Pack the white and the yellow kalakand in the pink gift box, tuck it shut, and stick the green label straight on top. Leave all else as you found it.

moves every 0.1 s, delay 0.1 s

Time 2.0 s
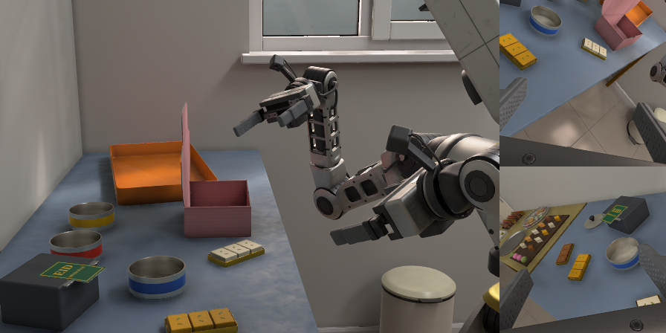C514 R501557539439530427432529568110e548610597 L535570448450544575571471564110e597604383

hold
R500498500 L500498500
R500493500e500493500 L500493500e500493500
R500486500e500486499 L500486500e500486500
R500480500e500481500 L500480500e500480500
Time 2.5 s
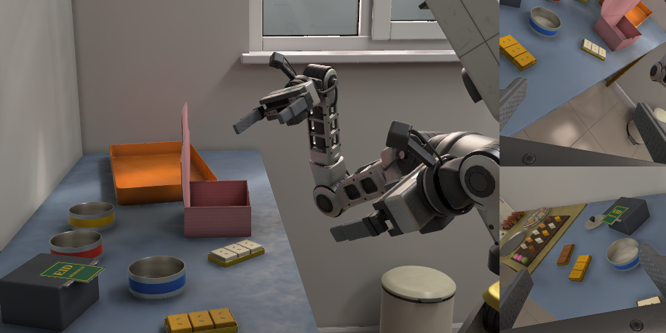C514 R501555539439530427432529568110e548609597 L535568448451544575571471564110e597603383

R500476500e499476502 L500476500e498477500
R500474500e498474503 L500474500e498475500
R500477500e499477501 L500477500e499477500
R500480500e500480500 L500480500e500479500
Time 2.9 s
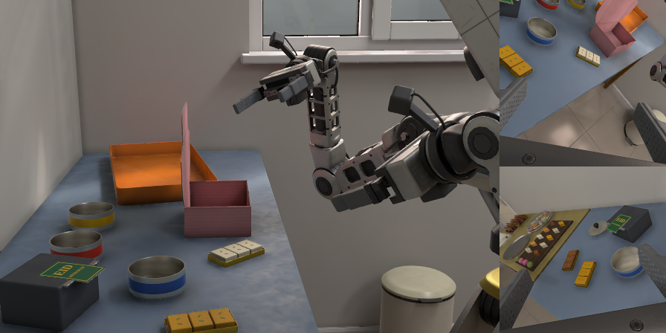C514 R501545539439530427432529568110e547598598 L535558448450544575571471564110e596593383

R500480500e500480500 L500480500e500480500
R500481500e501481500 L500481500e501481500
R500481500e501481499 L500481500e501481500
R500479500e500479500 L500479500e500479500
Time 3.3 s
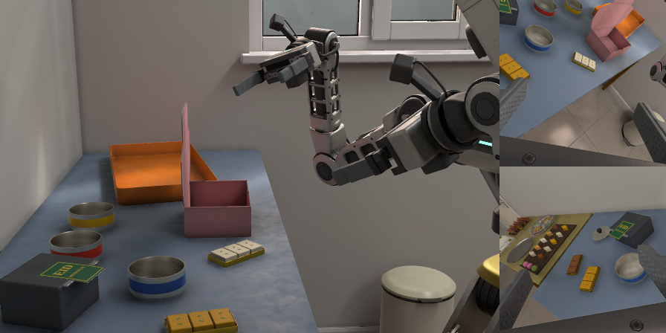C514 R501536539439530427432529568110e547590598 L535549448451544575571471564110e596584383

R500479500e500479500 L500479500e500479500
R500480500e500480499 L500480500e501480500
R500479500e500480499 L500480500e501480500
R500479500e500479499 L500480500e501479500
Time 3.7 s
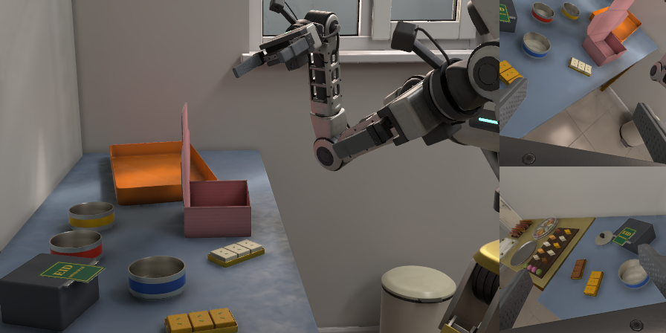C514 R501527539439530427432529568110e547581597 L535540448451544575571471564110e597576383

R500483500e502483498 L500483500e502482500
R500490500e502490497 L500489500e503487500
R500496500 L500495500
hold
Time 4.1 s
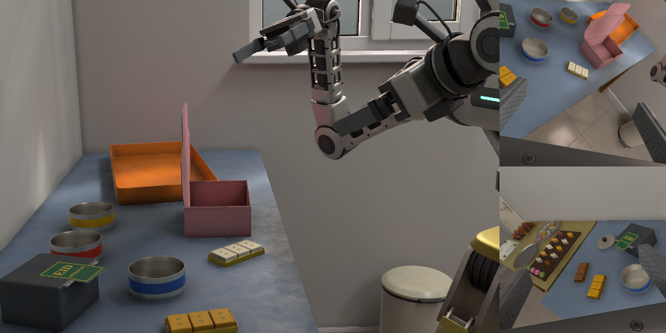C514 R501521539439530427432529568110e548574597 L535534448450544575571471564110e597568383

hold
hold
hold
R494512490502498498500 L500502498499494497500
R487525479503497496500 L500504495498487493500
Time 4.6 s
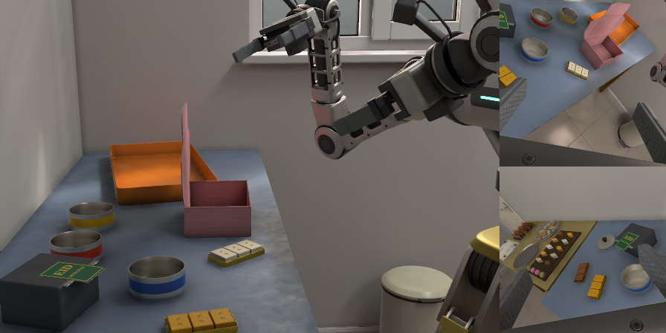C514 R501521539439530427432529568110e548574597 L535534448450544575571471564110e597568383

R483535471504497494500 L499505494498484491500
R482540468505497493493 L499505494498483491490
R483542466506498492500 L499505494498483492500
R485543466506499491483 L499505493498483492482
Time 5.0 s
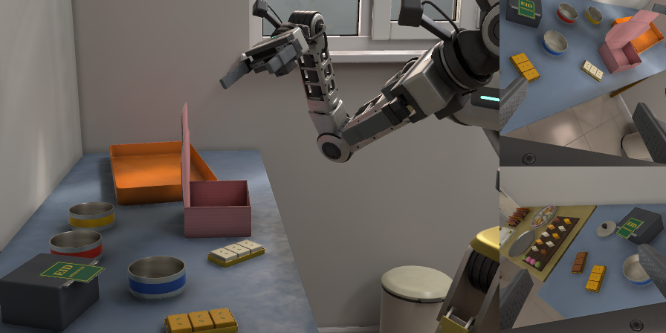C514 R494535528445539426432530566105e549576596 L535536446442553562552466578108e599563380

R486543465506501490500 L499506492498484492500
R487542465506503490484 L499507492498484491490
R490541466508504489500e479480497 L499508490498484492500
R492540468509504489500e472498480 L499509489498484492491
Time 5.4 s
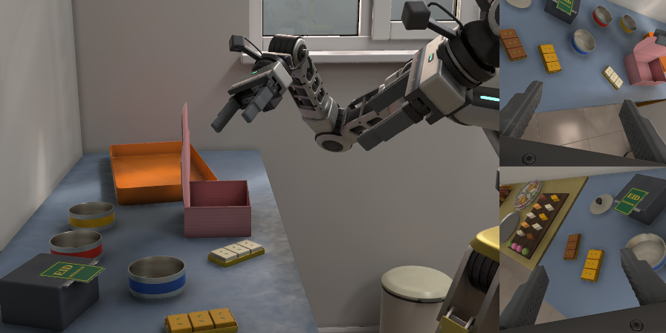C514 R488553513451553430437534570072e546569598 L534539443435562545527463589080e598558379

R492539467510505490500e467510465 L500511487498485492500
R492539464512505490500e465514456 L500513486499485492500
R492539464514506490500 L500516482499484492500
R492540463516507491500 L500520479498484492500
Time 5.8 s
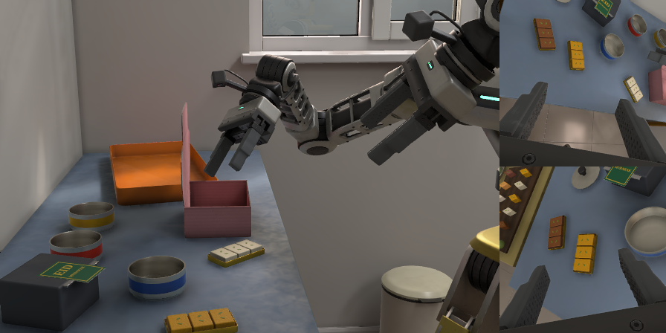C514 R484570499457570443447532579072e533571586 L534543438435570528501464593071e597555378

R491540463516507492500 L501524474498483492500
R491540464516507493500 L502528471498483492500
R491541465515508494500 L502533467499483492500
R491541465515509494500 L502536465499483492500
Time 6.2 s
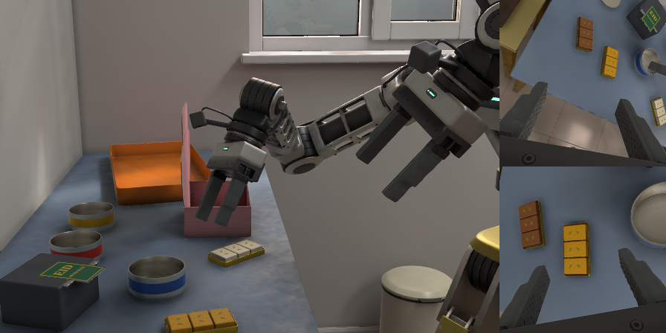C514 R480588483462586465459518589072e522575562 L534553427439578510474468591071e601555376

R493537468514509494500e492497450 L503539463499483492500
R494532472512508496500e493492457 L504540463499483493500
R495521482507506498500e497494473 L504537466499484494500
L503532471499486495500
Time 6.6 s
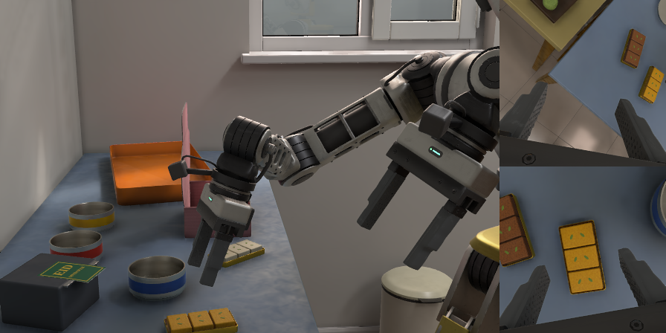C514 R477603469466593488471502596072e518574541 L535570412448585495448473582071e611560374

L502521482500491497500
L501508493500496499500
R500501500 L500501498
hold
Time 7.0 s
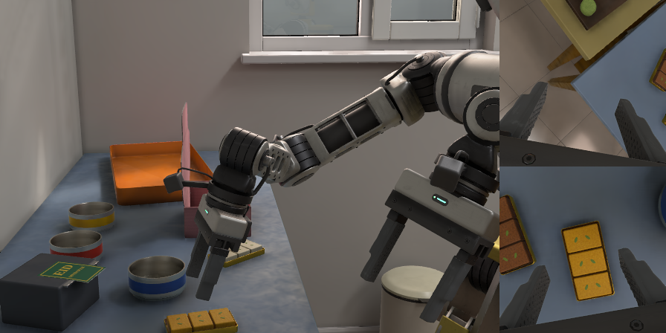C514 R476605468466594491474500597072e518573538 L536579403453587487436477573071e616562374

hold
hold
R501511500500500499500
R502522501500500499496
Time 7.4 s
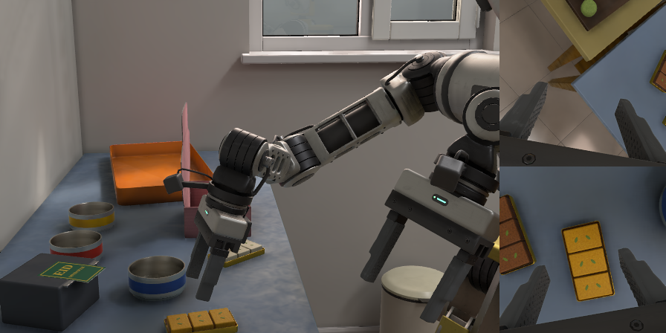C514 R476606468467594491474500596072e518574538 L536579403453587487436477573071e616562374

R502529501
R501530501500499500497
R500527501
R500521500
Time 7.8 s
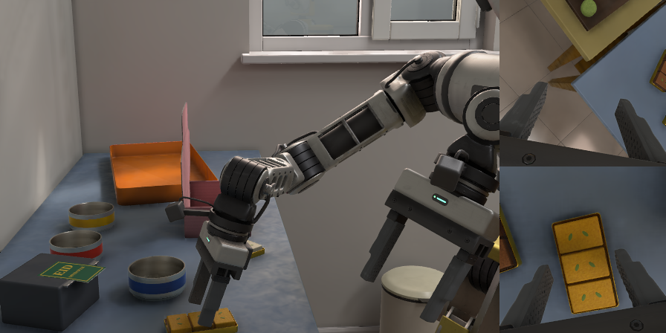C514 R477618468468594491473500596065e520577539 L536579403453587487436477573071e615562374

R500511500
hold
R500500500
R500500500500501500497
hold
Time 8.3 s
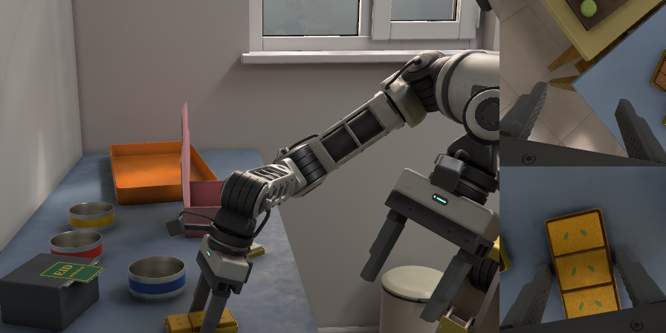C514 R477622468467594491473500596065e521579540 L536579403453587487436477573071e615562374

hold
R500500500500500500497
hold
R500500500500500500497
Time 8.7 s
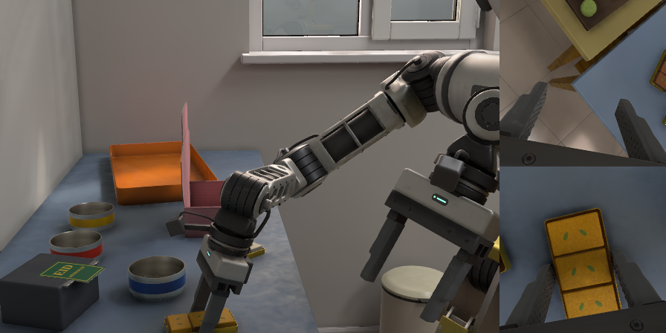C514 R477622468467594491474500596059e521579540 L536579403453587487436477573071e615562374

hold
R500500500500500500497
hold
R500500500500500500497
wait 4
R500484500
R503468498500498500500
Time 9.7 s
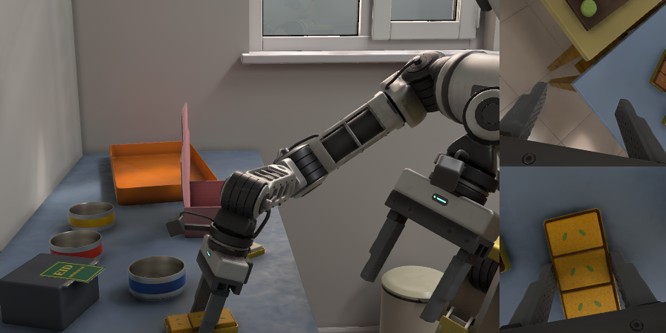C514 R477622468467594491474500596055e521579540 L536579403453587487436477573071e615562374

R515463490500494500500
R530468482501489499500e494489492
R539473477501486499500e493487490
R540476477501486500500e494488488
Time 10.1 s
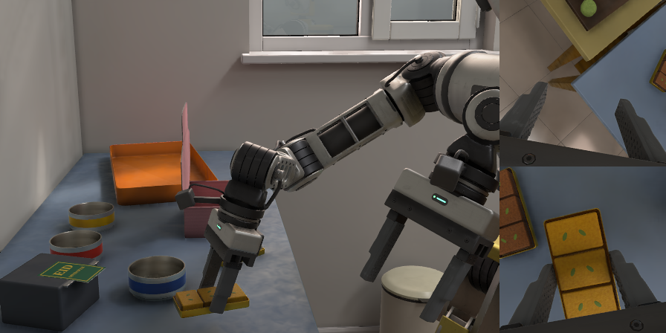C514 R483609464469594488465500594055e519575538 L536579403453587487436477573071e615562374

R537480479500488499500e494487488
R530484483500490499500e495487489
R516491491500494499500
hold
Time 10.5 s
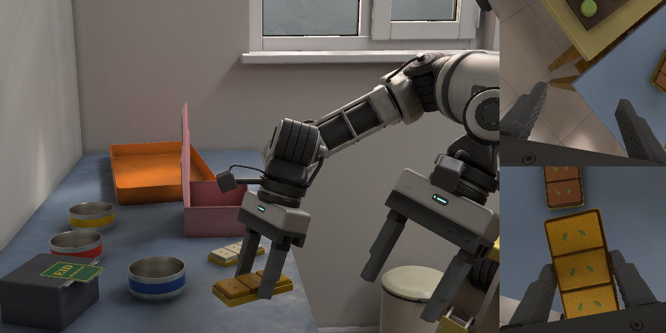C514 R498600455472595484449500586055e516570533 L536579403453587487436477573071e615562374

hold
R500500500500500500500
hold
B495500495
B487500485
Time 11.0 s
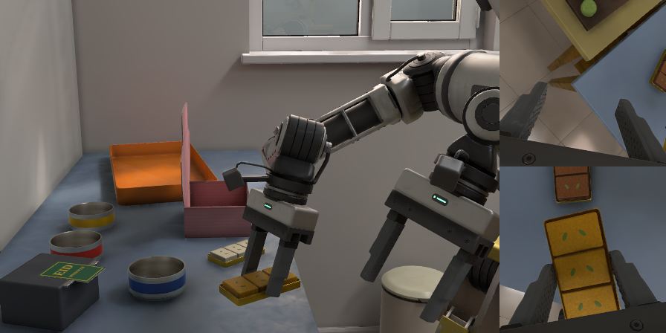C514 R500600454473595483447500585055e516569533 L536579403453587487436477573071e616562374

B478501473
B469501463
R500499501 L500499501 B461501454
B453502445
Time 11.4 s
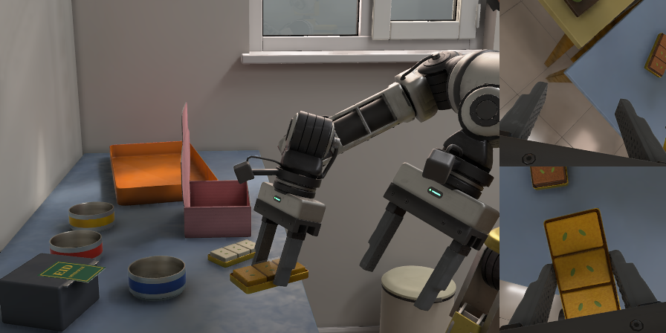C514 R505600466472595485453500589055e526569543 L537579412452587490442477578071e614562378

B447503437
L500500501 B442504431
B438504426
R500500501 B435505422
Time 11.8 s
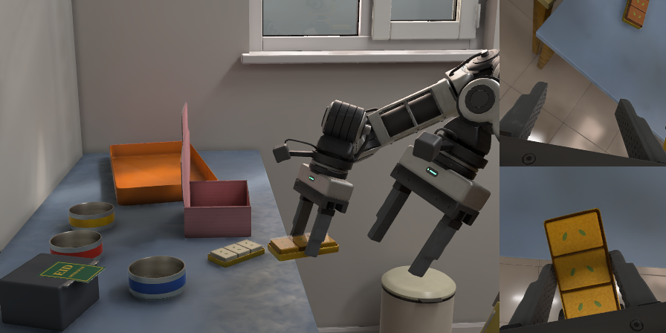C514 R521600495469595490470500595055e556569567 L543579437451587499456477587071e613562388

B433505419
B432505419
L500500500500501500500 B433505420
B435505423
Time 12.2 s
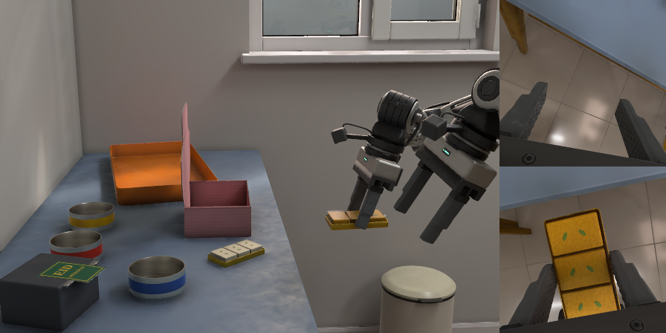C514 R550600528468595498493500600055e602569589 L558579466453587510478477595071e614562402

L500500499 B438505426
B443504432
B449503438
R499500499 B456502446
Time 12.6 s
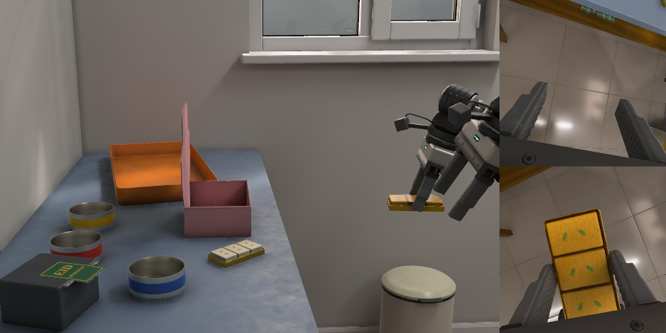C514 R584600551468595505516500599055e647569599 L578579489456587521500477597071e619562414

B463501455
L500501499 B471501465
R499500499 B479501476
L499500499500499500500 B488500487
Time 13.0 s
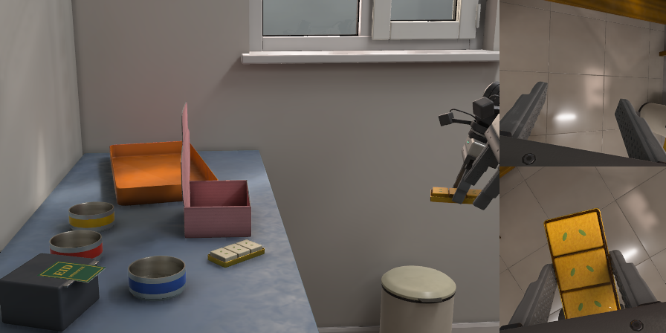C514 R607599561469595509529500596055e676569601 L592579501459587527514477596071e622562421

R499500499 L499500498 B499500493
B510500489
B521499477
L498501502 B532499462
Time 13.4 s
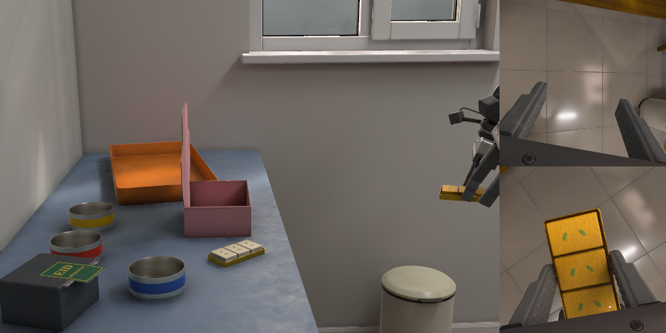C514 R611599564469595511533500595055e681569601 L594579504460587528517477596071e621562424

R500501502 B542498450
L499501502 B550497440
B556496432
B561496426
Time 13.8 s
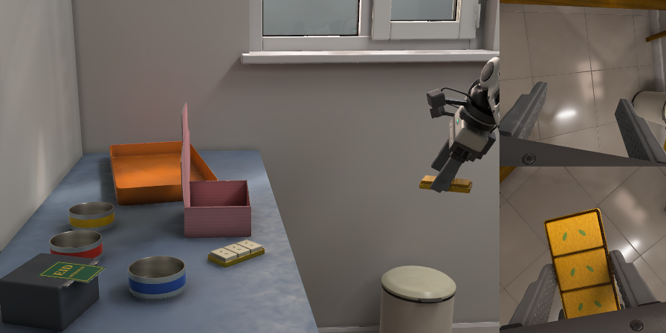C514 R606600586471595515545500589055e681569614 L580579529464587533530477593071e597562446

R500500501 L500500501 B564496424
B564496423
L501500501500501500500 B562495425
L501499500 B558496430
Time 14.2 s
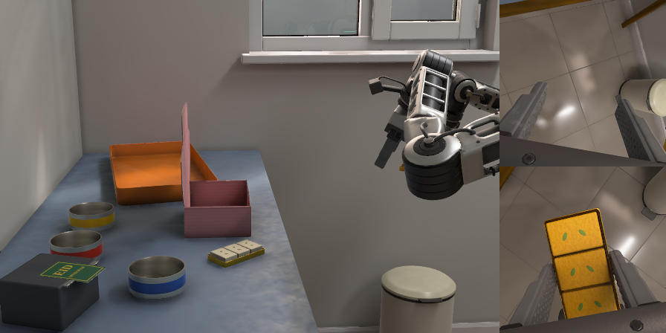C514 R605600623475595521564500577055e684569633 L567579573473587540549477584071e565562489

L501499499500500500500 B552497438
B544498447
B535498458
L500499499 B524499471
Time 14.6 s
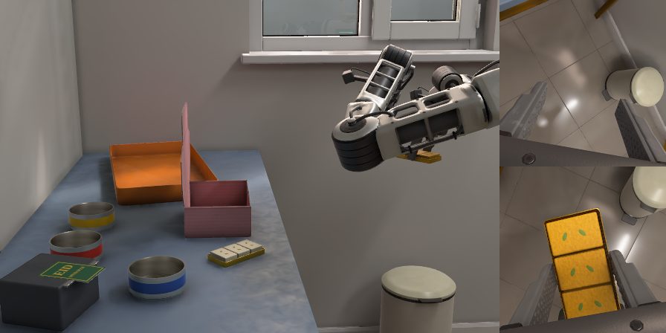C514 R610600654480595525577500563055e690569648 L564579612481588544565477573071e546562529

B513500484
R499499498 L499499497 B505500497
R499499498 B504500509
B508500520
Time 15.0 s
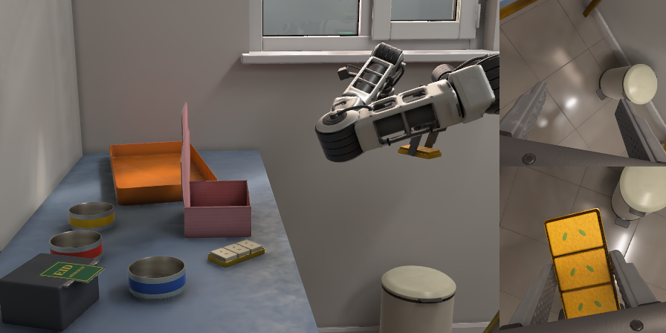C514 R613600663481595526581500559055e692569653 L565579624484588545569477569071e541562542

B515501529
R499500500 B520501538
L499501500500499500500 B525501547
B528501555
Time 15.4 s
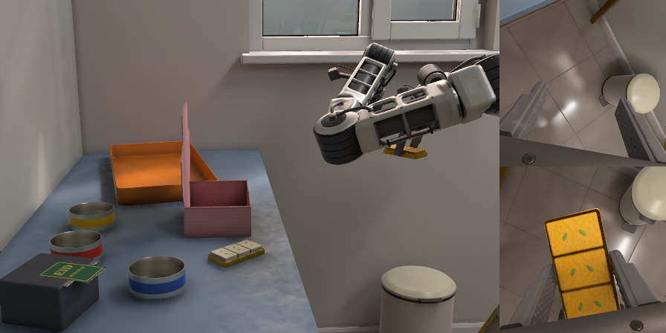C514 R601600663479595525576500565055e681569659 L556579620480587544563477574071e539562536

R499500500 B532502562
B535502569
L499500499 B537502574
B539503578
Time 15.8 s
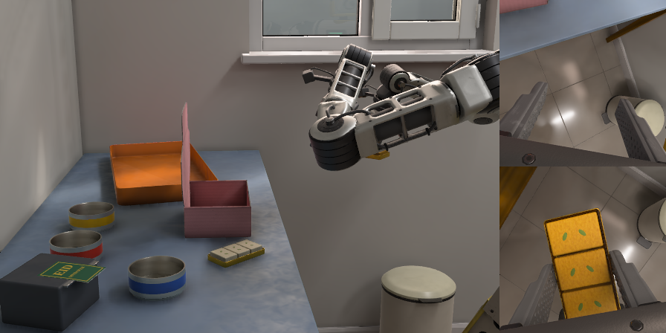C514 R573600660475595520563500578055e652569671 L537579609472587540548477585071e536562525

B540503580
R499500499 B541503582
B541503582
B541503581
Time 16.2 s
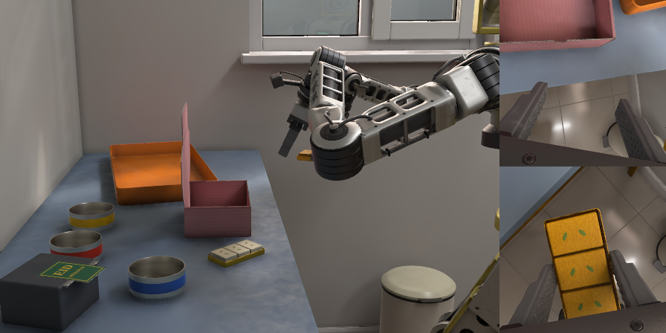C514 R539600649471595514543500590055e613569678 L516579591463587532527477594071e535562508

B540503579
B538503575
B536503571
B533502565
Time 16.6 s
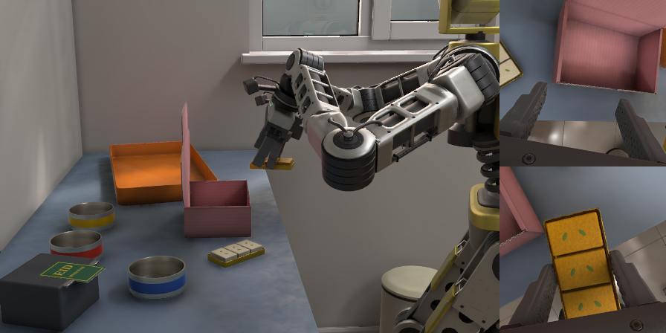C514 R509600630469595507520500598055e574569676 L500579569457587522504477597071e537562493

B529501558
R501499501 B525501550
B521501542
L500500501 B517501533
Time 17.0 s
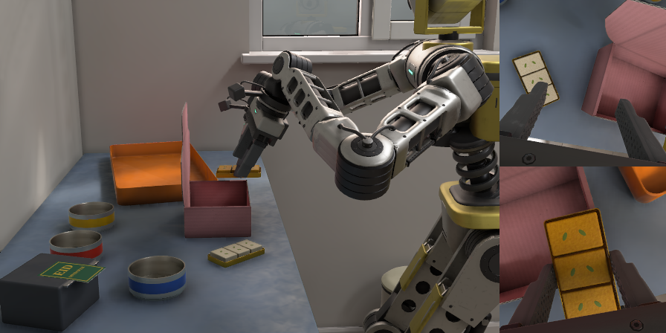C514 R489600612468595501503500600055e545569669 L491579550454587514487477596071e542562481

B512500524
B506500514
R501499501
R501499501
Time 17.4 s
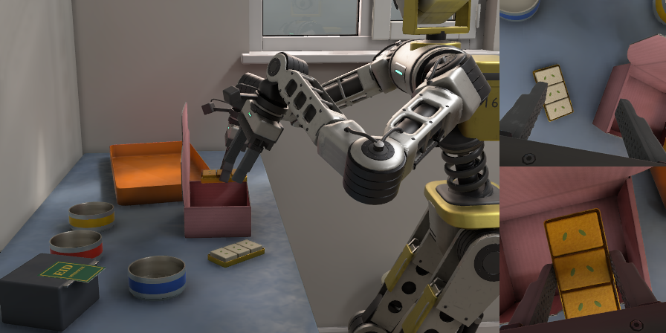C514 R482600603468595499495500600055e534569664 L489579541453587511479477595071e544562477

R500500501 L500500501
hold
hold
hold
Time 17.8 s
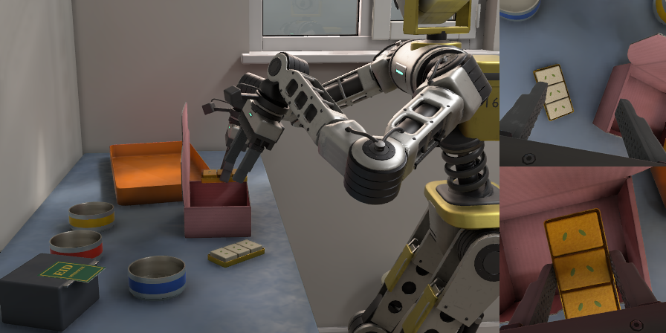C514 R482600603468595498495500600055e534569664 L489579541453587511479477595071e544562477

R492511502500501500500
R485524503
R488536502500501500500
R495540501
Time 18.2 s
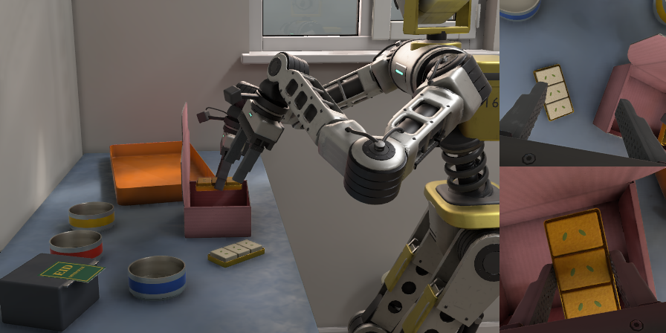C514 R478606604468595499496500600055e534570664 L489579541453587511479477595071e544562477

R500538500
R500529501
R500517500
R500508500500500500512
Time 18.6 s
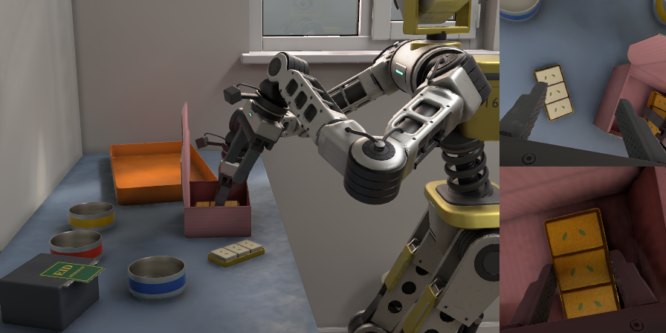C514 R478621604468595499497500600055e537576663 L489579541453587511479477595071e544562477

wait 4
R500500500
hold
hold
R502483500 L501502501498495497500
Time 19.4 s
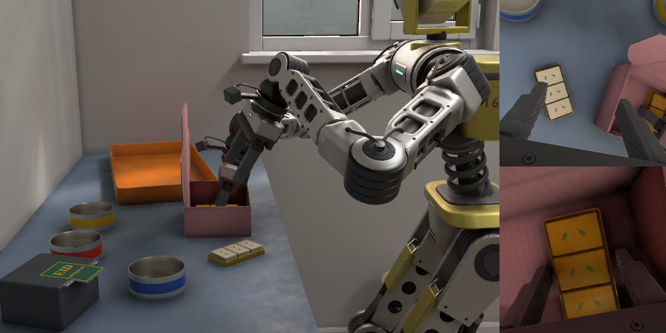C514 R478622604468595499497500600067e538576663 L489579541453587511479477595071e544562477

R503466500 L502506502496489494500e485496512
R504453501 L503513502495487494500e486494511
R505450503500498500500 L503521500495486494500e489494509
R504456510499493502500 L502528499496486494500e492498508
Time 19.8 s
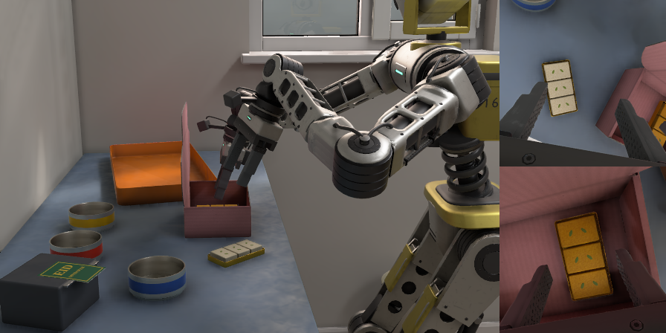C514 R479607605467595499496500600067e536572664 L490583542458591499464484592071e540561481

R503467519498487503500 L501532498496486494500e493499507
R502475526498483503500 L500533497496485495500e494500507
R502478526497482503500 L499532497496485495500e494504509
R502479526497481503500 L500531497496487496500e494505510
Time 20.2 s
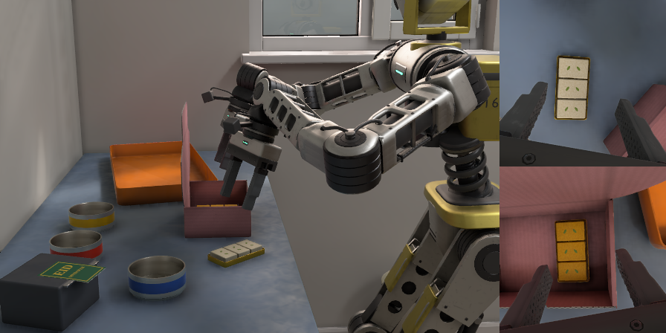C514 R480593613465593489477502597067e537566674 L490597541468594485444494582071e537560484

R502480526497481503500 L501527498496489496500e494502509
R502479527497482504500 L500515499497493498500e496500505
R502479527498482504500 L500505500
R503480526498481504500
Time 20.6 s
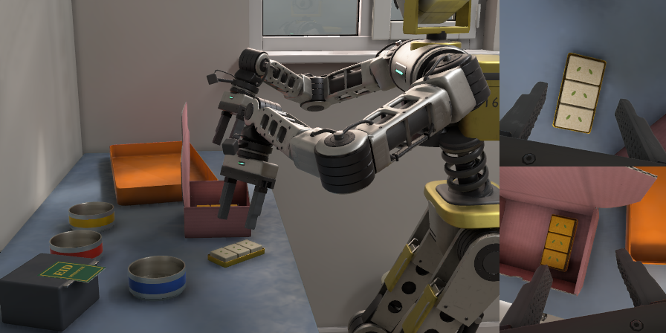C514 R481584624464590476451504587067e544562686 L490606540474594477433500574071e534562488

R503479526497481503500
R503480527497482503500
R503479527497482504500
R503479527498481504500
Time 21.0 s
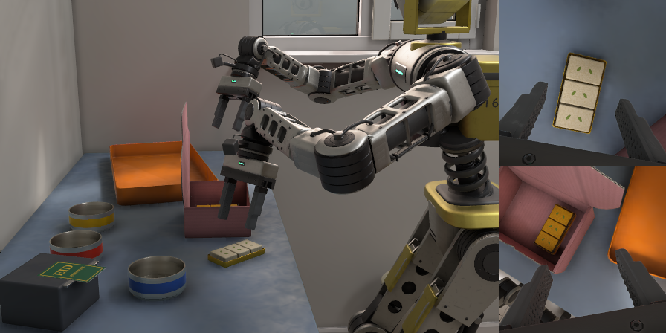C514 R483575636468587463429504570067e551558695 L490606540474594477433500574071e534562488

R503479527498481503500
R504479526497481503500
R504479526497482504500
R504480526498483504500
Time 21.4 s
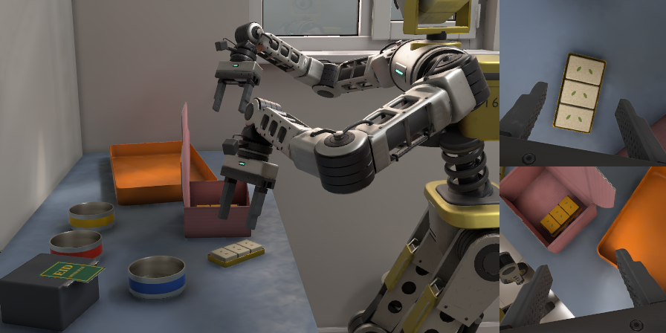C514 R485566647476584451412502548067e556554700 L490606540474594477433500574071e534562488

R503483523498484503500
R502490514499490502500
hold
hold
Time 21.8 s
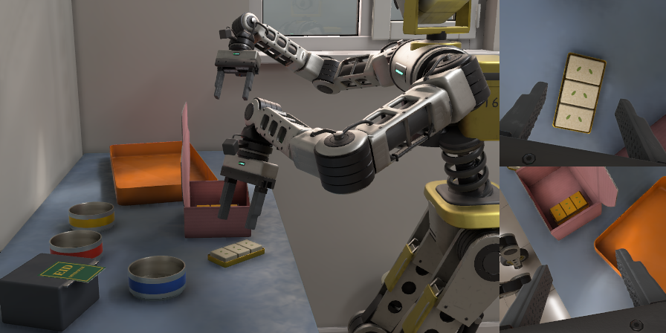C514 R486560655481582445405499531067e556552701 L490606540474594477433500574071e534562488

R500500500
L500502500
L500511500
L500522499501500500497
L500528500
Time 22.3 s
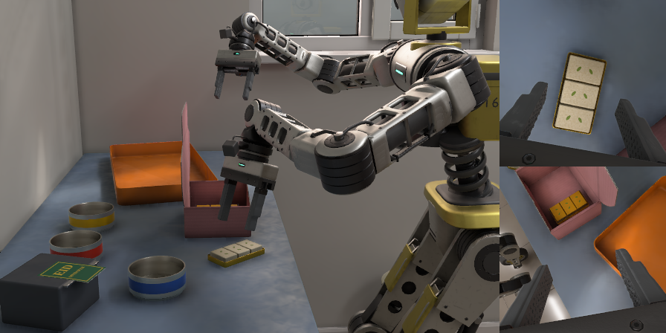C514 R486560655481582446405499531067e556551701 L490607540474594477433500574071e535562488

L500528500500500500497
L500525500500500500496
L500521500
L500512500
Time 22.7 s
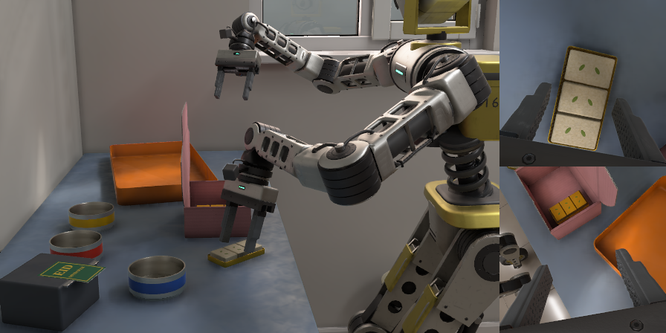C514 R486560655481582446405499532067e556551701 L490619540475594477433500574064e537567488

hold
hold
L500500500500500500497
hold
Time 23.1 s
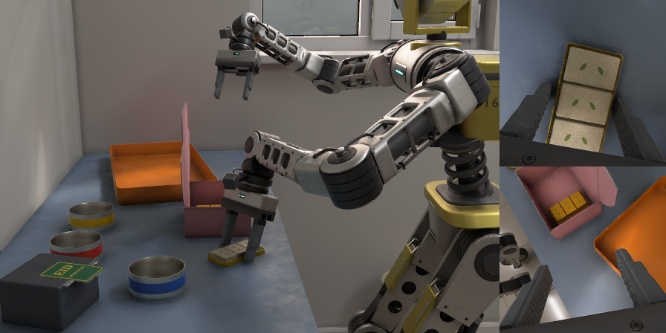C514 R486560655481582446405499532067e556551701 L490622540475594477433500574064e537568488

L500500500500500500497
hold
L500499500500500500497
hold
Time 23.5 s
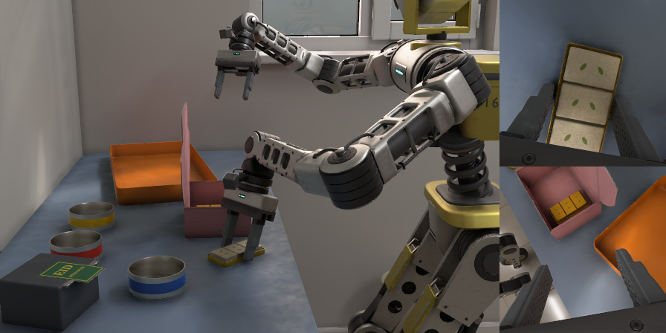C514 R486560655481582446405499532067e556551701 L490622540475594477433500574058e537568488

L500500500500500500497
hold
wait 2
L500486500
L499472501500502500500
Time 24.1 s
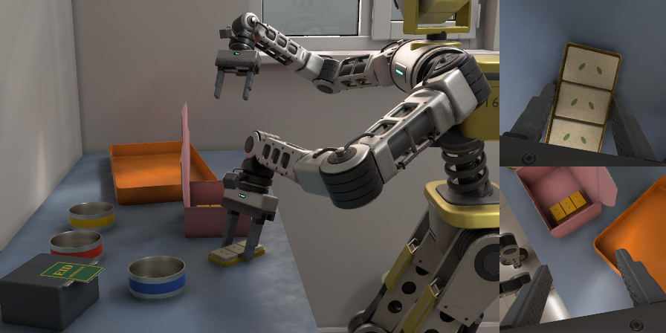C514 R486560655481582446405499532067e556551701 L490622540475594477433500574055e537568488

L497467507500506500500
L496470515500510499500
L496472524500514499500
L495473531500516500500
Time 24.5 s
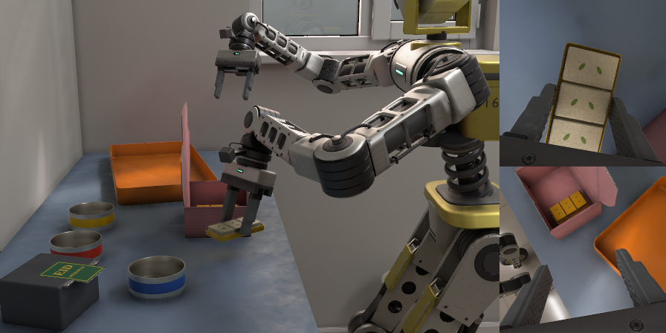C514 R486560655481582446405499532067e556551701 L489609544473594480441500581055e534564489

L494477536500517500500
L492481538500517500500
L491487539500517500500
L490492540500517500500
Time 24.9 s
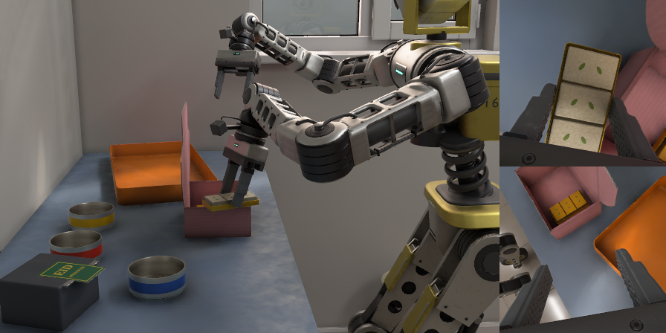C514 R486560655481582446405499532067e556551701 L486599560469594487463500593055e528560498

L491497542500517500500
L492500542501517500500
L496503539501516499500
L499504534500513499500
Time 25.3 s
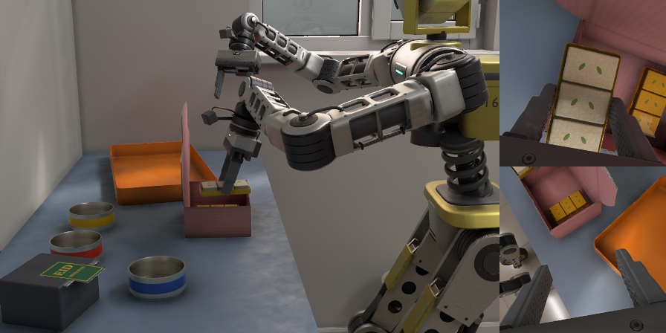C514 R486560655481582446405499532067e556551701 L483598577468595496488500599055e522558510

L500503521500508500500
hold
hold
hold
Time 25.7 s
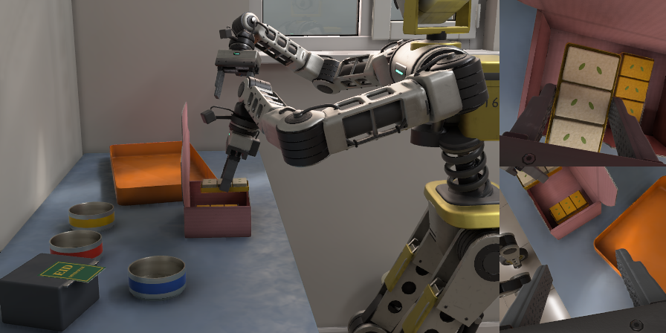C514 R486560655481582446405499532067e556551701 L483600584468595499498501600055e521558517

L491511500501499500500
L484523499501499501500
L487535499
L495540500
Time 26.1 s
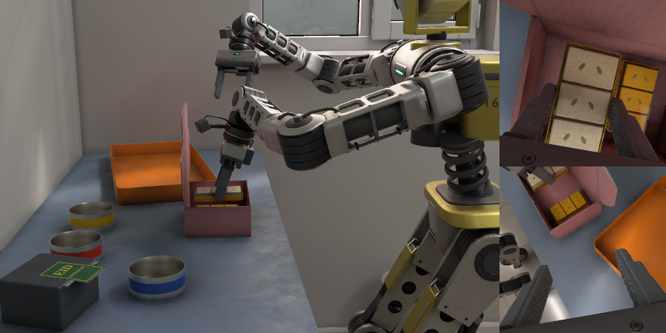C514 R486560655481582446405499532067e556551701 L479606584467594499497500600055e521560517

L499537500
L500529500
L501517500
L500508500500500500512
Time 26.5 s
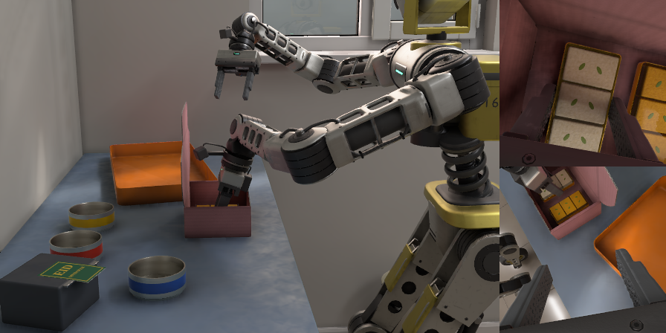C514 R486560655481582446405499532067e556551701 L478620584467594499497500600055e524566518

hold
hold
hold
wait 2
R488498490503496497497 L502483500
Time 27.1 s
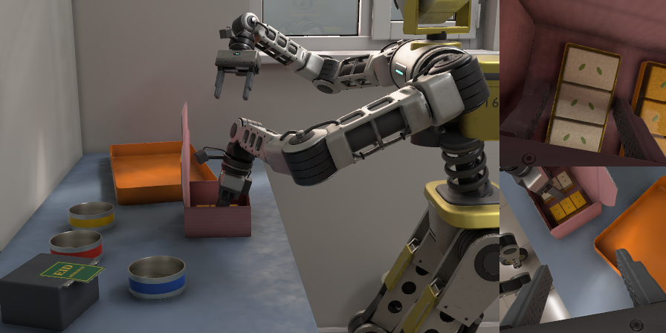C514 R486560655481582446405499532067e556551701 L478622584467594499497500600067e524567518

R476497479506491494460 L503465500
R468500468509488493461e452477460 L503455500
R466506465511487494488 L504455499500502500500
R466515467512486497500 L504467499499509502500
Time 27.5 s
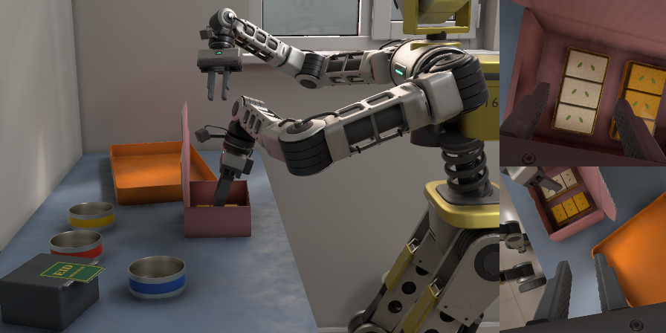C514 R476560645495588452402505519022e543547691 L479607584467594499497499600067e522562517

R467524469512486500500 L502484499498515503500
R471528474511487504500 L501496499498518504500
R476525480508490506500 L501500497499519504497
R486516489505494504500 L501501495499519504500
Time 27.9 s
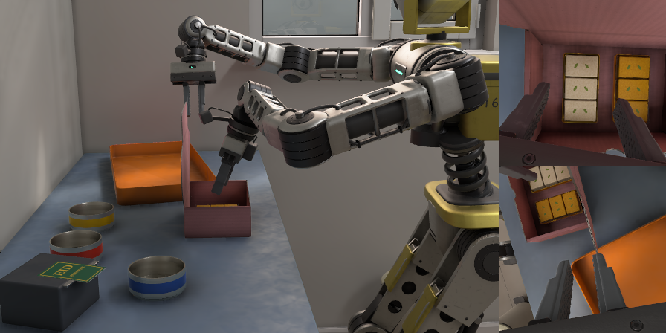C514 R463570633502594467400503500022e529540670 L480600584463593505519502598067e521558513

L500500494499519504488
L499497492499519503500
L499493490499519502485
L498488486500519501500
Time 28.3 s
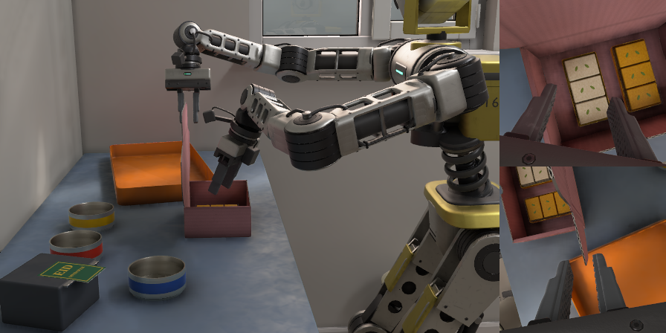C514 R460572632501595470400500496022e527539666 L480600581461591514545505589040e523557505

L496484481500519501484
L494476476499519500500
L492469474498519499500
L489464472498519498500
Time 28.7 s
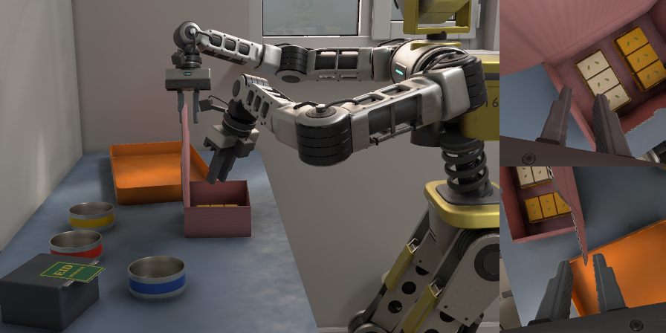C514 R460572632501595470400500497022e527540666 L478591572466591524568506573023e527553495

L487462472498520498500
L486463475498520497500
L486468479498519497500
L486476484498519497500
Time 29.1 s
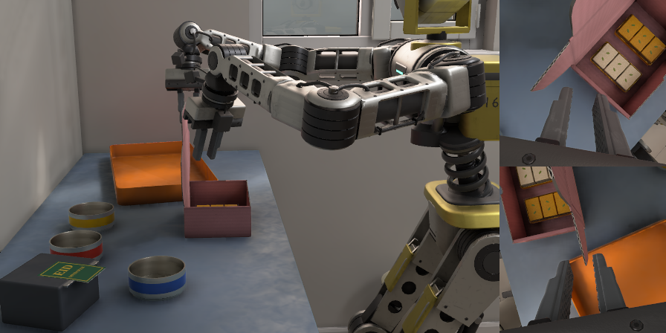C514 R460572632501595470400500497022e527540666 L473576561477593530586505550023e528544490

L486483487497519498500
L486492492497520498500
L486499495498519497500
L487506498498519497500
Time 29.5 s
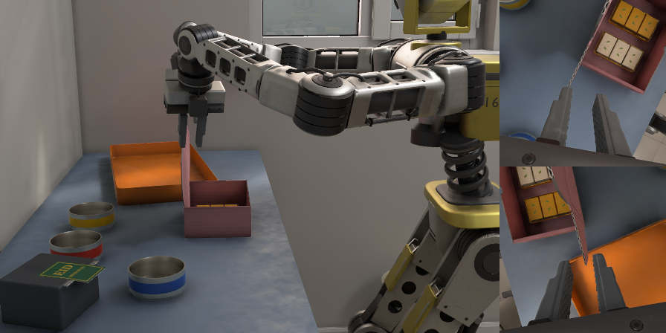C514 R460572632501595470400500497022e527540666 L467570556489594532597503524023e526540493

L488508499498517498500
L493506500499511499500
hold
hold
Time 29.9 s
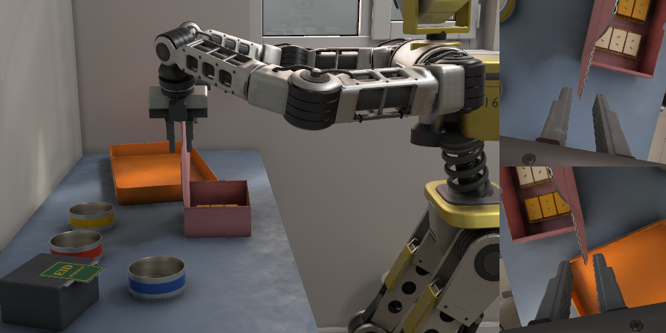C514 R460572632501595470400500497022e527540666 L463572556499595531600500504023e522539501

hold
R499512496499500500497 L499512504500500500497
R499523492499501501500 L499524507
R499527491499501501497 L499528509499500500497
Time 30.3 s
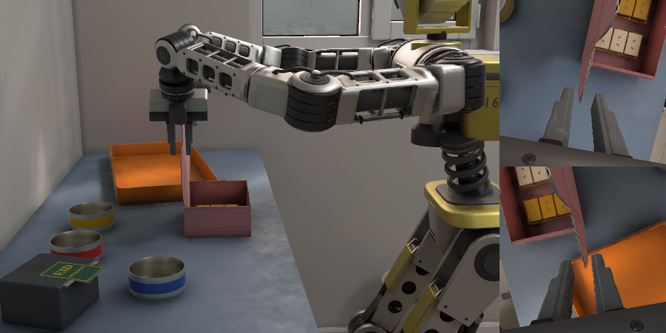C514 R460575631501595469400500497019e527540666 L463575557499595531600500504020e522539501

R500522493500500500500 L499523508
R501513496500500500496 L500513505500500500497
R500505498500500500500 L500505501
hold
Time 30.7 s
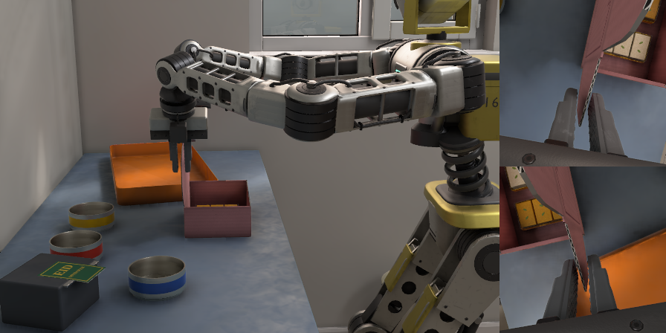C514 R460583628500595469400500497013e527546666 L462583559499595530600500504014e522544503

R500500500500500500497 L500499500500500500497
hold
R500500500500500500497 L500500500500500500497
hold
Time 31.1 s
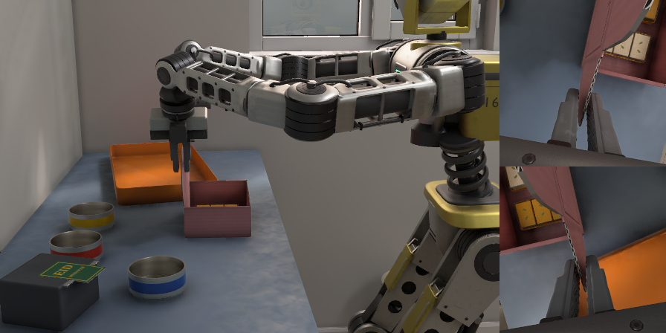C514 R460583628500595469400500497002e527546666 L462583559499595531600500504005e522544503

R500500500500500500497 L500500500500500500497
hold
R501500500500501500500 L500500500500499500500
R503500500500507500507 L502500500500493500500
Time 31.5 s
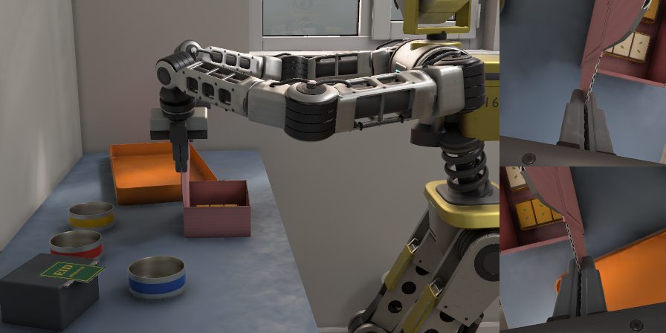C514 R460583628500595469400500498001e527546666 L462583559499595531600500504001e522544503

R505500500500514500500 L505500501500486500500
R506500499500518500500 L507500501500482500500
R506499499500518500500 L507500502500482500500
R506499498500518500500 L506500502500482500500
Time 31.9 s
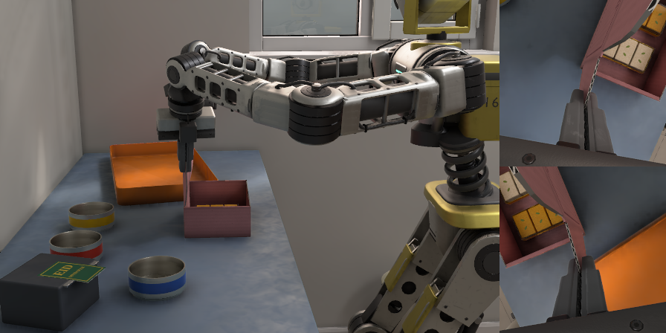C514 R462583628494595469402500518002e530548671 L464583560492595530597500524001e523545499

R506500498500519500500 L506500503500481500500
R506500497500519500500 L506500503500481500500
R506500497500518499500 L505500503500482500500
R506500497500518499500 L505500504500482499500
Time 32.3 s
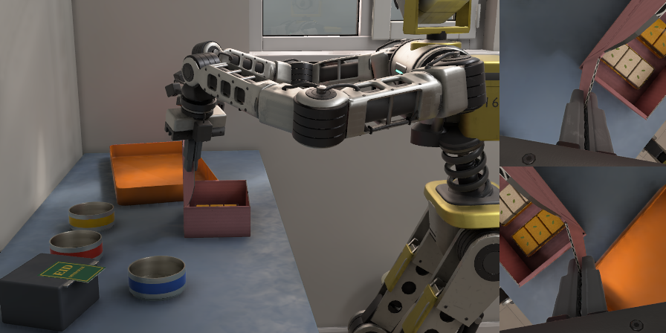C514 R465583627486595472410499544002e533551676 L467583561484595527587501550001e525545496

R505500496500518500500 L505500504500481499500
R505500496500519500500 L505500504500481500500
R505500495500519500500 L505500504500482500500
R505500495499518500500 L505500505500482501500e499496501
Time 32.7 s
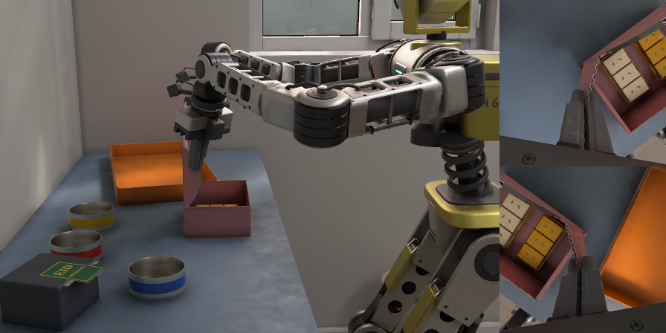C514 R467583625479595477425500567002e534552678 L469583562478595522570500571001e525545495

R505500496499518501500 L505500506500482501500
R505500495500518501500 L504501506500482501500
R505500495500518501500 L504501506500482501500
R505501494499518502500 L504501506500482502500
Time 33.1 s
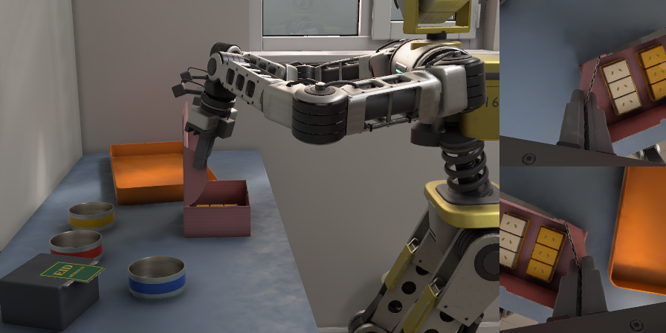C514 R469583624472595483446499584002e535553679 L471583565471595515549501587001e525544496

R505501494499518502500 L505501506500482503500
R505501494499518502500 L505501506501482503500
R505501494498518502500 L504502506501482503500
R506502494498518503500 L504502507501482503500
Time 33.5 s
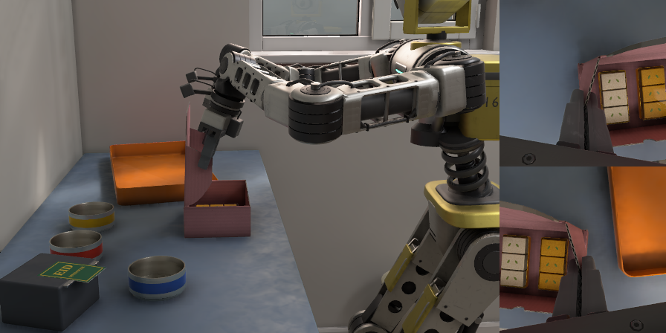C514 R471584621465593490470499596002e535555678 L473584567465593507523502597001e524544499

R506502494498517504500 L505503507501482504500
R508504494498516506500e502511497 L508505506502483506500
R510506495497515508500 L510507505502485509500
R514511497497511512500 L514512504501490512500
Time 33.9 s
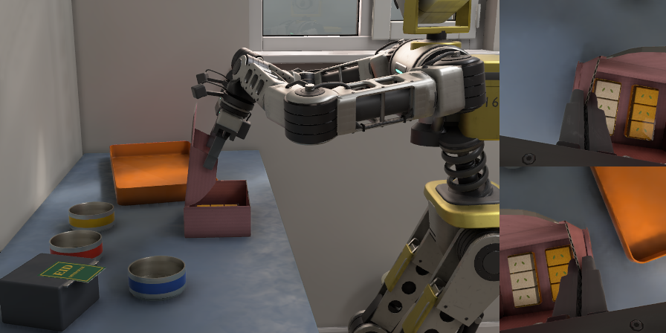C514 R474585619456590498495500600002e536558677 L476585570456590499498500600001e522546502

R516515499498506514500 L516516503501494514500
R516519500499502515500 L516519501500498515500
R514521501499499515500 L515522500499501515507
R513522501500497515500 L513523499498503515500
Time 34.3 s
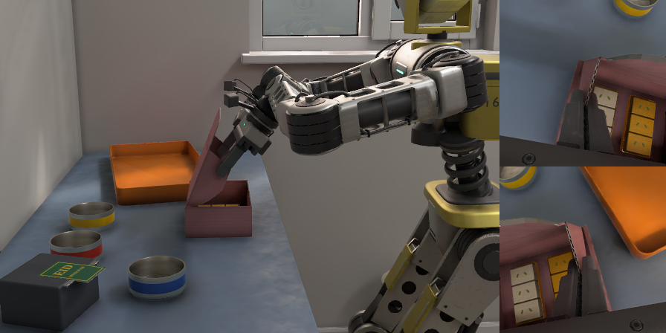C514 R480590618435576500503503600002e542565682 L482589571435576496490497599001e523550501

R510521501501497514500 L511522499498503514500
R506514501501498508500 L507515499498502508500
R502507500500499502500
hold
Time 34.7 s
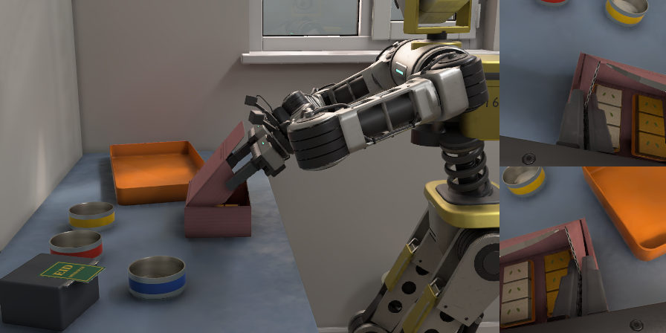C514 R484596618423563498499503600002e550571687 L486596571423563496494498600002e525556501

L500503500500500498500
hold
R500502500501500499512
hold
hold
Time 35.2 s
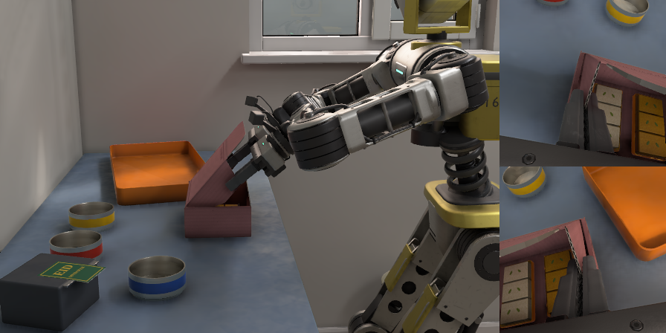C514 R484596618423563498500503600014e550571687 L486596571423563496493497600001e525556501

R499500501500500499500
R501498501
R509490501501499498500
R517481501502498496500
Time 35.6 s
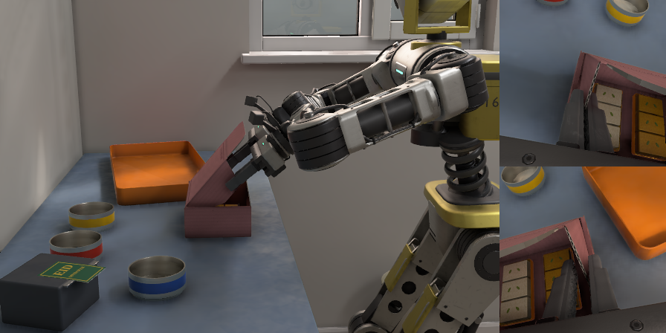C514 R485596618424564498499503600014e550571687 L486596571423563496493497600001e525556501

R522474502502497493500
R523470501502498490500
R521468499501499486500
R518468496501500483497e477473491
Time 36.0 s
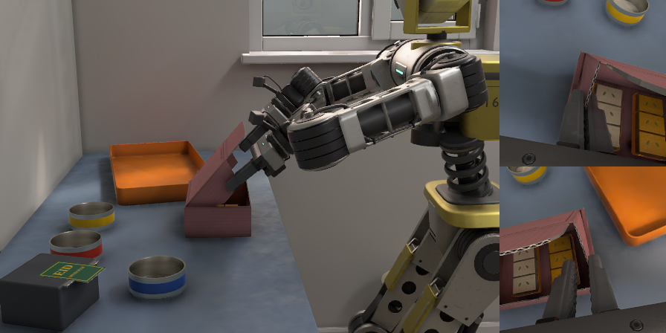C514 R494584619432573497496500600014e548566688 L486596571423564496493498600001e525556501

R513467493501500482500e474460489 Le499497499
R508465490501500482497e474454485
R499467486501500483500e477455483
R489473483501500485497e480458479
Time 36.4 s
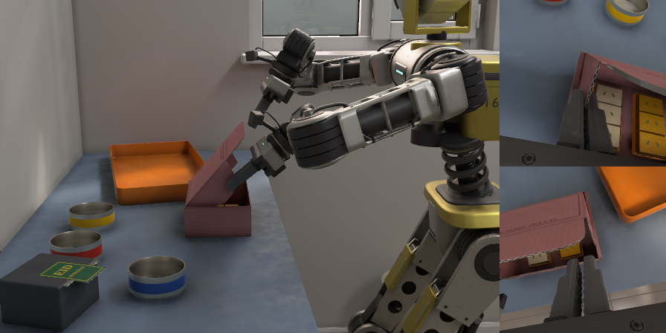C514 R499570616452588498496500600005e538551683 L486596571423563496493498600001e525556501

R479487482500500488500e485467480
R476502485500500493500e490477485
R490511492500500497500e497492496
R509514498500500500500e502502503
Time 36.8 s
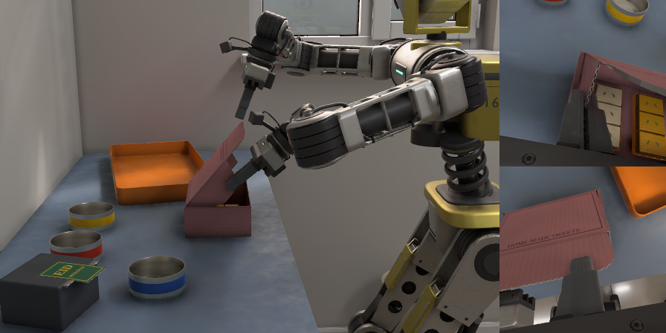C514 R491566609466594499497500600000e531537675 L486596571423564496493498600001e525555501

R517516500499500505500
R515516501499500509500 L500502500500500499512
R509511500
R503505500500500502500
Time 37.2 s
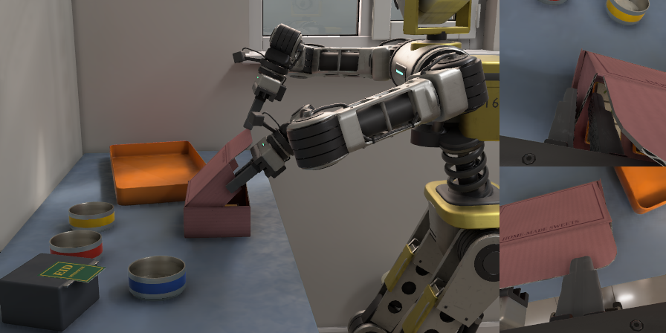C514 R497572609459591498496501600000e533539678 L486596571423564496493498600013e525556501

hold
L502498500
L511490500499501499500e496485501
L522481499498502498500e492469502
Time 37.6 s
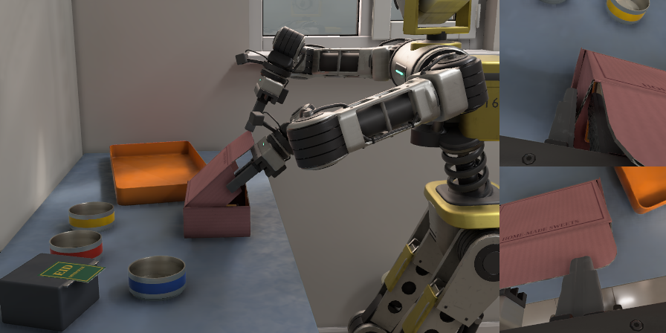C514 R497572609458591498496501600000e533540679 L487596571424564497494498600014e525556501

L529474496499501494500e494466498
L530471491499501490500e499468492
L523468485500500485500e504463485
Re500501501 L514467482500500482500e509466479
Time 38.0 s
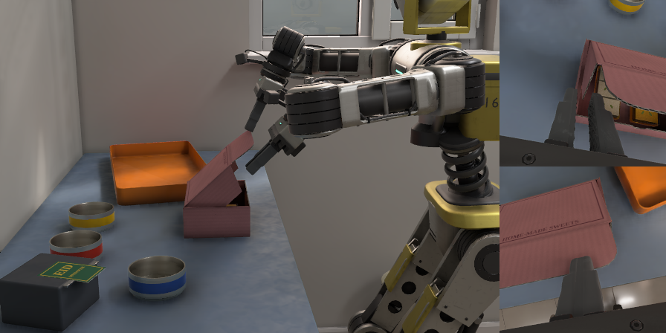C514 R497572609458591498496501600000e533540679 L498585568430572497496500600014e523543500

L500465483501500480500
R500501500500500501500 L486467487501500480500
R503504501500500504500 L470479496501500482500
R505507501500500508500 L457493504501500484515
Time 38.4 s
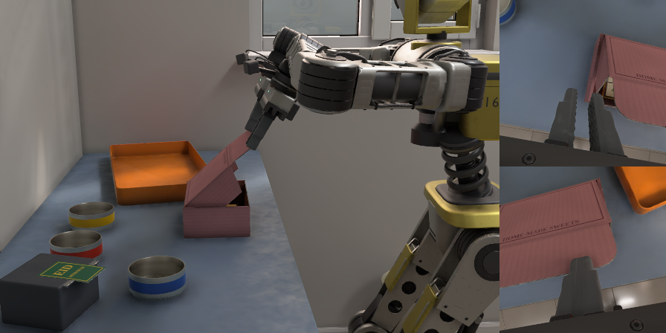C514 R497573609457590498496501600000e533540679 L496571562453588498496501600014e527531492

R506508501500500509500 L453508513501500488500
R506508500499500508500 L455519518501500492524
R504505500499500505500 L459527523500500496500
L462531525500500498523
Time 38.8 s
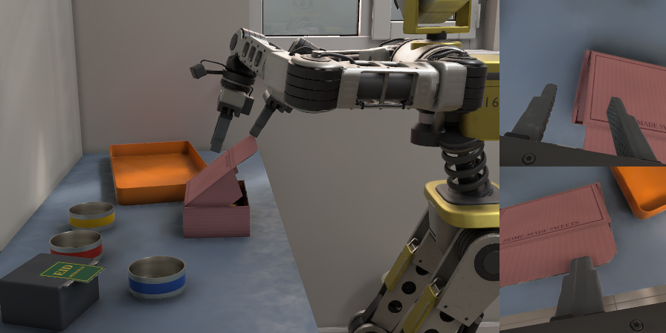C514 R500576609446584497496501600000e535542681 L477575568469595499496500600053e522532501

L463534526500500499500
L464534526500500500521
L468537528
L475539529500500501510
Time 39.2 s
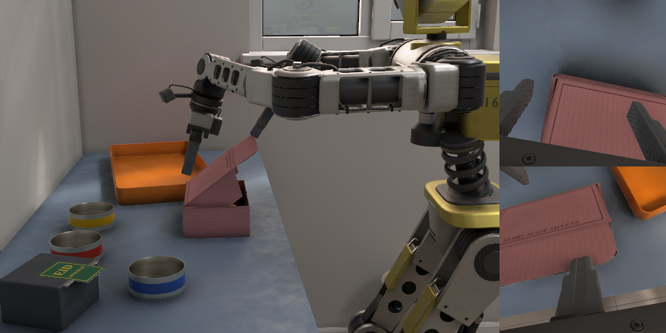C514 R500576609446584497496501600000e535542681 L462588579471596499496500600098e518538517

L485539525500500502500
L494536519499500503500
L499531511499500503500
L501524504500500503500
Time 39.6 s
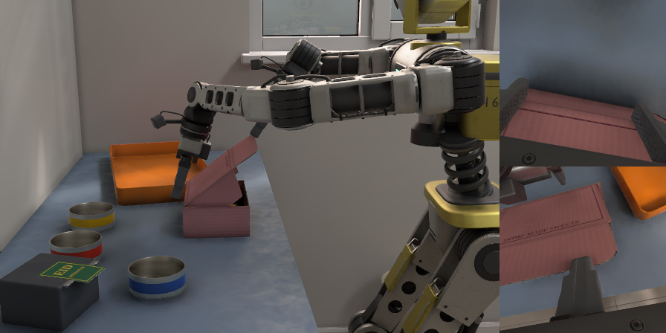C514 R500576609446584497496501600000e535542681 L456604588470595498496501600108e517545532

L501514500
hold
hold
hold
R499506500500499508500 L500500500500499500500
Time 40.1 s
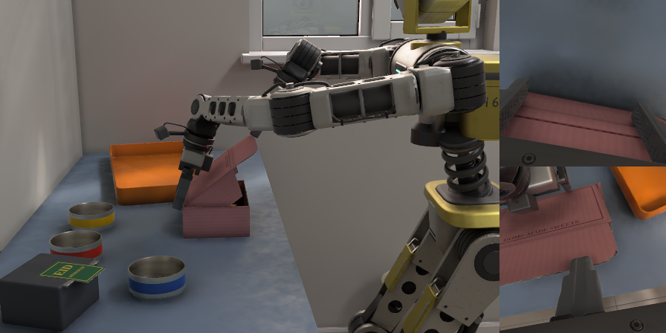C514 R500576609446584497496501600000e535542681 L457609589467595498496500600108e518549532

R499512501500499514500
R500519501499499514500
R500523501499500511500
R498526500499500507500 L502500503
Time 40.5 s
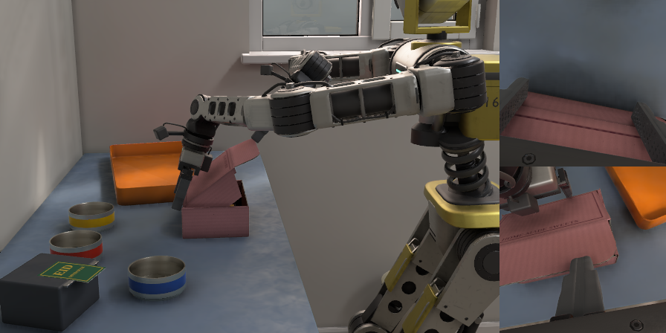C514 R501580609434575496495500600000e536546683 L456609588467594497494500600108e518549532

R496526499500500504500 L502500502500501501500
R492525499e502510500 L501500502500501502500
R489524499500500498500e501506500 L501499501500501504500
R487523499498500493500 L500499501500500507500
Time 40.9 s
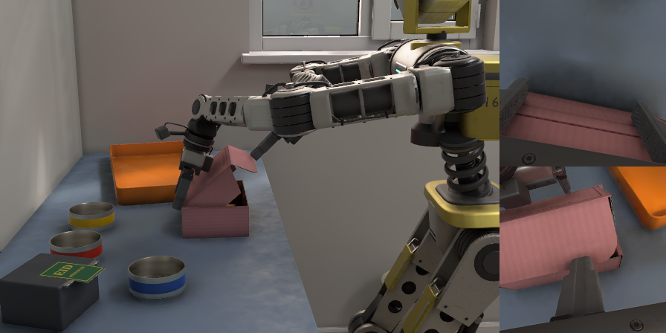C514 R499590609429570496495500600000e538552683 L456609588465594498494500600108e518549532

R487522499496500488500 L500498500500500510500
R490520500494499486500 L499498500499500514500
R493517500493499486500 L499498500499500517500
R497514500493499488500 L500498500499501517500
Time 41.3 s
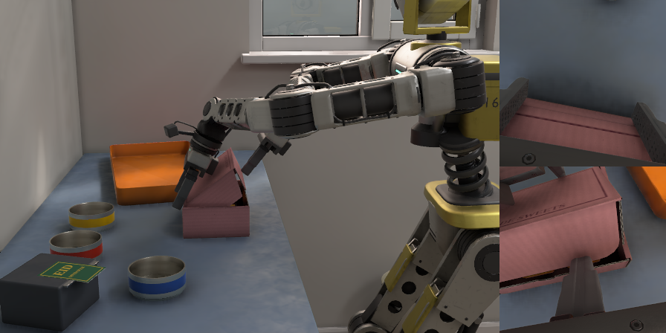C514 R494600609440580492495506600000e539554684 L456608588452588497494500600108e518549528

R501511500493499491500 L500499500498501517500
R503508500494499495500 L500499500498500517500
R503506500 L500499500499500516500e500502499
R502503500 L500500500499500510500
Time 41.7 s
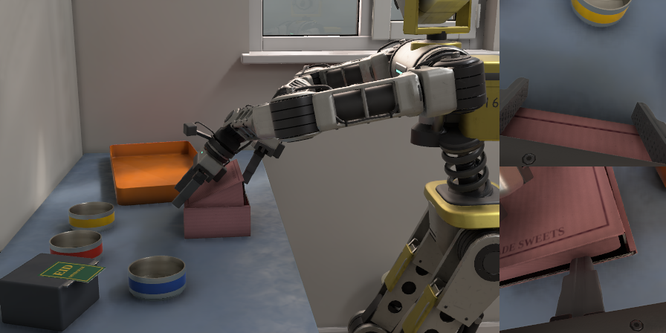C514 R494604609452586483495517598000e542555687 L456607589431572496494500600108e518550525

R500501500500500500500
hold
hold
R506492502501496500500
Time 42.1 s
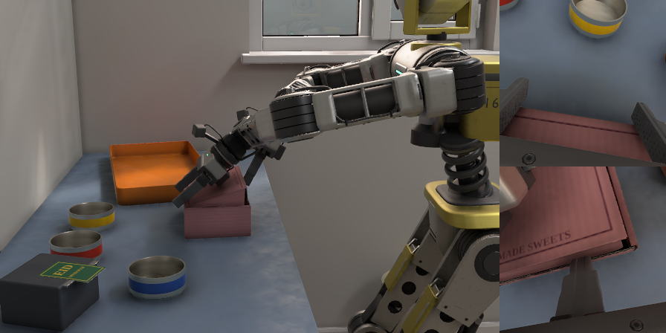C514 R495605609453586482495518598000e542556687 L456606589425566496494499600108e518550525

R511485504502492501500
R508484506503487501500
R502487507505484501500
R499488507505482502500e506484510
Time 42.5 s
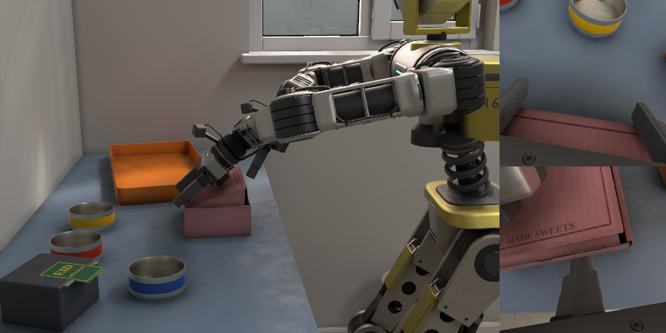C514 R498601610454586479484515598000e544553691 L456606589425566496494499600108e518550525

R499489506505481502500
R498489507505481501500
R498489507505481501500
R496489506505481501500
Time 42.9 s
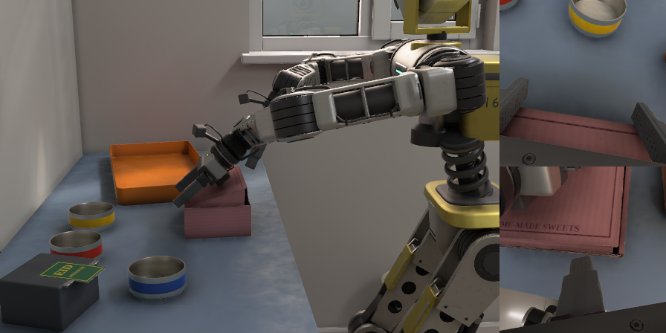C514 R497596613458587474458507590000e547547695 L456606589425566496494499600108e518550525

R494490503505481501500
R487492499504481500500
R482496495503481499500
R481508493502485499500
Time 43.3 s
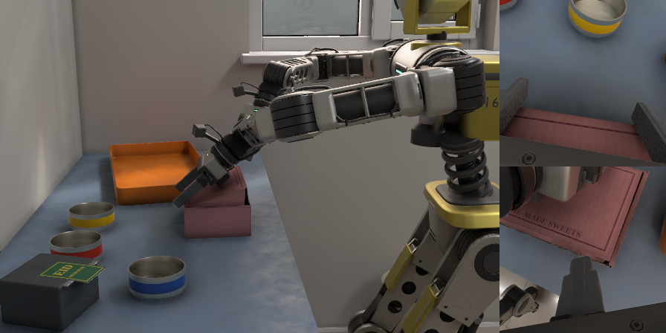C514 R494591614466589469434501575000e547544695 L456606589425566496494499600108e518550525

R485520494501489499500
R493528497
R498530499 L500499498
R500526500 L504490491499499499500
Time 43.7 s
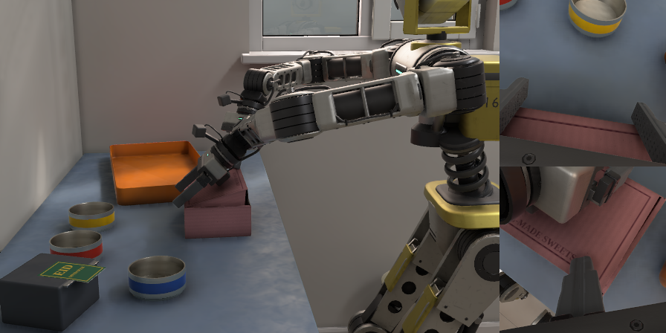C514 R488598612473590465423501563000e543546691 L456606589425566496494499600108e518550525

R499519500 L507480483499498498500
R500510500 L508473479500497498500
L508475481500497498500
L505485488500498498500
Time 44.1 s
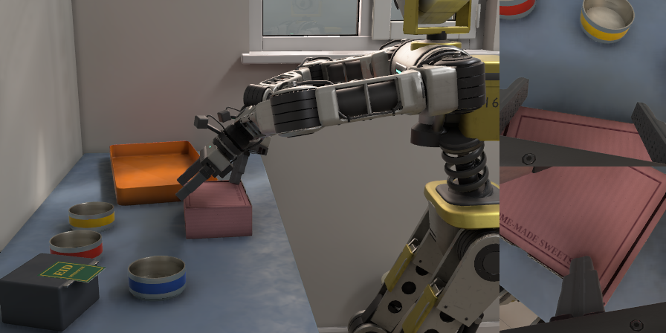C514 R488606612472590465423501563000e544550691 L458599583426567494492500600108e518546519

L501495495500499499500
hold
hold
R500488500501499500500e498491500 L495498486506498500500
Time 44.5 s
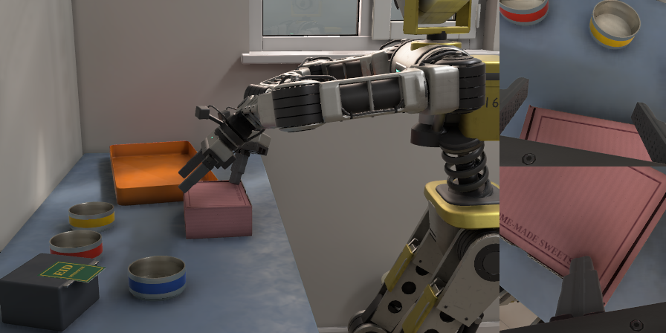C514 R488606612472589465423501563000e544550691 L460595580427568493490500599108e518544516

R499476500501497500500e497485500 L491497470512497499500
R494473498501492500500 L487496457516496499500
R490482498501486499500 L486495454518496499491
R487487498501483499500 L484495452519496500500
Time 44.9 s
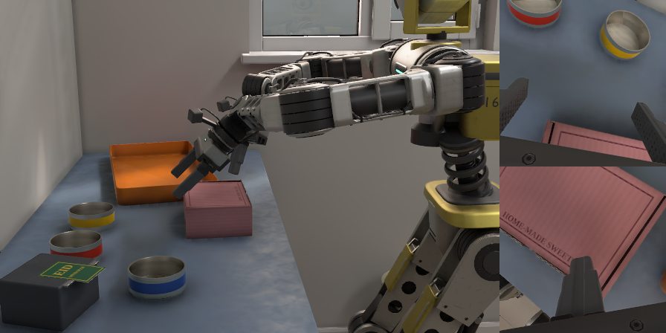C514 R487599612474590465419500559000e543546691 L456594569428570500486486598108e522544503

R487489497502482500500 L483496451519496500478e527501455
R487489497502482500500 L483496450518496500500e526498462
R486488498501482500500 L483496450518495500475
R486489498501482500500 L483496450519495500500
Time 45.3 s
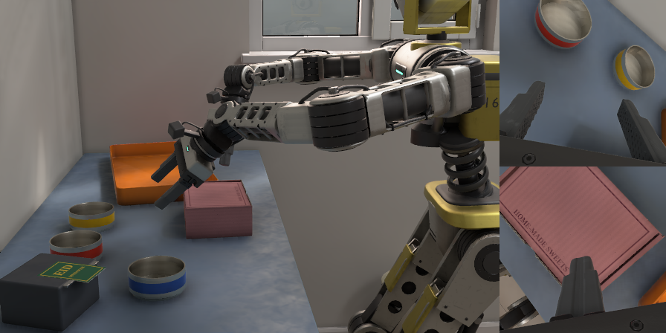C514 R482593611484591461407500536000e538544686 L449592548428568515480460589077e532545484

R487489498502482500500 L484498451519496501474
R487489498502483500500 L485499451518496501500
R487489498502483500500 L487500452518495501497
R487490499502482500500 L489500453519494502500e517500487
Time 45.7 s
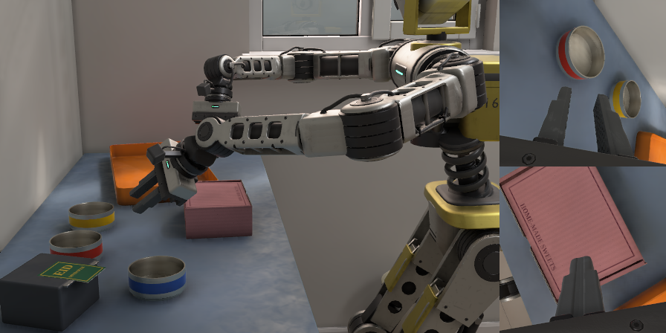C514 R476589610495592461401499511000e533542679 L442592527427562528475437573025e542546473

R488490499501483500500 L493503454518494502500
R492494499501490500500 L497505456518493503500
L501507458518493504500
R500500500500500500500 L504510459517493505500
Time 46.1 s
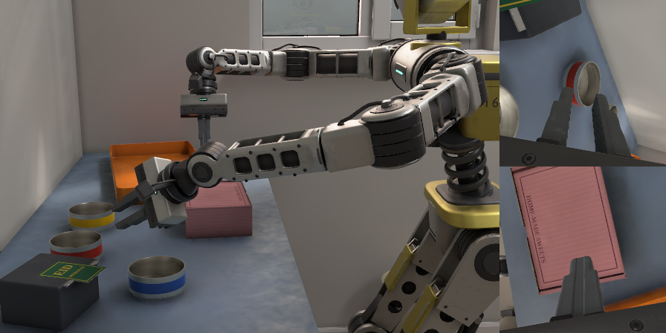C514 R471585610504592462401500489000e529540671 L439592508422551536471419551022e549548469

L506512459517493505500
L507514458517493505500
L506515458517494506500
L506514461515494507500
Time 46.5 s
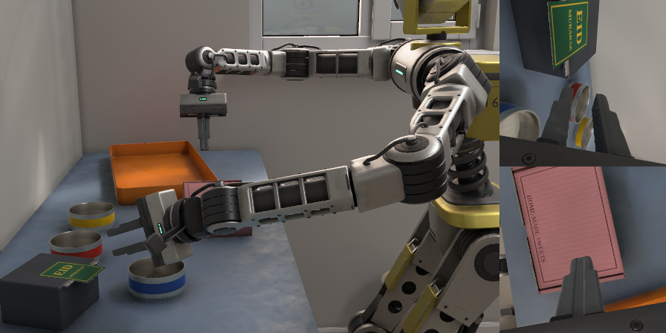C514 R471585610504592462401500489000e529540670 L441597489415536539472407526022e558561467

L505513466513494506500
L503507480508496503500
L501502494503499501500
L499499500
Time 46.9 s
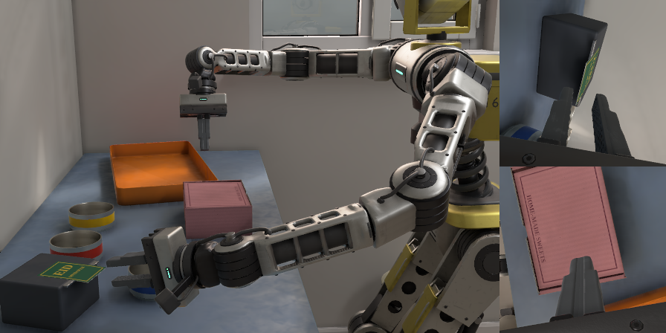C514 R471585610504592462401500489000e529540670 L443603476410523538478403506022e560571471

hold
hold
L487504506
L474507511499500500497
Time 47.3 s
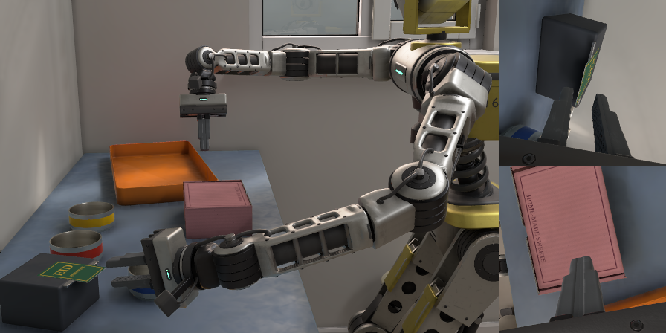C514 R471585610504592462401500489000e529540670 L443602475410522538478403506022e560571471

L474506512
L484501507500500500497
L493499503500500500497
L497499501500500500497
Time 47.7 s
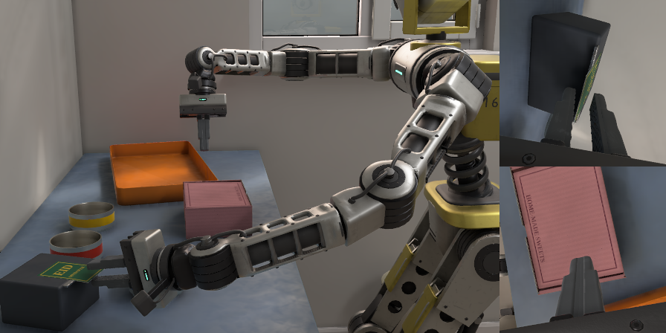C514 R471585610504593462401500489000e529540671 L434604480410522538478403506017e549572479

L500500500500500500497
L500500500500500500497
L500500499500500500497
L500500500500500500497
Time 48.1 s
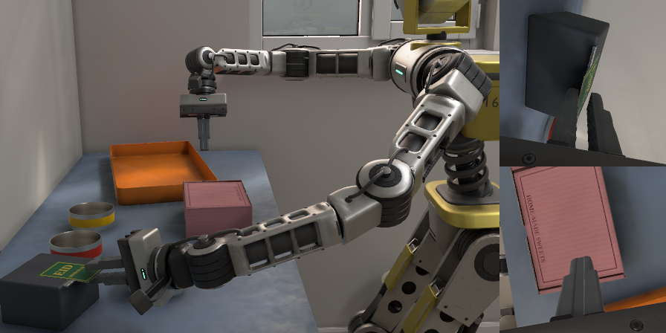C514 R471585610504592462401500489000e529540670 L433604480410522538479403507011e549572479

hold
L500500500500500500497
L500500500
hold
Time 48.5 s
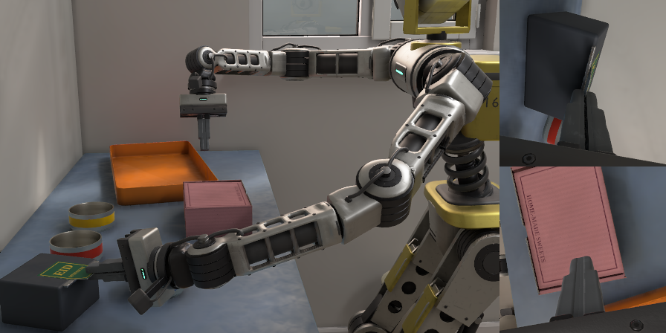C514 R471585610504592462401500489000e529540670 L433604480410522538479402506000e548572479

hold
L503493499
L507483499
L515472500
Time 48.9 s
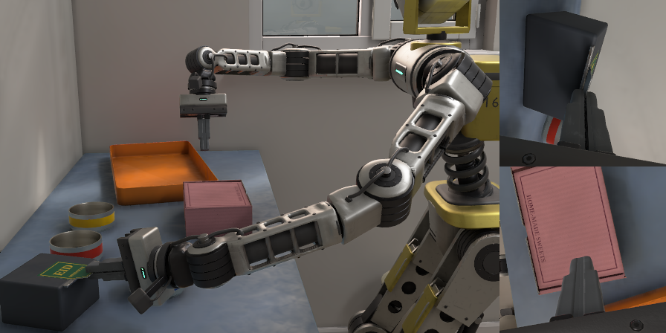C514 R471585610504592462401500489000e529540671 L433603480410522538479402506000e549572479

L519469506
L520478524500499500500
L520490543
L520496553501499500500
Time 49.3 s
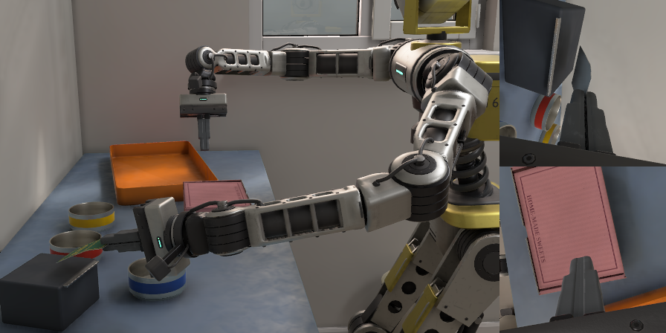C514 R471585610504592462401500489000e529540670 L440592483410523537478403507000e560566468

L519497553501498501500
L520498552500497501500
L520498551500496501500
L521499550500495500500
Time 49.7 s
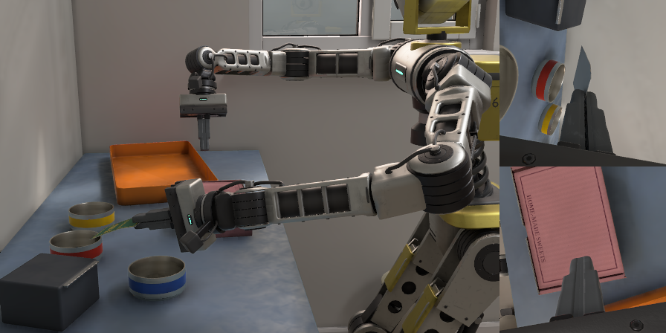C514 R471585610504592462401500489000e529540670 L449591505409522534479402505000e565561464

L522501550500495499500
L522501549500495499500
L522501549500495500500
L522500550500495500500
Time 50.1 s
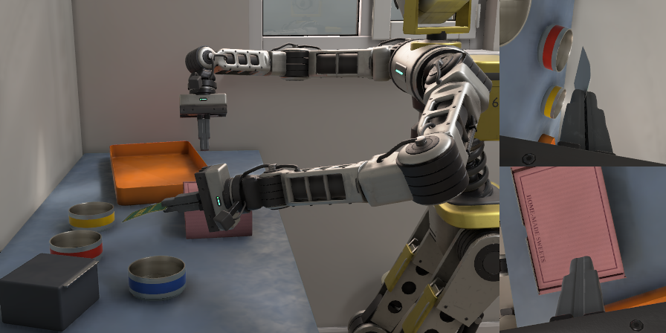C514 R471585610504593462401500489000e529540670 L459591527406522527478403503000e561559465

L521500550501495499500
L521500550501495499500
L521501550500495499500
L520501550500495499500e475527538
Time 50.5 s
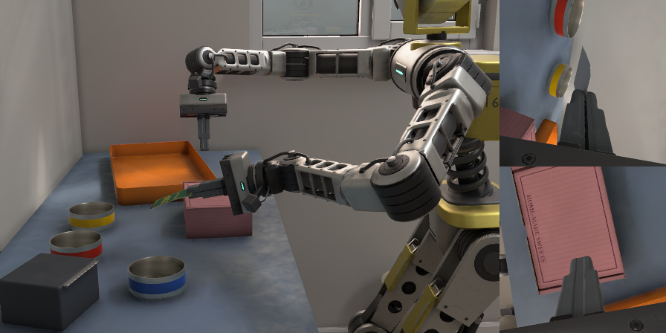C514 R471585610504593462401500489000e529540670 L468591548405523521477403501000e554569473

L519502550500495499500e475526543
L518502550500494500500e479527549
L518504550500494500500e483527555
L517506550499494500500
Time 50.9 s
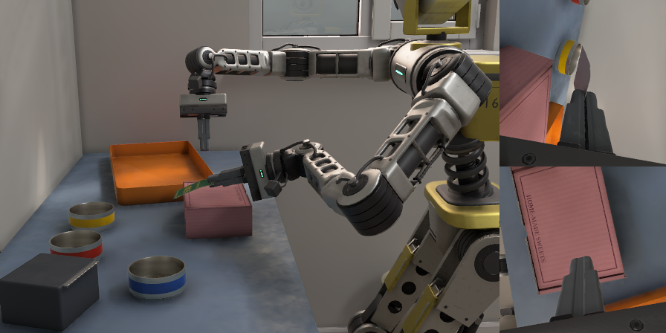C514 R471585610504593462401500489000e529540670 L477592569404524513475403499000e544581491

L516509549499494500500
L514513544499494500500
L512517537499494500500
L507520522
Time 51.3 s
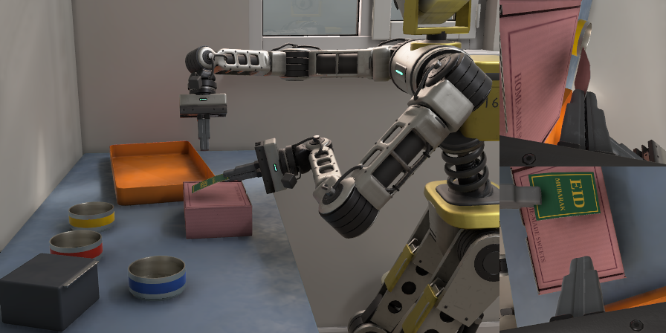C514 R471585610504593462401500489000e529540670 L484595590403524504476403498000e541590516

L503520508
L500513500
L500505499
L500501500
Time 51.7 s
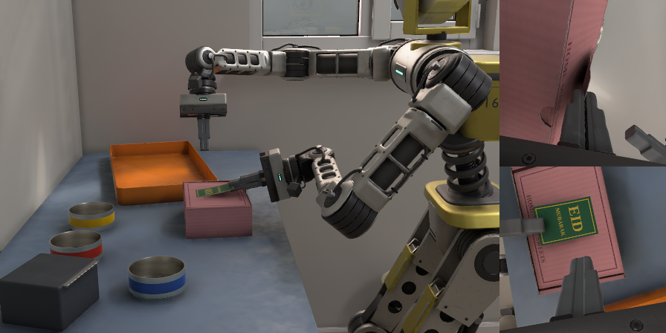C514 R471585610504593462401500489000e529540670 L486603595403524501476403498000e543594523

Le497497499
hold
hold
R500510487
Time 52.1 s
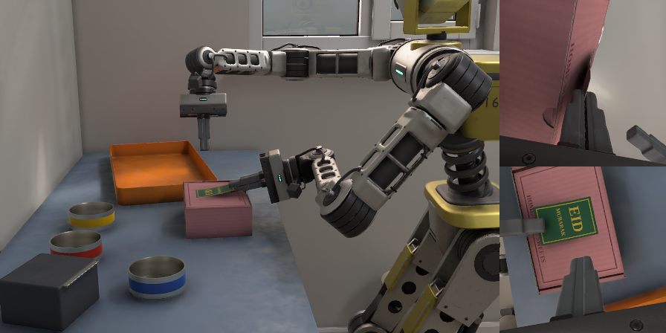C514 R471585610504592462401500489000e529540670 L486603595403524501476403498000e543593523

R500521474
R500529463
R499531461501499500500
R500532469
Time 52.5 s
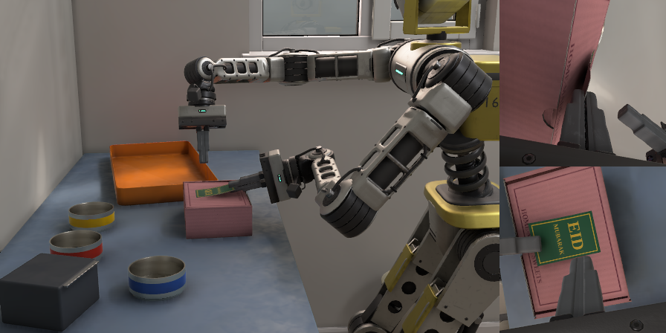C514 R471592600504592462401500489000e526543664 L486603595403524501476403498000e543593523

R500531481
R499524493
R500516498
R500507500
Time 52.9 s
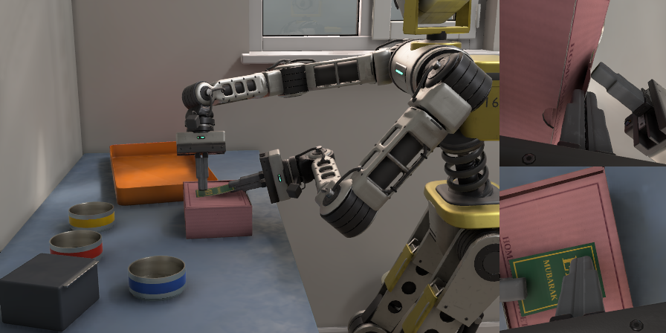C514 R471605591505593463401500488000e525549656 L486603595403524501476403498000e543593523

hold
hold
L500499500500500500507
L500498500500500500511
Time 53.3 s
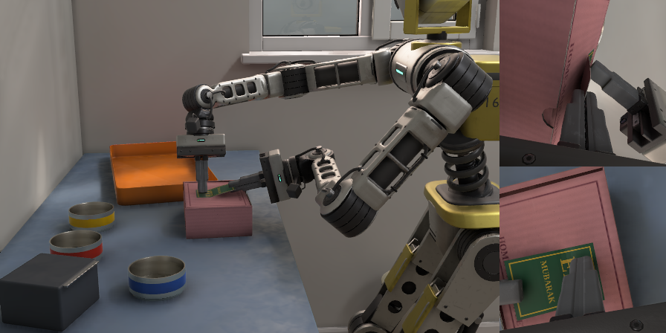C514 R471605591504593463401500488000e525550656 L486603595403524501476403498000e543593523

L500497500
L501497500
L504497500
L508498501
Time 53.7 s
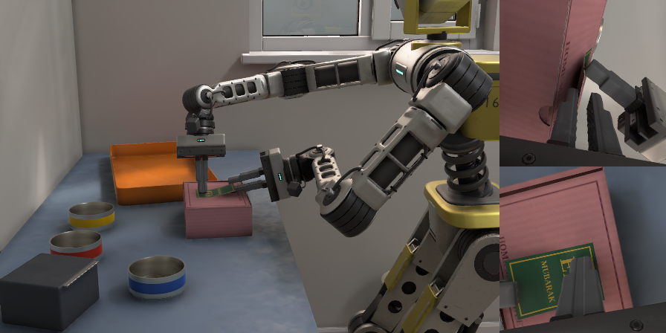C514 R471605591504593463401500488000e525550656 L486602595403524501476403498011e542593523

L513499502
R502504500500500500507 L516498502
R506499501 L523495501
R511495502500500499508 L529491501
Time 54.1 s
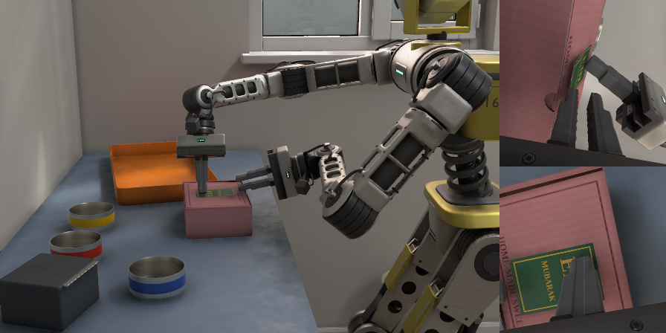C514 R471605591504593463401500488004e525550656 L491601596403524501476403498011e544594523

R517494503 L533488501
R521497503 L531488501e515511507
R515504502 L519493500e514510505
R506509501500500500500
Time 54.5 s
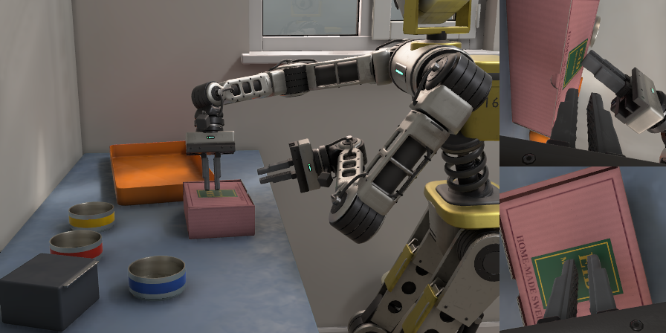C514 R477604592504593463401500488012e527549662 L504597596403524501476403498011e548597525

R500507500 L499500500
R501502500
R509498501
R518495502
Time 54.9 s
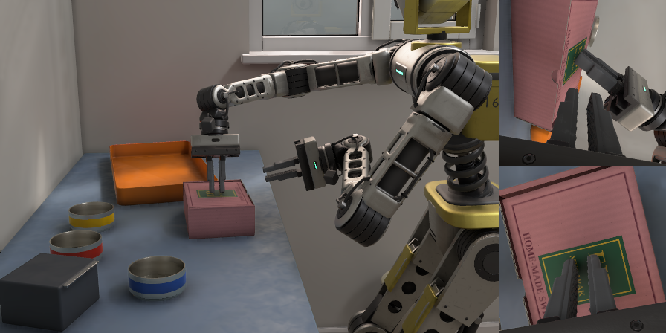C514 R479605592504593463401500488012e527550664 L506596596403524501476403498011e550599526

R516499502
R510506502
R505507501
hold
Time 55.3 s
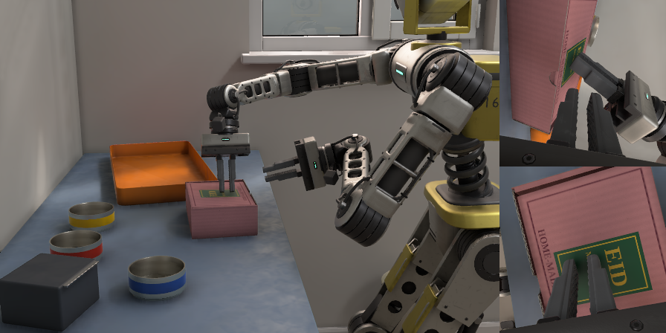C514 R485606593504593463401500488012e529550668 L506596596403524501476403498011e550599526

hold
hold
R500491502500500499503 L498491495500500505519e504502495
R499478505500500499523 L496482490500500510540e506503491
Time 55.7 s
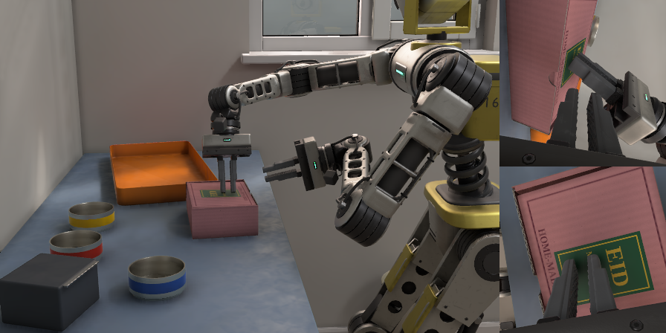C514 R485606593504593463401500488012e529550669 L506596596403523501477403498011e550598526

R495467514 L495477487500500512540e501500487
R493466524500500500521 L495475487500500513529
R491466530 L495475488500500513500
R491468530500500500514 L496479489500500511500
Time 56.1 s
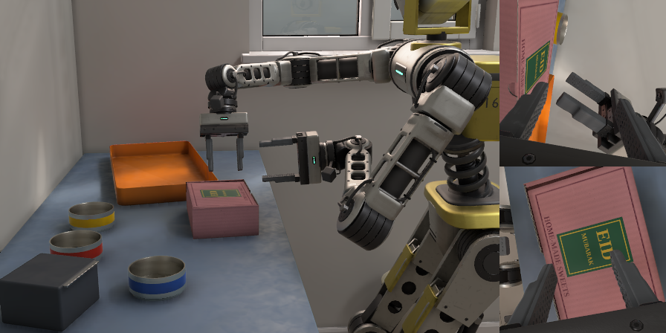C514 R483592600504593462401500489056e530545672 L503586591400506501494400498070e550598521

R492472527 L498487493500500507500
R494477521
R496487512
R499496504
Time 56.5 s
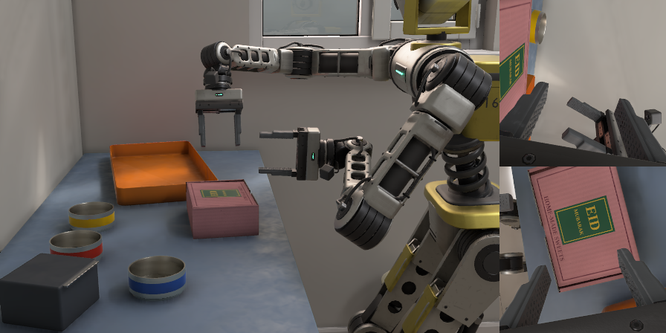C514 R480581611504593462401500489070e532540678 L503581588400497501503400498070e548597517

hold
hold
R504509491500499500485e498499497
R508519482501499500463e497505494
R511526474501499500500e496510491
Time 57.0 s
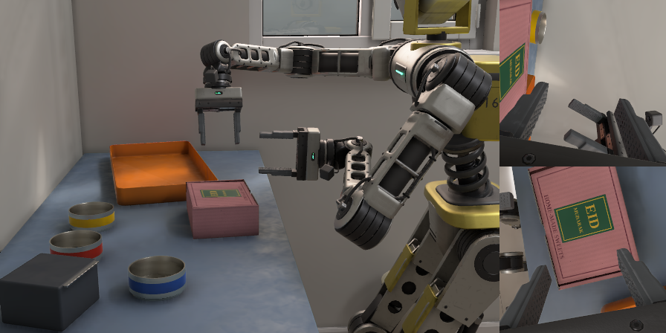C514 R481582610505593462401500488056e532539678 L503581588400497501503400498070e548597517

R513529471500498500482
R514531471
R512531474500499500497
R508529483500499500500
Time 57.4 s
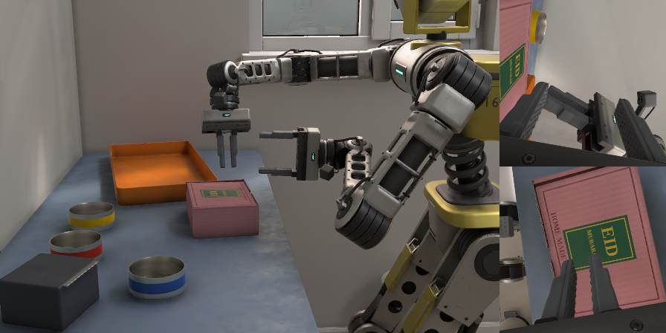C514 R486594598506593463401500486015e530544673 L503581588400497501503400498070e549597517

R504525492
R501519498
R500513499
R500507500
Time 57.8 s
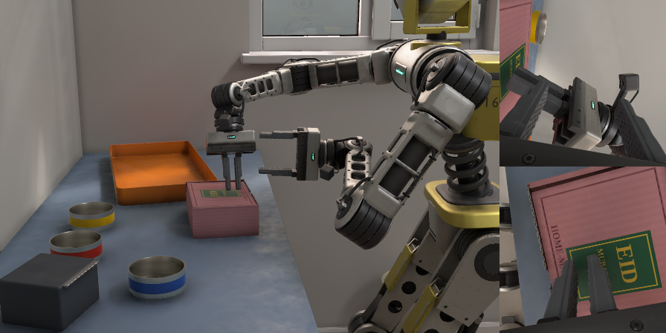C514 R488605593506593463401500485012e530549670 L503581588400497501503400498070e549597517

hold
hold
R499491502500500500503 L499500500
R498478506500500500523
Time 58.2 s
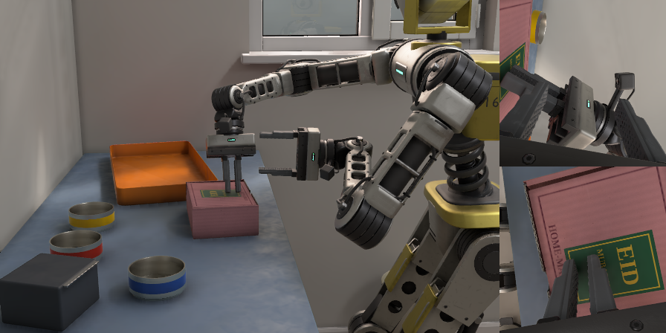C514 R488606593506593463401500485012e530550670 L503581588400497501503400498070e549597517

R493467514
R489465523500500500521
R486466529
R486468529500500500514
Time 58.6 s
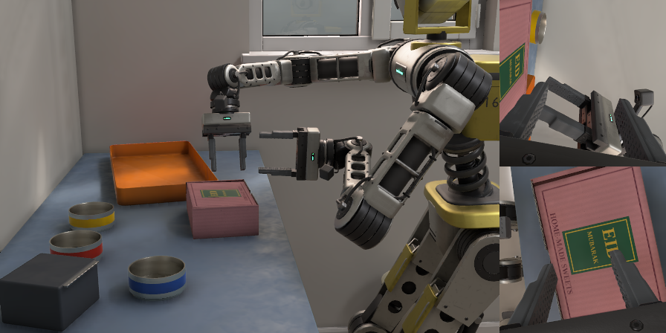C514 R485592601505593463401500485056e530545673 L503581588400497501503400498070e549597517

R487472526
R490477520
R494486512
hold
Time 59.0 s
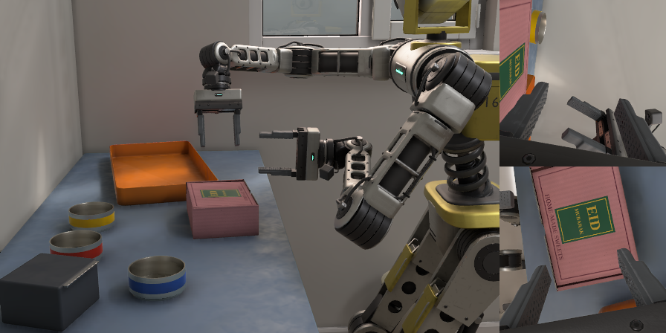C514 R480581611505593463401499485070e532539677 L503581588400497501503400498070e549596517

hold
hold
hold
hold
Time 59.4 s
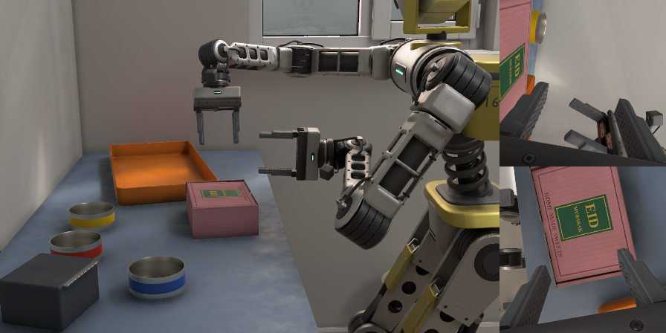C514 R480581611505593463401500485070e532538677 L503581588400497501503400498070e549596517

hold
hold
hold
hold
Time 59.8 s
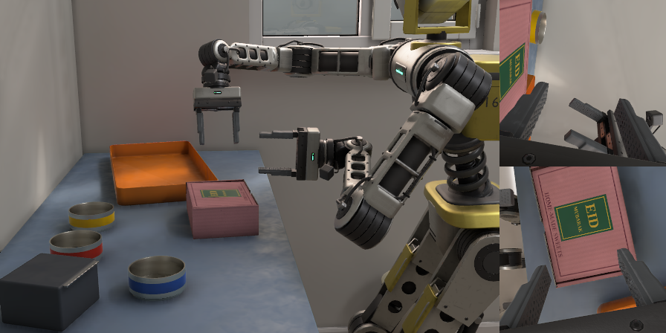C514 R480581611505593463401500485070e532538677 L503581588400497501503400498070e548596517

done
